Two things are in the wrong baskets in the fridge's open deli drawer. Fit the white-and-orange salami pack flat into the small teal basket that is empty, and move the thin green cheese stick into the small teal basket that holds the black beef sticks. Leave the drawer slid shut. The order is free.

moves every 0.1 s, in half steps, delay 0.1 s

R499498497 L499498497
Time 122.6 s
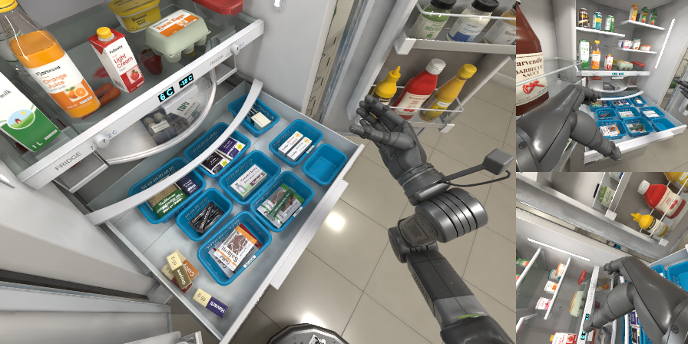C559 R555582332417483553549522584096t515488623i521606624m504606625r487607622l472604602e610658291 L512582216529564571577528443096t515512623i521394624m504394625r487393622l472396602e459577118

Rm500498500
Ri498500500m500481499r500489501l500498501
Ri496500500m500456485r500458494l502476507
Ri495500500m502445462r502437467l506446496
Rm502460457r503450448l507440468
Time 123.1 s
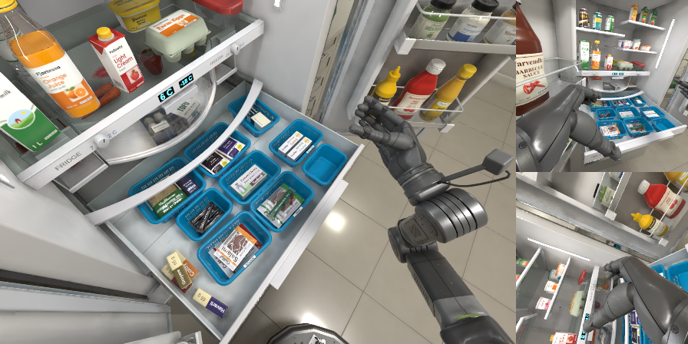C559 R555582332417483553549522584091t515488623i519605624m504583622r487589622l472597606e610658291 L512582216529564571577528443096t515512623i521394624m504394625r487393622l472396602e459577118

Ri498500500m502483470l505463455
Rr501497480l501490465
Rm500499494l500500486
Ri500499500m500500495r500501495l500501494
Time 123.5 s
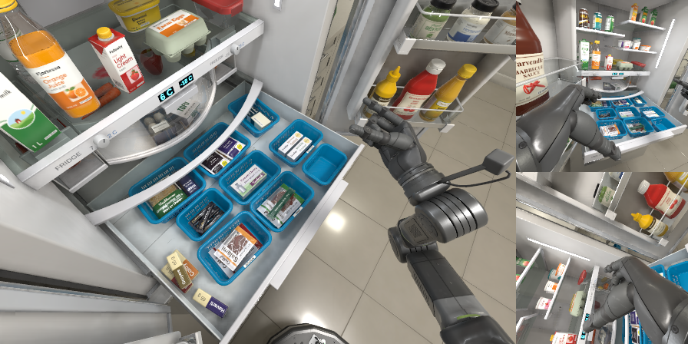C559 R555582332417483553549522584071t515488623i515605624m506543579r490539571l479538566e610658291 L512582216529564571577528443096t515512623i521394624m504394625r487393622l472396602e459577118

R498504499501496496500t500506501i500494501
R496510499502492492500t500511501i500489501
R492522499504484487500t500512501i500486501
R489532501504478480500t500513500i500486500
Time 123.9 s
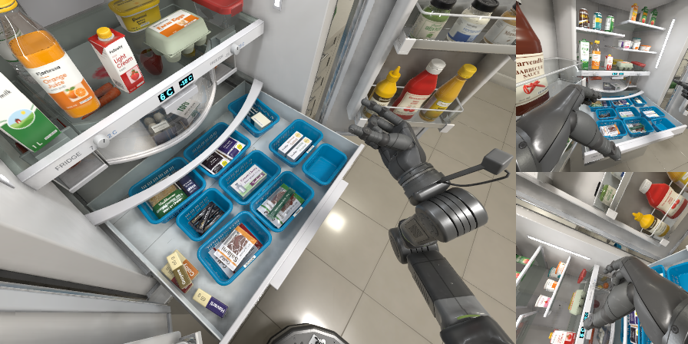C559 R555583332415484551547520586062t515494624i515598625m506543574r490540566l478539560e611659291 L512582216529564571577528443096t515512623i521394624m504394625r487393622l472396602e459577118

R485540500505474477500t500512500i500487500
R485542500506472475500t500513500i500487500
R484544499508470473500t500513500i500488500
R483544501508470473500t500511500i500495500
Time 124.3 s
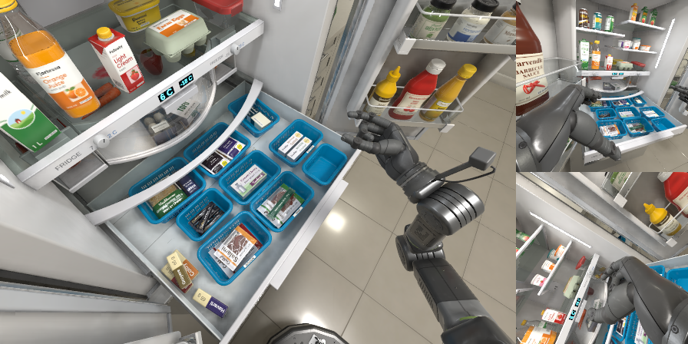C559 R552592332406498533533510594034t515512624i515578625m506543574r490540566l478539560e619664285 L512582216529564571577528443096t515512623i521394624m504394625r487393622l472396602e459577118

R483546501507468473500t500509500i500495500
R481544500507468473500t500499500
R481542500508470473500t500503499i500491499m500500498r500500498l500500498e540490492
R481544500508470473500t500502500i500499500m500501500r499500500l501500500e537486495
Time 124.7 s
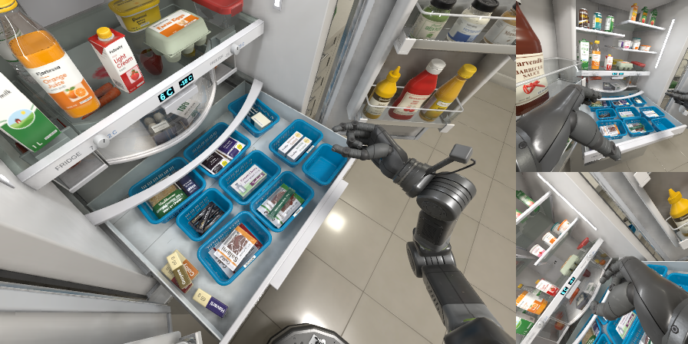C559 R548601332402512515515502599023t515520624i516573625m506543574r490540566l478539560e625665282 L512582216529564571577528443096t515512623i521394624m504394625r487393622l472396602e459577118

R481544500507470473500t500504500i500498500m500501500r499500500e532482500
R481544500507470473500t500501500i500502500m500500501r500500501l500500501
R479544500507470471500
R479546500507470471500i499501500
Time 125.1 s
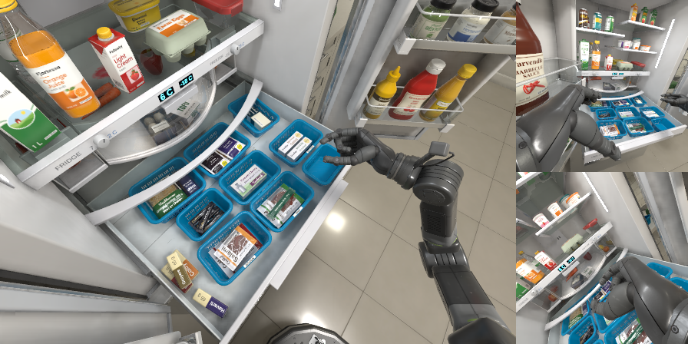C559 R545610331405529496495496600019t515523624i516570625m506544574r490540566l479539560e631661282 L512582216529564571577528443096t515512623i521394624m504394625r487393622l472396602e459577118

R477544499507470473500 L498500499
R477544499507470473500
R477542499508470473500
R477544499508470473500
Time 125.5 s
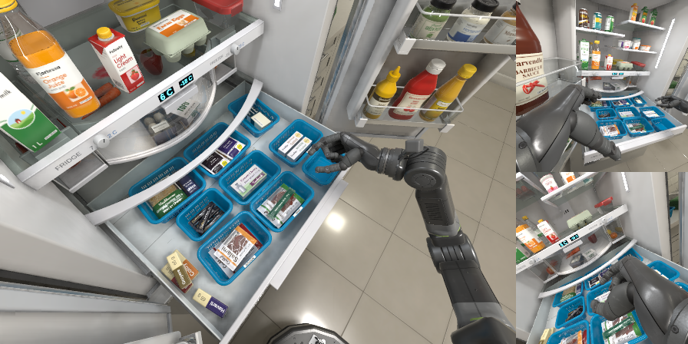C559 R541620331414547479474495596020t515522624i515571625m506543574r490540566l478539560e634656285 L512582216529564571577528443096t515512623i521394624m504394625r487393622l472396602e459577118

R478544497507470473500
R478544497507470473500
R478544497508470473500
R475546498508470473500
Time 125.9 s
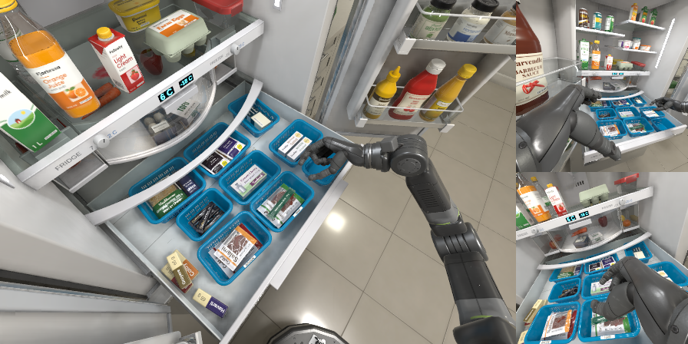C559 R538630330430563466454497589020t515522624i515571625m506543574r490540566l478539560e634649289 L512582216529564571577528443096t515512623i521394624m504394625r487393622l472396602e459577118

R475544498507470473500
R476542497507470473500
R476544497508470473500
R477548495508470473500
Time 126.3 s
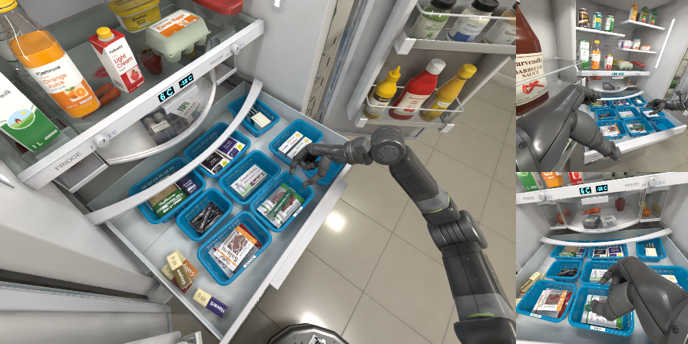C559 R534640330451576456436503577020t515522624i515571625m506543574r490540566l478539560e629643294 L512582216529564571577528443096t515512623i521394624m504394625r487393622l472396602e459577118

R476554497508470473500
R475564494507470471500
R477576495506472475500
R478588495507476477500
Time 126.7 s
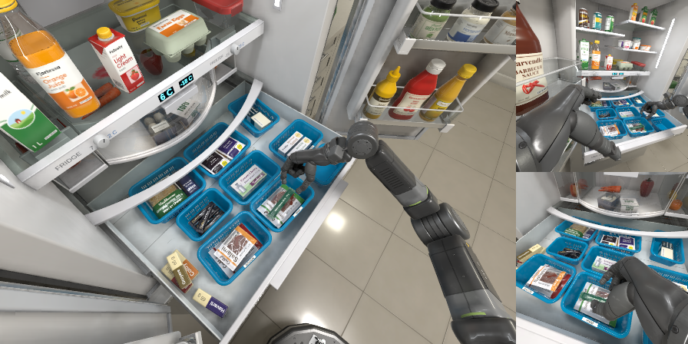C559 R530651329476585453423513562020t515522624i515571625m506543574r490540566l478539560e619642298 L512582216529564571577528443096t515512623i521394624m504394625r487393622l472396602e459577118

R487584496505482485500
R492566498503490490500
R499538497 L501498496
hold
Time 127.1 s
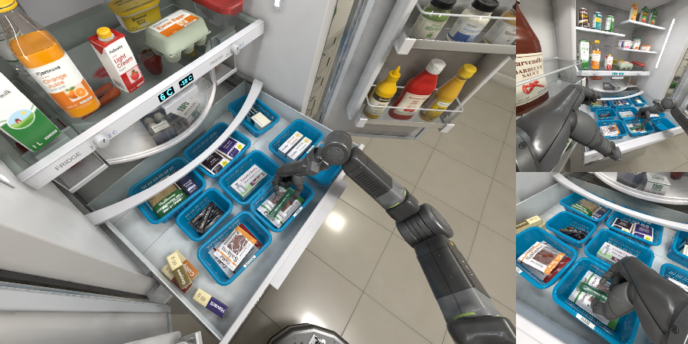C559 R528667329492588453417521552020t515522624i515571625m506543574r490540566l478539560e613646298 L512582217529564571577528443096t515512623i521394624m504394625r487393622l472396602e459577118

R501500498
hold
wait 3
R499494496
hold
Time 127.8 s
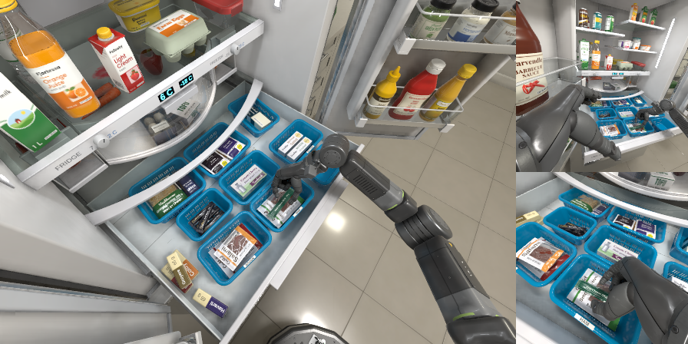C559 R528670329493588453417521552020t515522624i515571625m506543574r490540566l478539560e613647297 L512582216529564571577528443096t515512623i521394624m504394625r487393622l472396602e459577118

hold
hold
R497512501
R496528505502498501500
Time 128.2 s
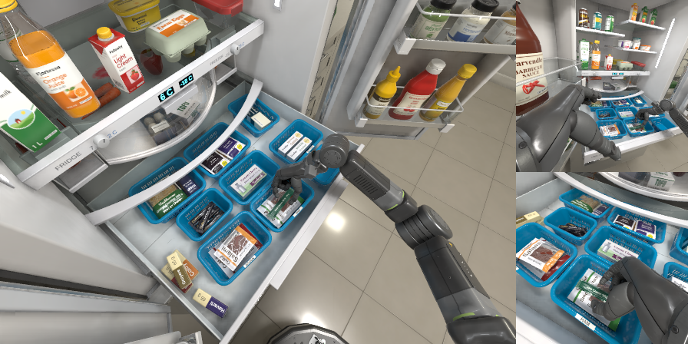C559 R528669328493588453417521552020t515522624i515571625m506543574r490540566l478539560e613647297 L512582216529564571577528443096t515512623i521394624m504394625r487393622l472396602e459577118

R496542507
R498544506
R499536502
R500524500500500500500
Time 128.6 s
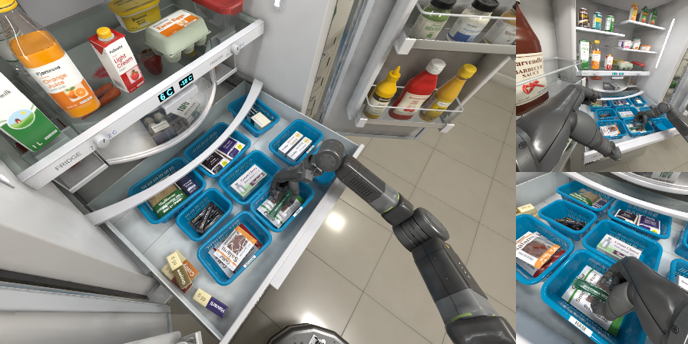C559 R527677330493588454417520552020t515522624i515571625m506543574r490540566l478539560e612649296 L512582216529564571577528443096t515512623i521394624m504394625r487393622l472396602e459577118

R501516498
R499514497
R501510498
hold
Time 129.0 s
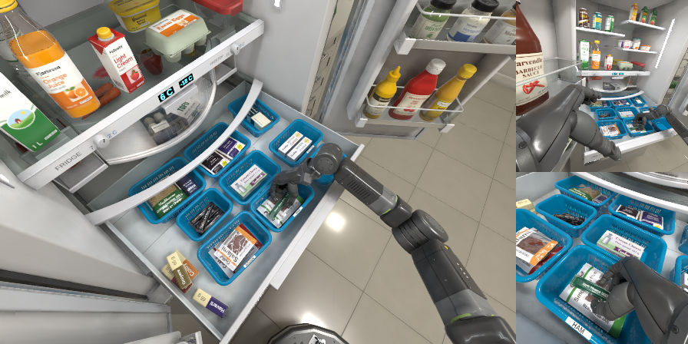C559 R527681330493588454417520552020t515522624i515570625m506543574r490540566l478539560e612651295 L512582216529564571577528443096t515512623i521394624m504394625r487393622l472396602e459577118

hold
Ri500502501
hold
Rt500504500i500496500
Ri500495500
Ri500495500
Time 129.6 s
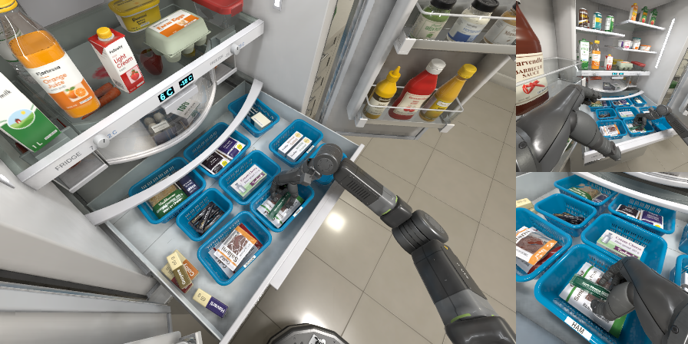C559 R527681330493588454417520552018t515523624i515570625m506543574r490540566l478539560e612651295 L512582216529564571577528443096t515512623i521394624m504394625r487393622l472396602e459577118

Rt500503500i500495500
Rt500503501i500494500
Ri500494500
Rt499504500i500493499
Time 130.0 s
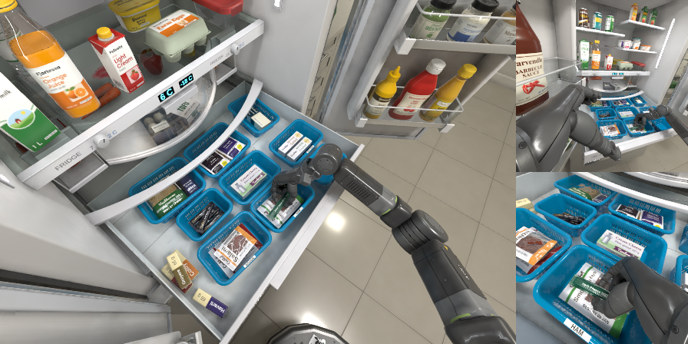C559 R527681330492588454417520552011t516528625i515565626m506543574r490540566l478539560e612651295 L512582216529564571577528443096t515512623i521394624m504394625r487393622l472396602e459577118

Rt500501499i501492499
Ri501492499
Rt500499500
R501500496i501493499
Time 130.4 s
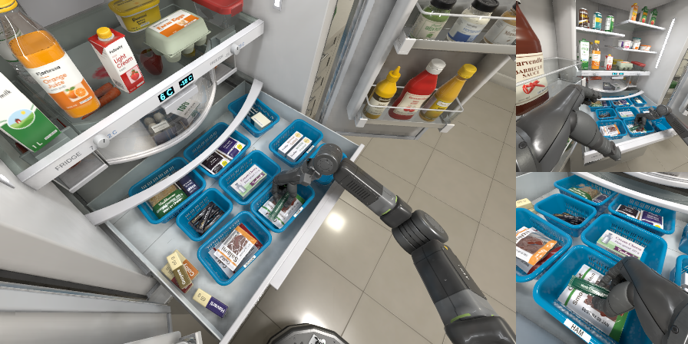C559 R527681330492588454417520552008t515529624i516560626m506543574r490540566l478539560e612651295 L512582216529564571577528443096t515512623i521394624m504394625r487393622l472396602e459577118

Ri501493499
Ri501493499
Rt500504499i501495498
Rt500509498i501490497m500500499r500500498l501500499
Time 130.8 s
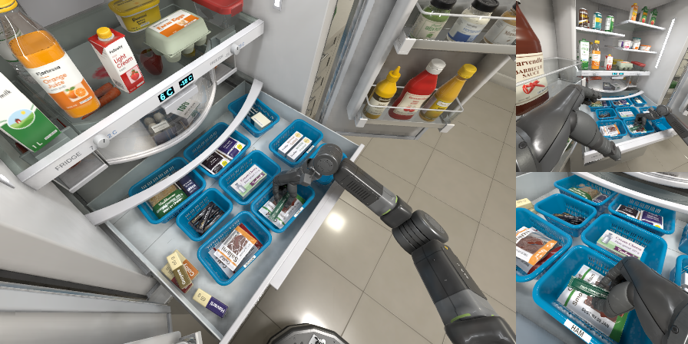C559 R527681330492588454417520552007t515528625i516557627m506543574r490540566l478539560e612651295 L512582216529564571577528443096t515512623i521394624m504394625r487393622l472396602e459577118

Rt501513497i502486495m500500497r500500497l501500497
Rt501512497m500500497r500500497
Rm500500497r500500497l501500497
Rm500500497r500500497
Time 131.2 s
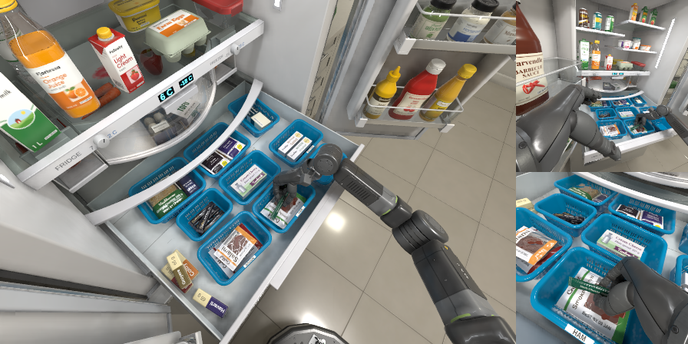C559 R527681330493589454417520552000t515534623i516554626m506543570r490540564l479539557e612651295 L512582216529564571577528443096t515512623i521394624m504394625r487393622l472396602e459577118

Rt501508498i502488496m500500497r500500497l500500498
Rt501505499i502491497m500500497r500500497l500500498
Rm500500497l500500498
Rm500501498r500501497l500501498
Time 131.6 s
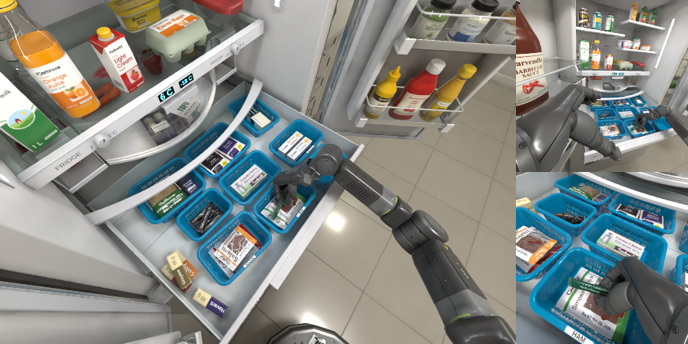C559 R527682330493588454417520552000t515534624i517553626m506543566r490540560l479539554e612651295 L512582216529564571577528443096t515512623i521394624m504394625r487393622l472396602e459577118

Ri501491497l500501498
hold
R499494497m500501499r500501499l500501499
R499486497t500505499i501492498r499502500
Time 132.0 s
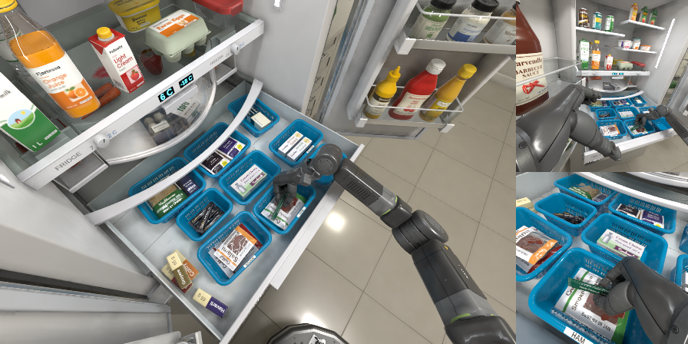C559 R527682330493588454417520552000t515534624i517553626m506543564r490541557l479540552e612651295 L512582216529564571577528443096t515512623i521394624m504394625r487393622l472396602e459577118

R499472497i501493498m500501500
R501450498t500505499m500500501l500500501
R500436500t501505499i501495498m500500502r500500502l501500502
R501436498m500500503l501499502
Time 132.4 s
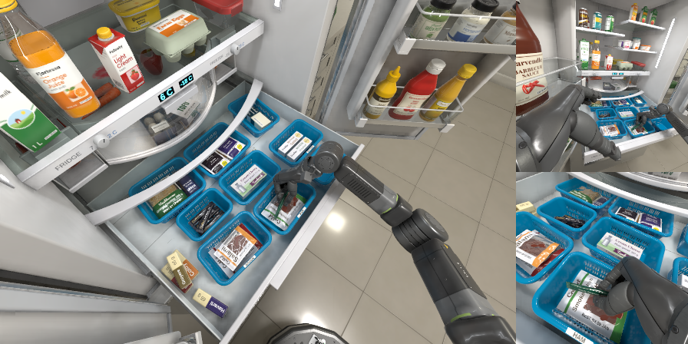C559 R527677330493588454417520552001t514531625i517550625m506544564r490542557l478541552e612649296 L512582216529564571577528443096t515512623i521394624m504394625r487393622l472396602e459577118

R501448498r500499502
R501470498i500498499m500500502l500499501
hold
R499496497
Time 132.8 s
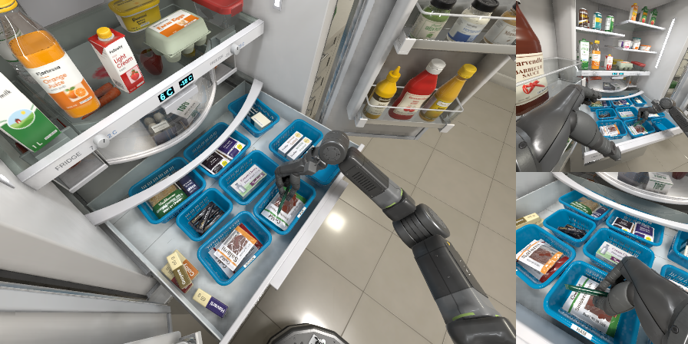C559 R527667330493588454417520552002t514530625i517549625m506544567r490541560l479540554e611646298 L512582216529564571577528443096t515512623i521394624m504394625r487393622l472396602e459577118

hold
hold
R499486497
R495468496
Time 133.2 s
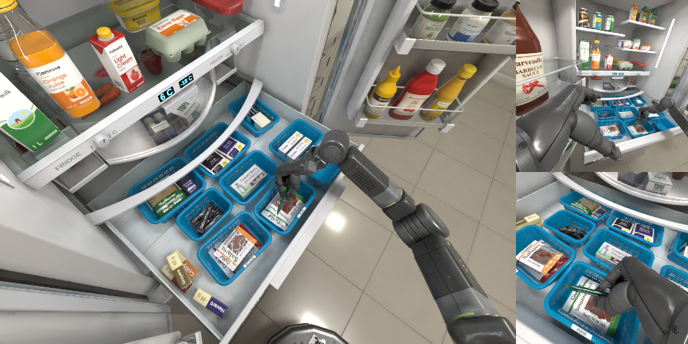C559 R527667330493588454417520552002t514530625i517549625m506544568r490541560l478540554e611646298 L512582216529564571577528443096t515512623i521394624m504394625r487393622l472396602e459577118

R471458491500506500500
R440462483500510500500
R410474478500516500500
R397486476500518500500
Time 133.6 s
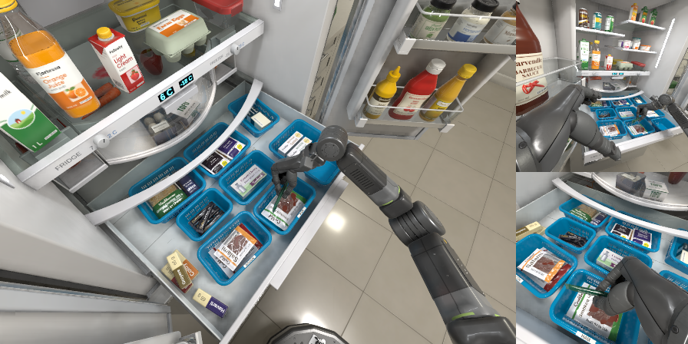C559 R522661329491588454418520554002t514530625i517549625m506544568r490541560l478540554e606644299 L512582216529564571577528443096t515512623i521394624m504394625r487393622l472396602e459577118

R391496474500520500500
R389498473500520500500
R390498471502520501500
R390496471502520501500
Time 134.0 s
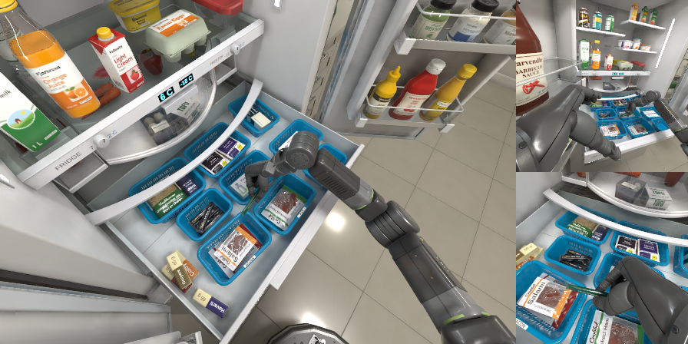C559 R501660325486588455426521564002t514530625i517549625m506544568r490541560l478540554e590645299 L512582216529564571577528443096t515512623i521394624m504394625r487393622l472396602e459577118

R391496472502520501500
R391496474502520501500t501509498i500497499
R399514474502518501500i501496499m500500499l501501500
R414536479500516500500t501510497i501495498r500501499l501501499
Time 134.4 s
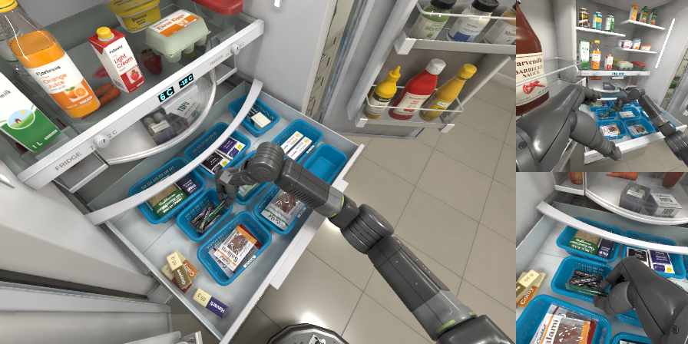C559 R479660320480588457435521573002t514530625i517549625m506544568r490541560l478540554e572643295 L512582216529564571577528443096t515512623i521394624m504394625r487393622l472396602e459577118

R444556486500512500500m500500498r500501498
R475560494t502509498l500501498
R496552499t502506499i501494498m500500498
R504538499t501504499i500496498m501500500l501500500
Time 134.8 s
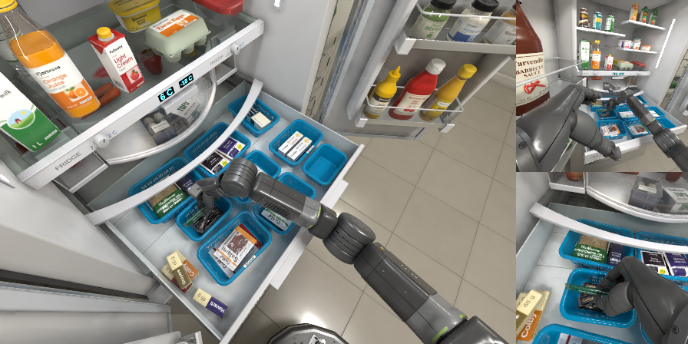C559 R466669317477588459441521578001t514532624i517551625m506544566r490542558l479541553e562644290 L511582216529564571577528443096t515512623i521394624m504394625r487393622l472396602e459577118

R503524499i500495498m500500501r500500501l501499501
R503522499t501504499m500500502
R503514499t501502500i501498500m499500500
R503506499t501500500i500500501m500500499r500500499l500501499
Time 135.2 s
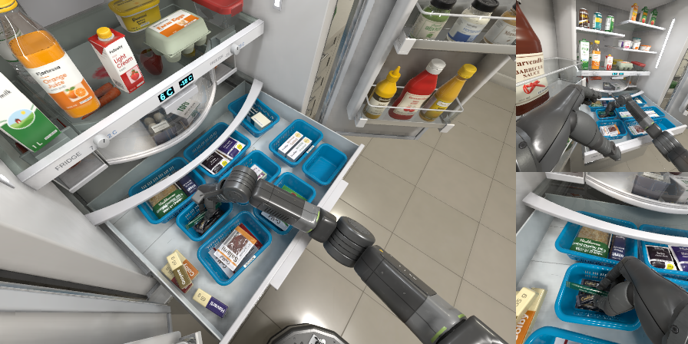C559 R466676317477588459441521578001t514532624i517551625m506544566r490542559l479541553e563647289 L512582216529564571577528443096t515512623i521394624m504394625r487393622l472396602e459577118

Rt500499500i500501500
Rt500498500i500501500
Rt500498500i500503500
Rt500497499i499508500
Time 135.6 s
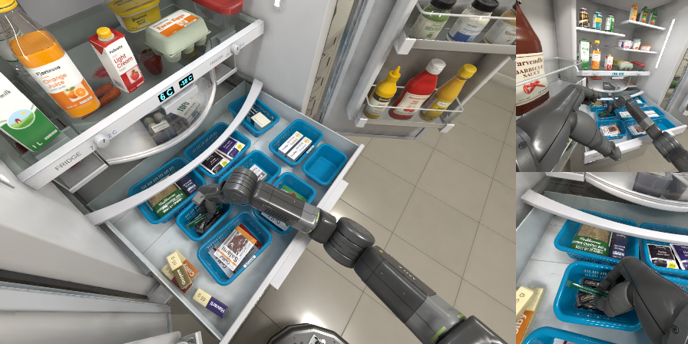C559 R466677317477588459441521578003t514529625i517551625m506544565r490542558l478541552e563648289 L511582216529564571577528443096t515512623i521394624m504394625r487393622l472396602e459577118

Rt501492499i498522500m500499504r500500502l500499502
Rt501488500i498522499m500500506r500500504l501497503
Rt501491500i499516499m500500502r500499504l501498504
Rt500497500m500500502r500500503l501498503
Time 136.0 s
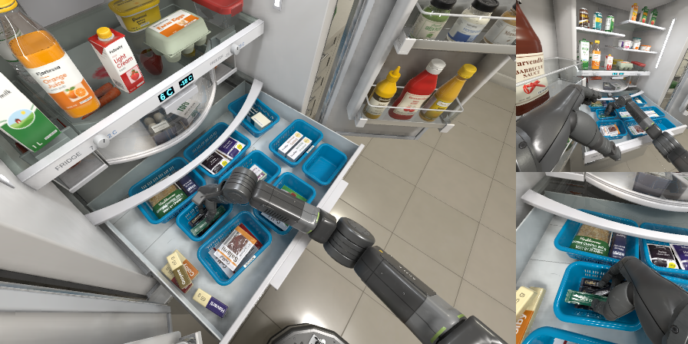C559 R466677317477588459441521578020t515521624i515568625m506544569r490542560l479540554e563648289 L511582216529564571577528443096t515512623i521394624m504394625r487393622l472396602e459577118

Rt500502500i500501500m500500504r500500502l500500502
Rr500500502l500500502
Rm500500503r500500502
Rl500500502
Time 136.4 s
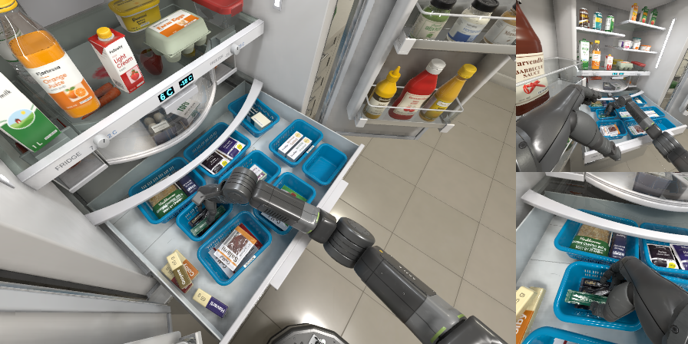C559 R466677317477588459441521578024t515520624i515574625m506544574r490541564l479539558e563648289 L511582216529564571577528443096t515512623i521394624m504394625r487393622l472396602e459577118

Rr500499501
Rr500499501
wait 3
R502498501
hold
hold
R503498499
hold
hold
R503482499t500502500i500497500
R503464499t500504500
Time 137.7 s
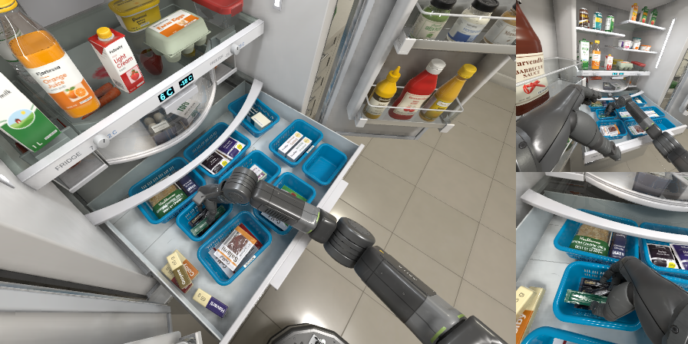C559 R466677317477588459441521578024t515520624i515574625m506543574r490541566l479539559e564648289 L511582216529564571577528443096t515512623i521394624m504394625r487393622l472396602e459577118

R503440497t500502500i500499500
R510430488503496503500t500502500i500499500e508476515
R534440465509490505500t500506499i500494499m500500499r500500499l500501499e541500522
R560460437514482509500t500501500i500499500m499500500r500500501l501500500
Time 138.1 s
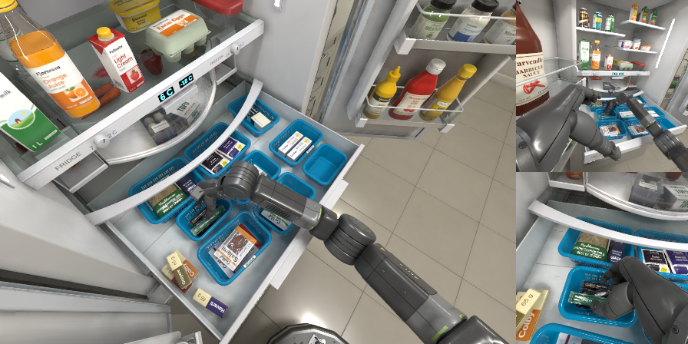C559 R467668316477588460441520578020t515523624i515572625m506543574r490541566l479539559e564645290 L511582216529564571577528443096t515512623i521394624m504394625r487393622l472396602e459577118

R577484417518476510500t500498500m500500501
R580494414519472512500m500500501l500500501
R577504415519474512500
R573510422516476509500
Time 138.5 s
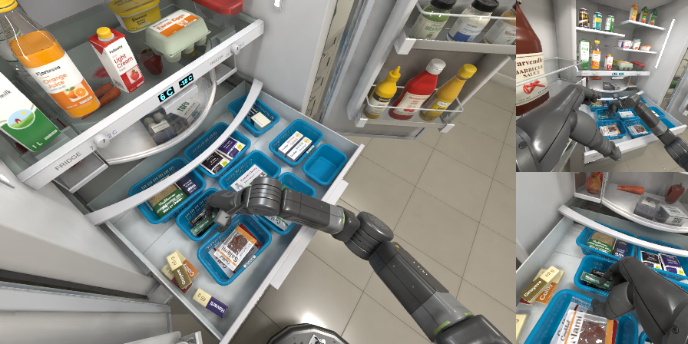C559 R479663303476591467429507571019t515523624i515571625m506543574r490540566l479539560e580651294 L512582216529564571577528443096t515512623i521394624m504394625r487393622l472396602e459577118

R552520443511482506500
R529528469505488504500
R511522487
hold
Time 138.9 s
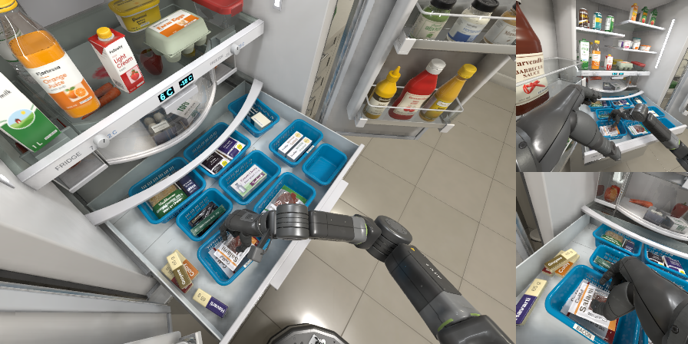C559 R490666292475593472421497561020t515522624i515571625m506543574r490541566l478539560e593657293 L512582216529564571577528443096t515512623i521394624m504394625r487393622l472396602e459577118

R501500498500500500500
hold
hold
R501512503500502500500
R501528504
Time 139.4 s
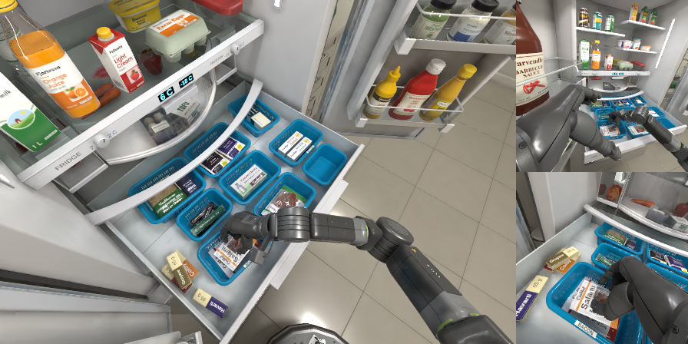C559 R490668291475593472421497561020t515522624i515571625m506543574r490541566l478539560e594657293 L512582216529564571577528443096t515512623i521394624m504394625r487393622l472396602e459577118

R503540505500502500500
R501538503500502500500
R502532501
R501524498
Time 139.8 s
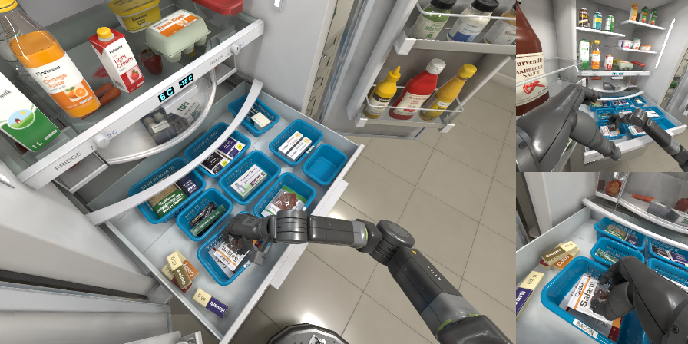C559 R490674292474593472422497562020t515522624i515571625m506543574r490541566l478539560e596660291 L512582216529564571577528443096t515512623i521394624m504394625r487393622l472396602e459577118

R501518498
R501516498
hold
hold
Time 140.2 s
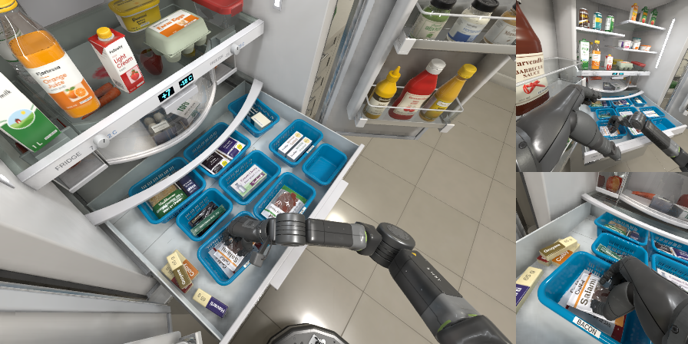C559 R490678292474593472422497562020t515522624i515571625m506543574r490541566l478539560e596661290 L512582216529564571577528443096t515512623i521394624m504394625r487393622l472396602e459577118

hold
Rt500505500i500496500
hold
hold
Rt499505500i499495500
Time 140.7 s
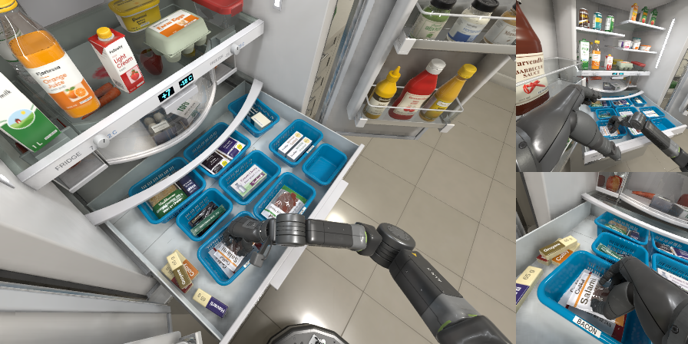C559 R490679292474593472422497562017t516524624i515570625m506543574r490541566l478539560e597661290 L512582216529564571577528443096t515512623i521394624m504394625r487393622l472396602e459577118

hold
R500504500t499505500i500494500
Rt500506500i501493500
Rt500504499i501492499
Rt500502499i501491499
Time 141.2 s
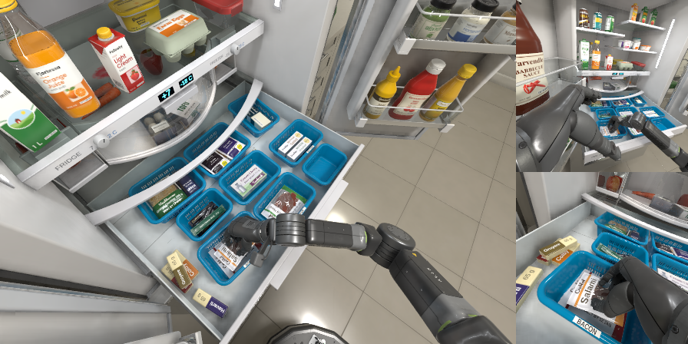C559 R490679292474593472422497562014t515526625i515567626m506543574r490541566l478539560e597661290 L512582216529564571577528443096t515512623i521394624m504394625r487393622l472396602e459577118

Rt500506498i501493498r500500499
Rt500511498i501489497m500500498r500500498l501500498
Rt501515497i502486496m500500497r500500497l501500497
Rt500515497m500500497r500500497
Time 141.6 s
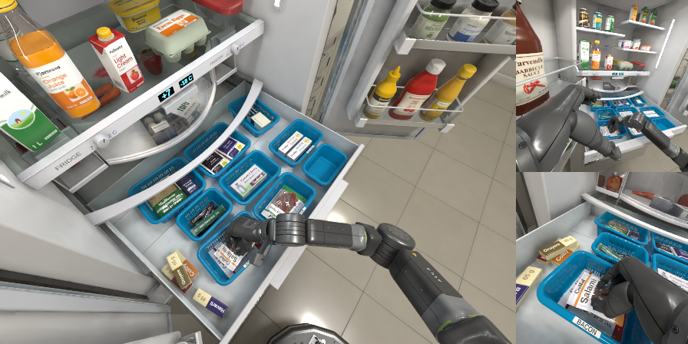C559 R490679292474593472422497562012t516527625i516563626m506543574r490541566l479539559e597661290 L512582216529564571577528443096t515512623i521394624m504394625r487393622l472396602e459577118

Rm500500497r500500497l501500497
Ri501492497m500500497r500500497
Rt500509497m500500497r500500497l500500498
Rt500509497m500500497r500500497l500500498
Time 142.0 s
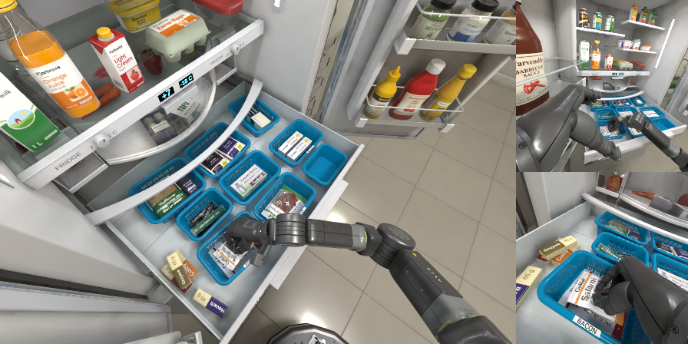C559 R490679292474593472422497562001t516534624i517556624m506544570r490540562l479539556e597661290 L512582216529564571577528443096t515512623i521394624m504394625r487393622l472396602e459577118

Rm500500497l500500498
Rm500500497r500501497l500501498
Rm500500497l500501498
Rm500500497
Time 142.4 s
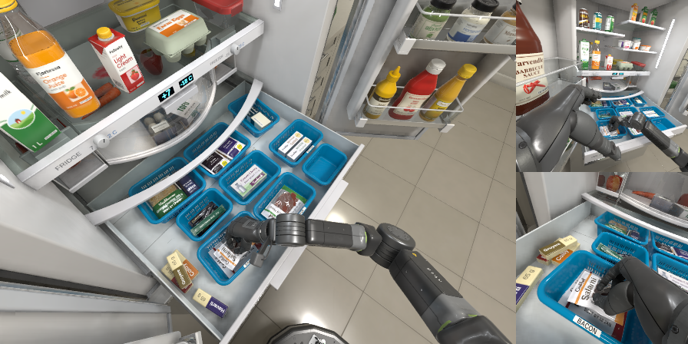C559 R490679292474593472422497562000t516535623i517555624m506544566r491540559l479540553e597661290 L512582216529564571577528443096t515512623i521394624m504394625r487393622l472396602e459577118

R500498500m500501498r499501499l500501499
R500490500r499501499
R500476500m500501499l500501499
R500456500t500507498r500501499
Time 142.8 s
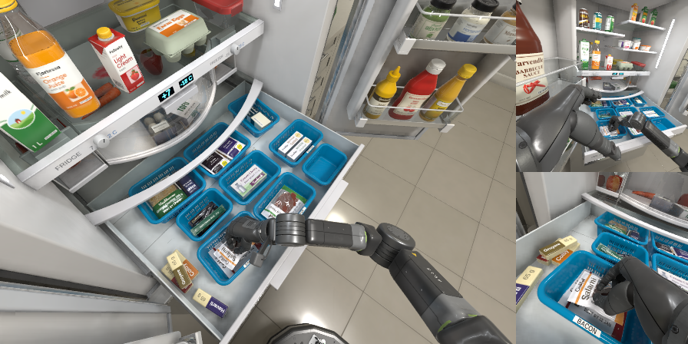C559 R490679292474593472422497562000t516535623i517555624m506544563r490542557l478541552e596661290 L512582216529564571577528443096t515512623i521394624m504394625r487393622l472396602e459577118

R502434501i500494498
R505410504
R515402511
R540420538
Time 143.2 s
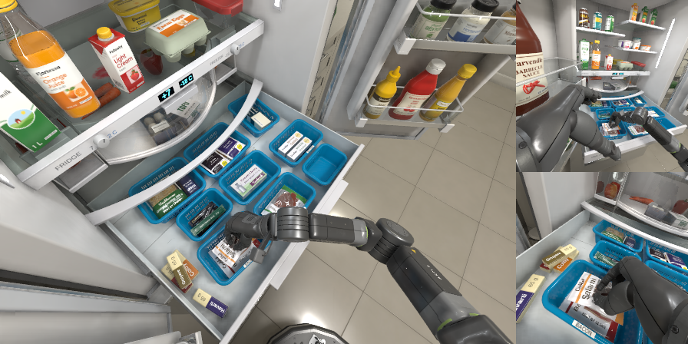C559 R490668293474593472422497562000t516535623i516556624m507545563r490542556l478541551e594657293 L512582216529564571577528443096t515512623i521394624m504394625r487393622l472396602e459577118

R564456562501500498500r500501500
R580480580501500496500e578466518
R585492582
R587498584
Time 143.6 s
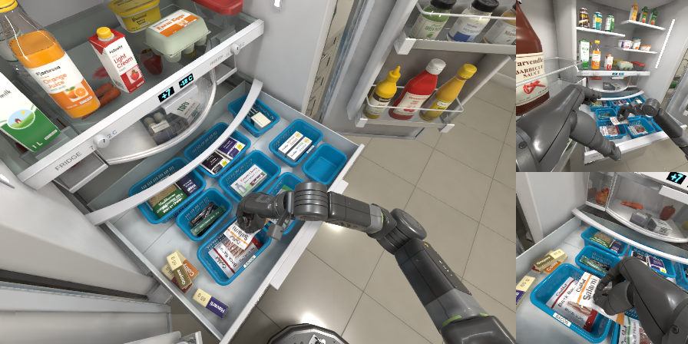C559 R501657303475593473422497562000t516535623i516556624m507545563r490543556l478541551e601650297 L512582216529564571577528443096t515512623i521394624m504394625r487393622l472396602e459577118

R585498582503500499500
R583498583503500497500
R582496580
R583498583
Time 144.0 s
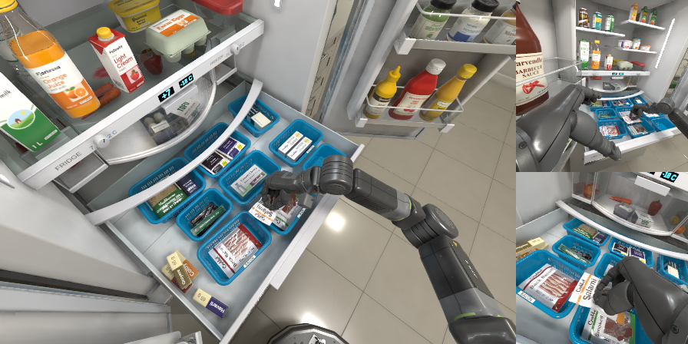C559 R519657322477594474422498562000t516535623i516556624m507545563r490543556l478541551e620643297 L512582216529564571577528443096t515512623i521394624m504394625r487393622l472396602e459577118

R583496581501500498500
R582498580501500496500
R582496580
R582498580501500496500
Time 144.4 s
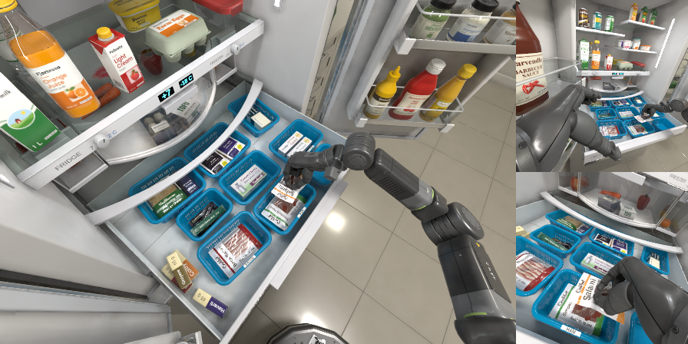C559 R536657338478594474422499562000t516536623i516556624m507545563r490543556l478541551e628638296 L512582216529564571577528443096t515512623i521394624m504394625r487393622l472396602e459577118

R583496581503500497500
R582496580
R580498580
R574504576501500496500
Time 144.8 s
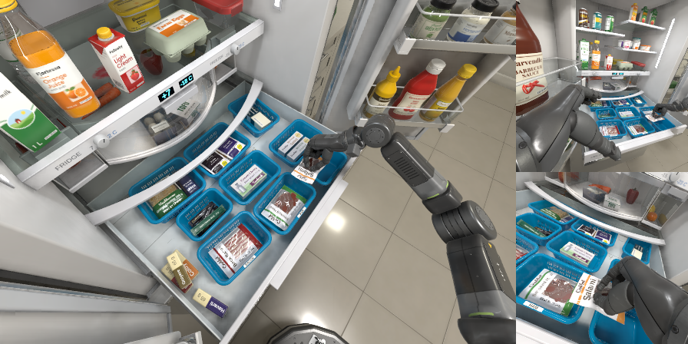C559 R550657352479595475422499562000t516536623i516556624m507545563r490543556l478541551e630635296 L512582216529564571577528443096t515512623i521394624m504394625r487393622l472396602e459577118

R565514565
R543526543
R521532519
R507522504
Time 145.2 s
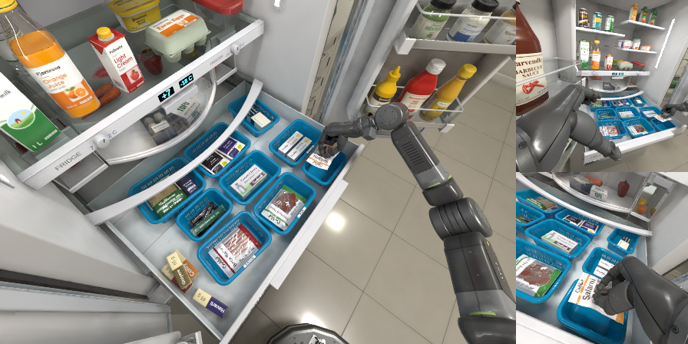C559 R563660365481595475422500562000t516536623i516556624m507545563r490543556l478541551e627634298 L512582216529564571577528443096t515512623i521394624m504394625r487393622l472396602e459577118

hold
R499496497
hold
hold
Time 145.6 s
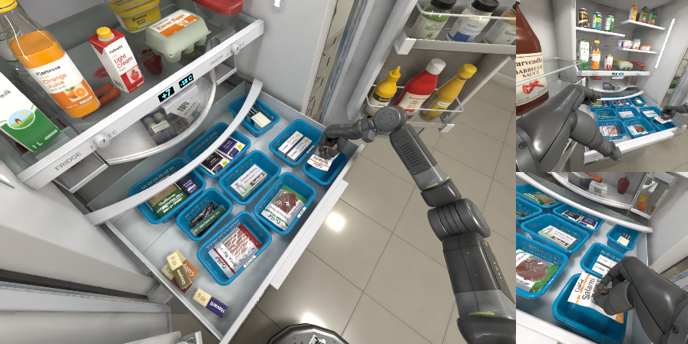C559 R564663366481595475422500562000t516536623i516556624m507545563r490543556l478541551e627635298 L512582216529564571577528443096t515512623i521394624m504394625r487393622l472396602e459577118

hold
hold
R497496497
hold
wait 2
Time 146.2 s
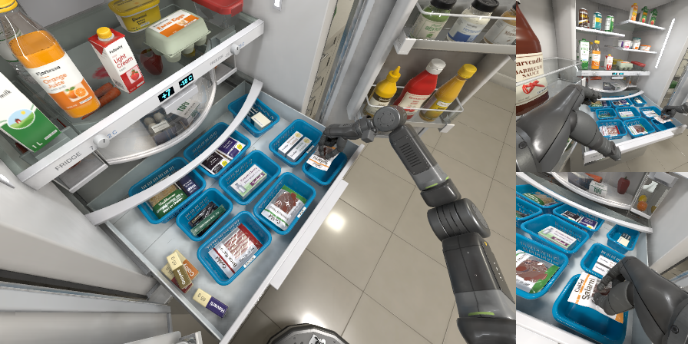C559 R564663366481595475422500562000t516536623i516556624m507545563r490543556l478541551e627635298 L512582216529564571577528443096t515512623i521394624m504394625r487393622l472396602e459577118

hold
hold
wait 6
R506512494500502500500
R513532492500504500500
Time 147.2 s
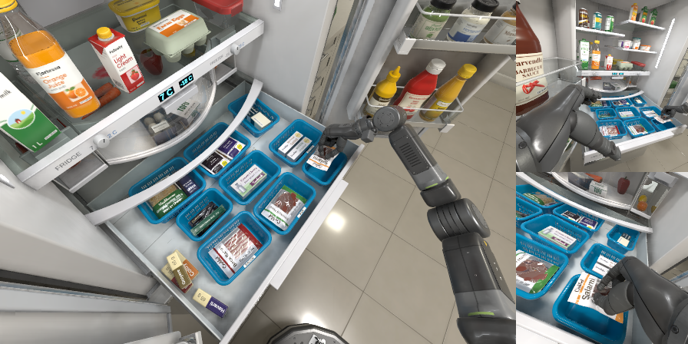C559 R564663366481595476422500562000t516536623i516556624m507545563r490543556l478541551e627635298 L512582216529564571577528443096t515512623i521394624m504394625r487393622l472396602e459577118

R516556490500504500500
R511566493500504500500
R504560495
R499544497
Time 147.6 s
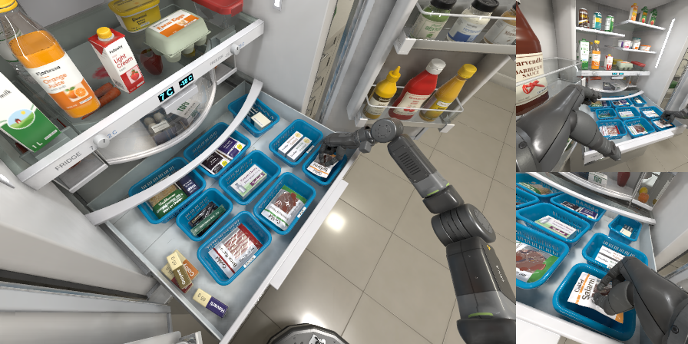C559 R566674365480595476423501564000t516536623i516556624m507545563r490543556l478541551e631638295 L512582216529564571577528443096t515512623i521394624m504394625r487393622l472396602e459577118

R498528499
R499522497i501494498
R501512498t500502499i500499499m500500502r500499502l500499501
Rt499493501i499508501m500499504r500499503l501498506
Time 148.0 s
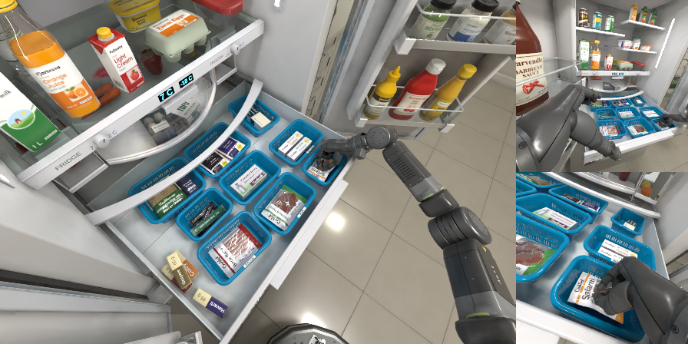C559 R566680365480595476423500564000t516536623i516556624m507545563r490543556l478541551e631641294 L512582216529564571577528443096t515512623i521394624m504394625r487393622l472396602e459577118

Rt499488501i499514501m500499509r500498508l501498505
Rt499488501i499513501m500499505r500498507l500499503
Rl500500502
Rt500497500i500503500m500500502r500500502
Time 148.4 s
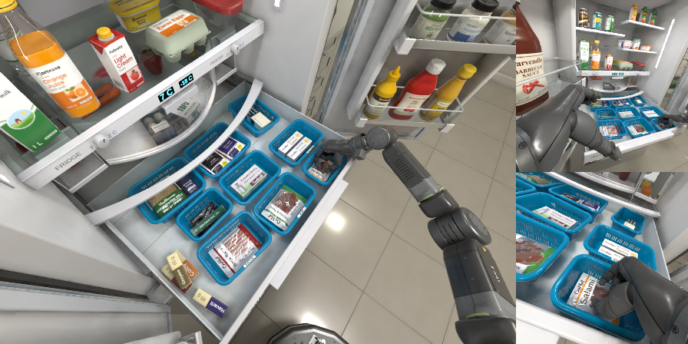C559 R566681365480595476424500564018t515524624i515570626m507544570r490541564l478539556e631642294 L512582216529564571577528443096t515512623i521394624m504394625r487393622l472396602e459577118

Rr500500502
Rl500500502
Ri500499500m500500502
hold
Rm500500502l501500501
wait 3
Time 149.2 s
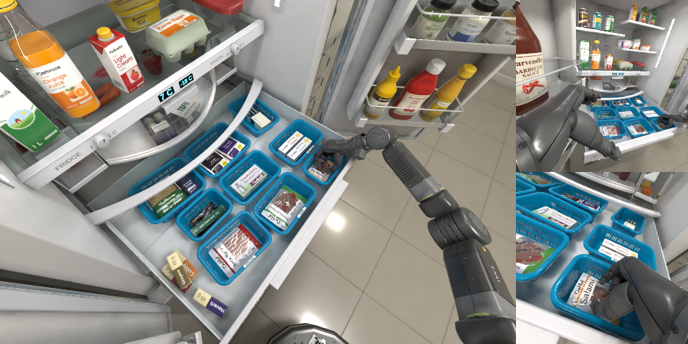C559 R566681365480595476424500564020t515522624i515571625m507543574r490540566l479539559e631641294 L512582216529564571577528443096t515512623i521394624m504394625r487393622l472396602e459577118

R499492497
R499484496t501497500i500503500
R499480496t501494500i500506500
R499480497t500495500
R499480497
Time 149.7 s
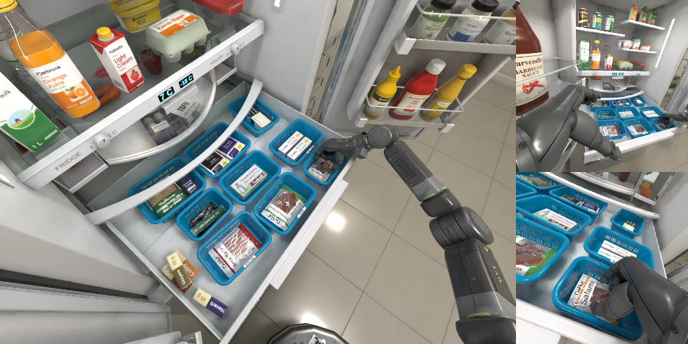C559 R566678364480595476424501564026t515518624i515575626m507544574r490540566l479539559e631641294 L512582216529564571577528443096t515512623i521394624m504394625r487393622l472396602e459577118

R499478497
R499474497
R498464499e505482504
R500448500
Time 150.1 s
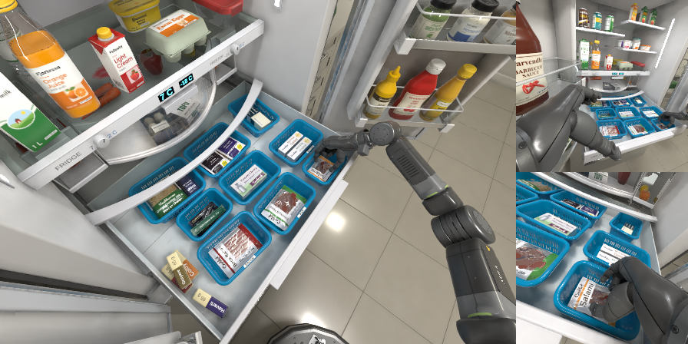C559 R566674364480595476424500564029t515517624i515577625m507544574r490540566l479539559e631639294 L512582216529564571577528443096t515512623i521394624m504394625r487393622l472396602e459577118

R501436498
R499438497
R499452497
R499472497
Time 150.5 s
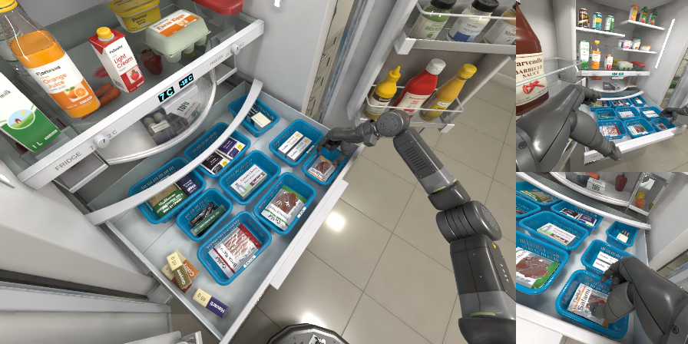C559 R566663364480595476424500564029t515517624i515577625m507544574r490540566l479539559e632635296 L512582216529564571577528443096t515512623i521394624m504394625r487393622l472396602e459577118

hold
hold
hold
R500496479502498507500t500506500i500494500
R501496458505498512500t500512500i500489500
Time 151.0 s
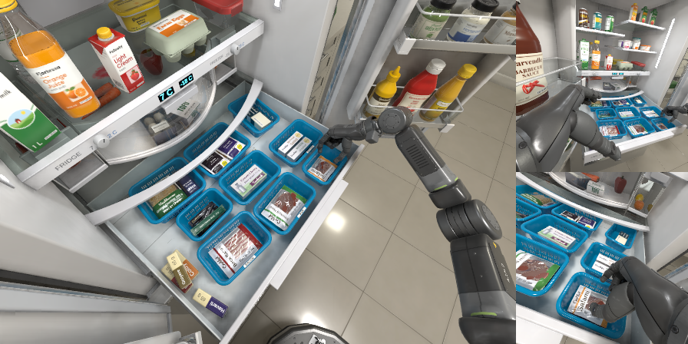C559 R566661364480595476424501564029t515517624i515577625m507544574r490540566l479539559e632634296 L512582216529564571577528443096t515512623i521394624m504394625r487393622l472396602e459577118

R501496444506498514500t500512500i500488500e566500464
R497496442506498514500i500492500e552520462
R499498443505496516500t500503499i500495499m500500499r500500499
R500500441505496516500t500499500i500497500m499500500
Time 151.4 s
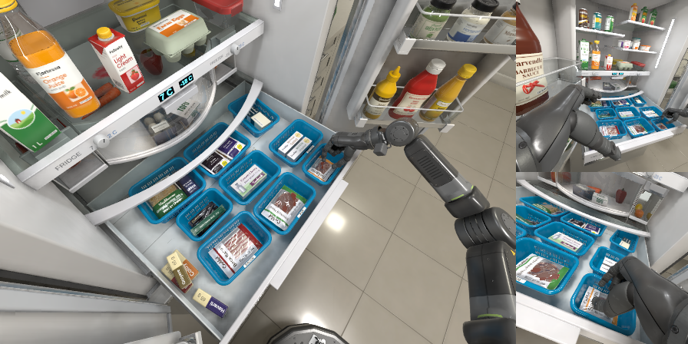C559 R566661356472594479423491563010t515529624i515565626m507544574r490540566l479539559e642634290 L512582216529564571577528443096t515512623i521394624m504394625r487393622l472396602e459577118

R499498422505496523500i500499500
R499498399508496528500t500503500i500496499
R502498381511494533500t500501500i500499500
R503496379512494535500i500499500
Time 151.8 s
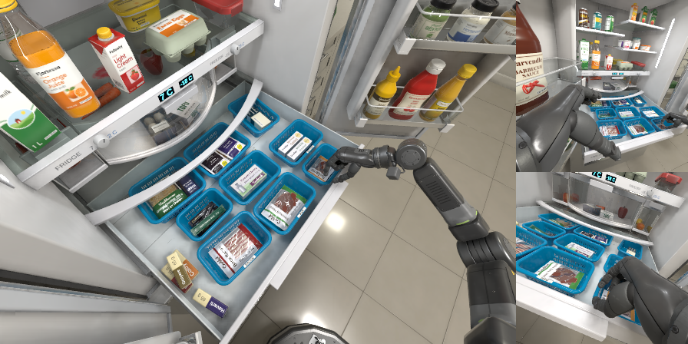C559 R565661341459590483424477560009t515529624i515562625m506543574r490540566l479539559e648649279 L512582216529564571577528443096t515512623i521394624m504394625r487393622l472396602e459577118

R501496379512494535500t500504499i500496499m500500499l500500499
R498500380510494535500t500500501i499500500m500500501l500500501
R496506381510492535500t500503499i500497499m501500500l500500499
R496518387511492533500t500499501i500502501m500500501r500500501l500500501
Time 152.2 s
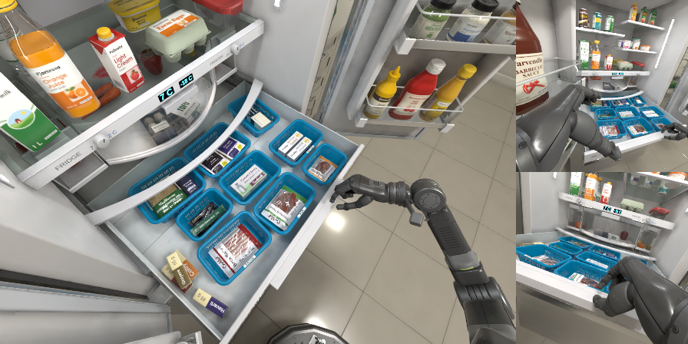C559 R565660318440579489430455555004t515532624i516559625m506543574r490540566l479539559e650669255 L512582216529564571577528443096t515512623i521394624m504394625r487393622l472396602e459577118

R494550414507494523500t500501500
R493578456502496513500
R481576494
R469548518499498502500
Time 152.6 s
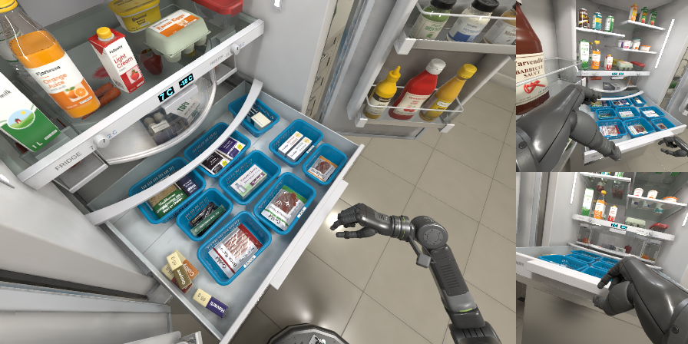C559 R564668301428569491437441550005t515532624i516561626m506543574r490540566l479539560e645681232 L512582216529564571577528443096t515512623i521394624m504394625r487393622l472396602e459577118

R464520526
R464506526
R461498532
R447500540
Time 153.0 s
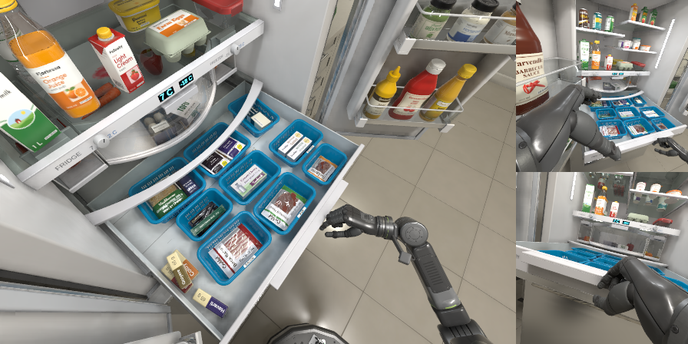C559 R559675305428568490437440550004t515532624i516559625m506543575r490539565l479539560e641683235 L512582216529564571577528443096t515512623i521394624m504394625r487393622l472396602e459577118

R425500558i499505501r500501501
R409502570i498507501r499502503
R403502574i498508501r499503504
R404502572i498509502
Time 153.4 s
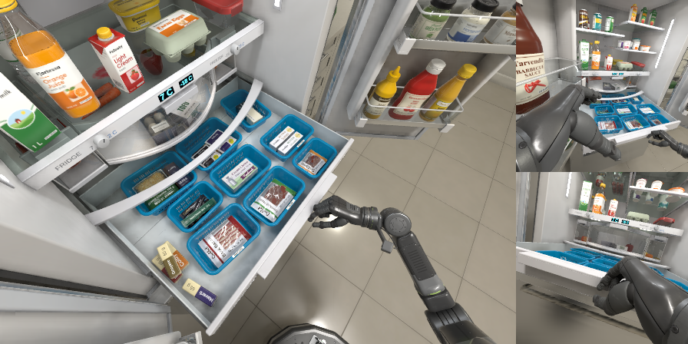C559 R546674315427568491438440550002t515532624i516556624m506543575r490538564l479539560e632684250 L512582216529564571577528443096t515512623i521394624m504394625r487393622l472396602e459578118

R409500570i498510502
R409498570
R409498570i498509501r500503503
R406498571i498510501
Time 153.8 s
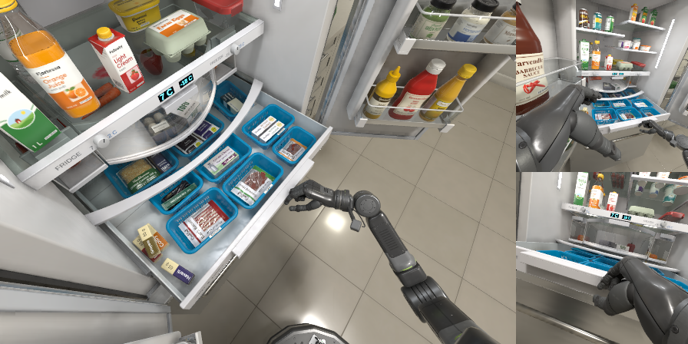C559 R531675326427568490437440550004t515532624i516559625m506544575r490539565l479539560e622682261 L512582216529564571577528443096t515512623i521394624m504394625r487393622l472396602e459577118

R406498573i498510502
R406498573i498510502
R406498571
R408498572i498510502
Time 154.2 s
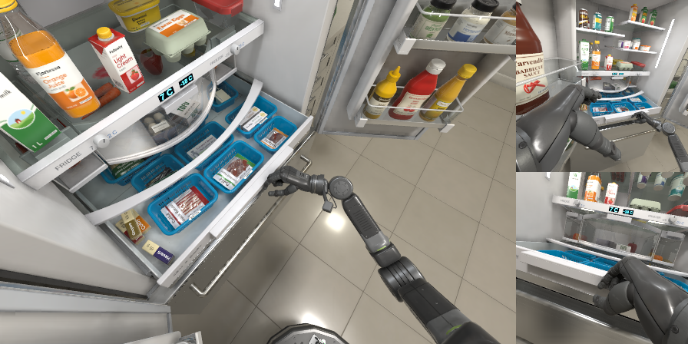C559 R514675339427568490437440550004t515532624i516560625m506544575r490541566l479539560e607678273 L512582216529564571577528443096t515512623i521394624m504394625r487393622l472396602e459577118

R409498570
R412498566
R426498556
R442498543r499501503
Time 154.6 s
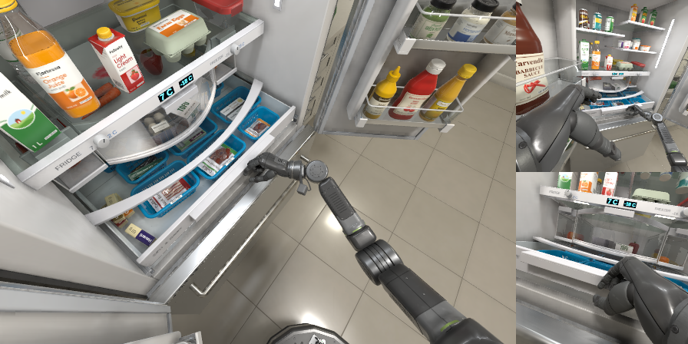C559 R498675352428568490437440550005t515532624i515561625m506544575r490541566l479539560e589669282 L512582216529564571577528443096t515512623i521394624m504394625r487393622l472396602e459577118

R467496525
hold
R492496504i498510501r500501501
hold
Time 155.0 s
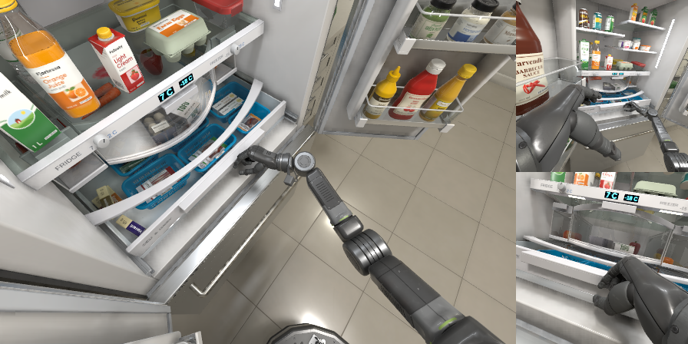C559 R491675358428568490437441550005t515532624i515561626m506544575r489541567l479539560e580663286 L512582216529564571577528443096t515512623i521394624m504394625r487393622l472396602e459577118

hold
Rr500501500
R492496504
R490496505
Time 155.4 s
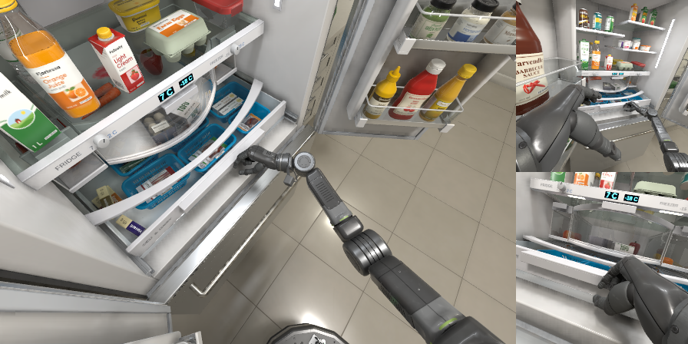C559 R491675358428568490437440550005t515532624i515561625m506544575r490541567l479539560e580663286 L512582216529564571577528443096t515512623i521394624m504394625r487393622l472396602e459577118

R487496508
R484496512r501500501
R482498511i497511502
R482498511
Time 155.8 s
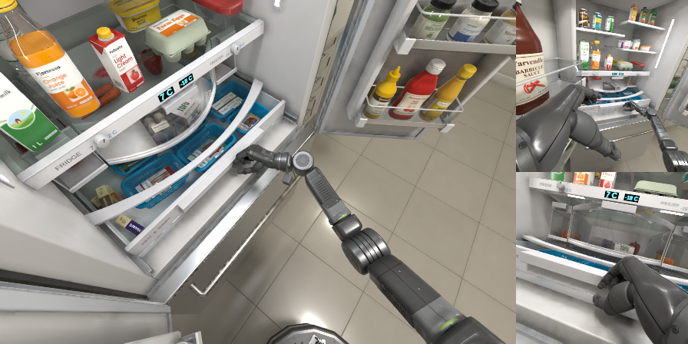C559 R490675359428568491437440550004t515532624i516560625m506544575r490540566l479539560e579661287 L512582216529564571577528443096t515512623i521394624m504394625r487393622l472396602e459577118

R484498512
R484498512i497512502
R484498512
R482498511i497513502
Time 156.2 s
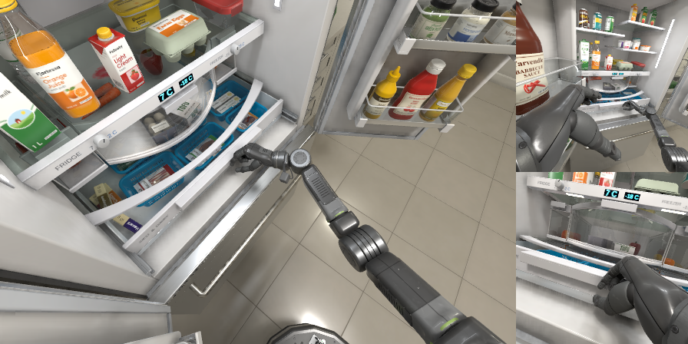C559 R488675360428568491437440550004t515532624i516560625m506544575r491540566l479539560e576658288 L512582216529564571577528443096t515512623i521394624m504394625r487393622l472396602e459577118

R498500499500500500500r499502501
Ri497516503
hold
Rr500499500
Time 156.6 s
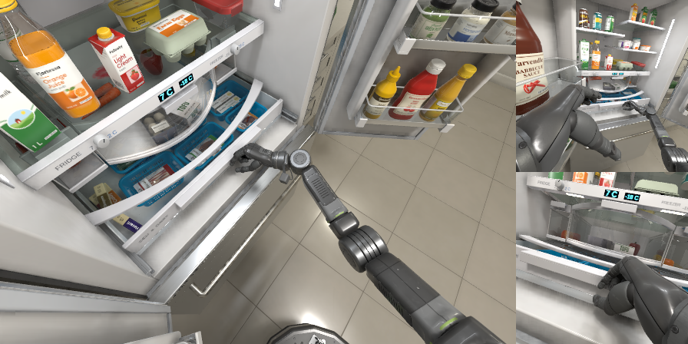C559 R488675360427568491437440549005t515532624i515560626m506544575r490541566l479539560e576659288 L512582216529564571577528443096t515512623i521394624m504394625r487393622l472396602e459577118

hold
hold
R512496489498500499500i497514501
R531494474t500498500i497516501
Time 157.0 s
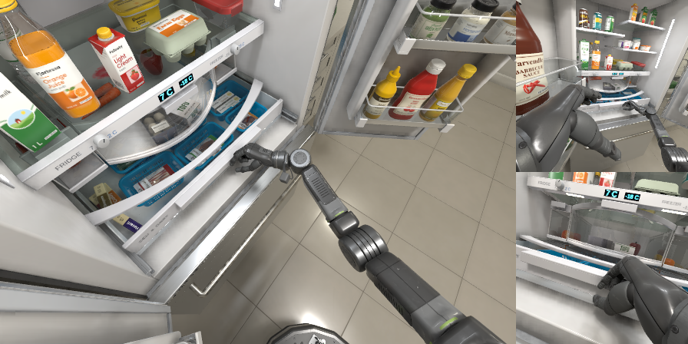C559 R488675360428568491437440549005t515532624i515561626m506543575r490540566l479539560e576659288 L512582216529564571577528443096t515512623i521394624m504394625r487393622l472396602e459577118

R556478455t500492500i497520499
R575462442t500487500i500510498
R582448434t500484500i501505498
R579446435t500483500i502505499
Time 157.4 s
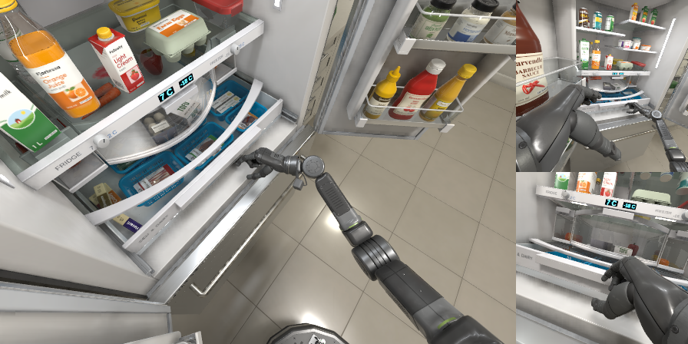C559 R500670351428569491437441550024t515523624i513581625m506543575r490540566l479539560e589668283 L511582216529564571577528443096t515512623i521394624m504394625r487393622l472396602e459577118

R563454447t500482500i501510500
R546466462t500482500i501514500
R523482480t500482500i500516500
R509492492t500484498i500514498
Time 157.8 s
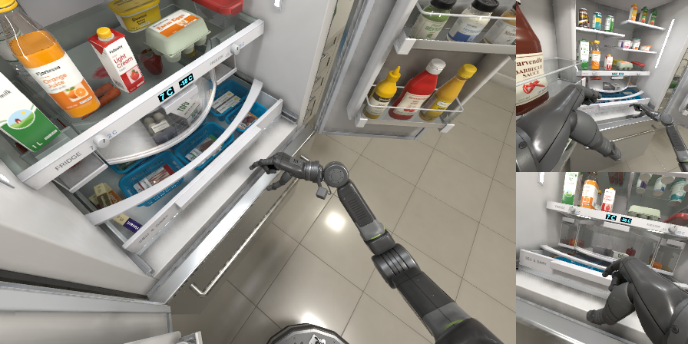C559 R511663342428568491437440550054t515500625i515594625m506543575r490540566l479539560e604673279 L512582216529564571577528443096t515512623i521394624m504394625r487393622l472396602e459577118

R501496498t500491498
hold
hold
hold
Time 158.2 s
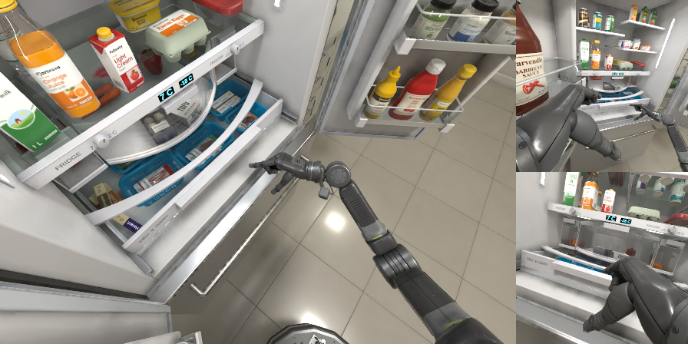C559 R511662342428568490437441550069t515488623i515601625m506543575r490540566l479539560e605673279 L512582216529564571577528443096t515512623i521394624m504394625r487393622l472396602e459577118

hold
R500498500
R502498501
hold
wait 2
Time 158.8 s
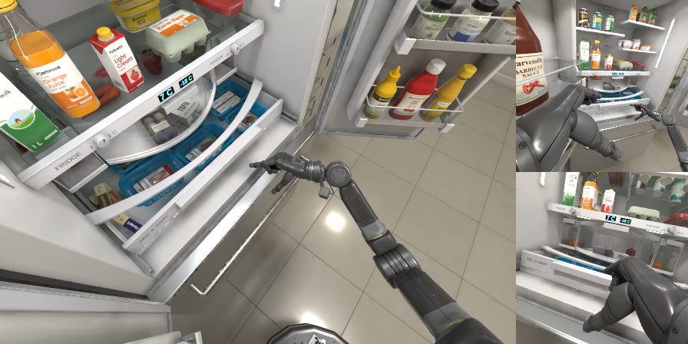C559 R512662342428568490437441550069t515488623i515601625m506543575r490540566l479539560e605673279 L512582216529564571577528443096t515512623i521394624m504394625r487393622l472396602e459577118

hold
hold
hold
hold
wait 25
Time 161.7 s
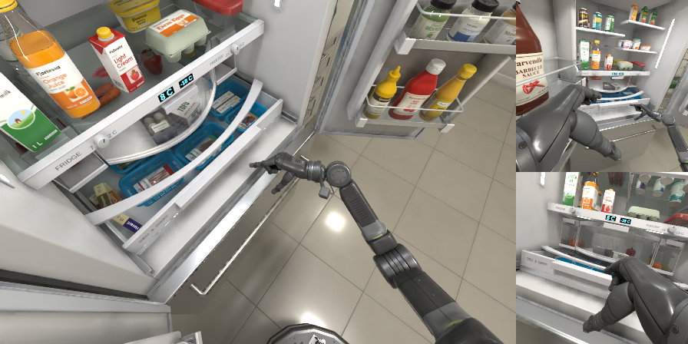C559 R512662342428568490437441550069t515488623i515601625m506543575r490540566l479539560e605673279 L512582216529564571577528443096t515512623i521394624m504394625r487393622l472396602e459577118

hold
hold
hold
hold
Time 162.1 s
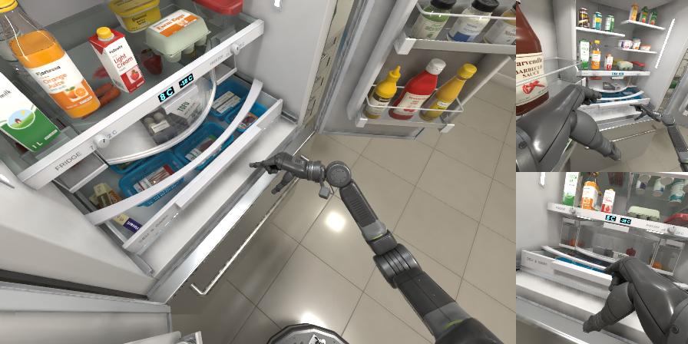C559 R512662342428568490437441550069t515488623i515602625m506543575r490540566l479539560e605673279 L512582216529564571577528443096t515512623i521394624m504394625r487393622l472396602e459577118

hold
hold
hold
hold
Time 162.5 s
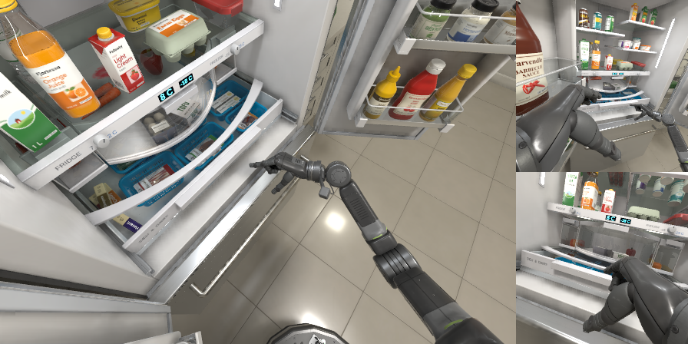C559 R512662342428568490437441550069t515488623i515602625m506543575r490540566l479539560e605673279 L512582216529564571577528443096t515512623i521394624m504394625r487393622l472396602e459577118

done
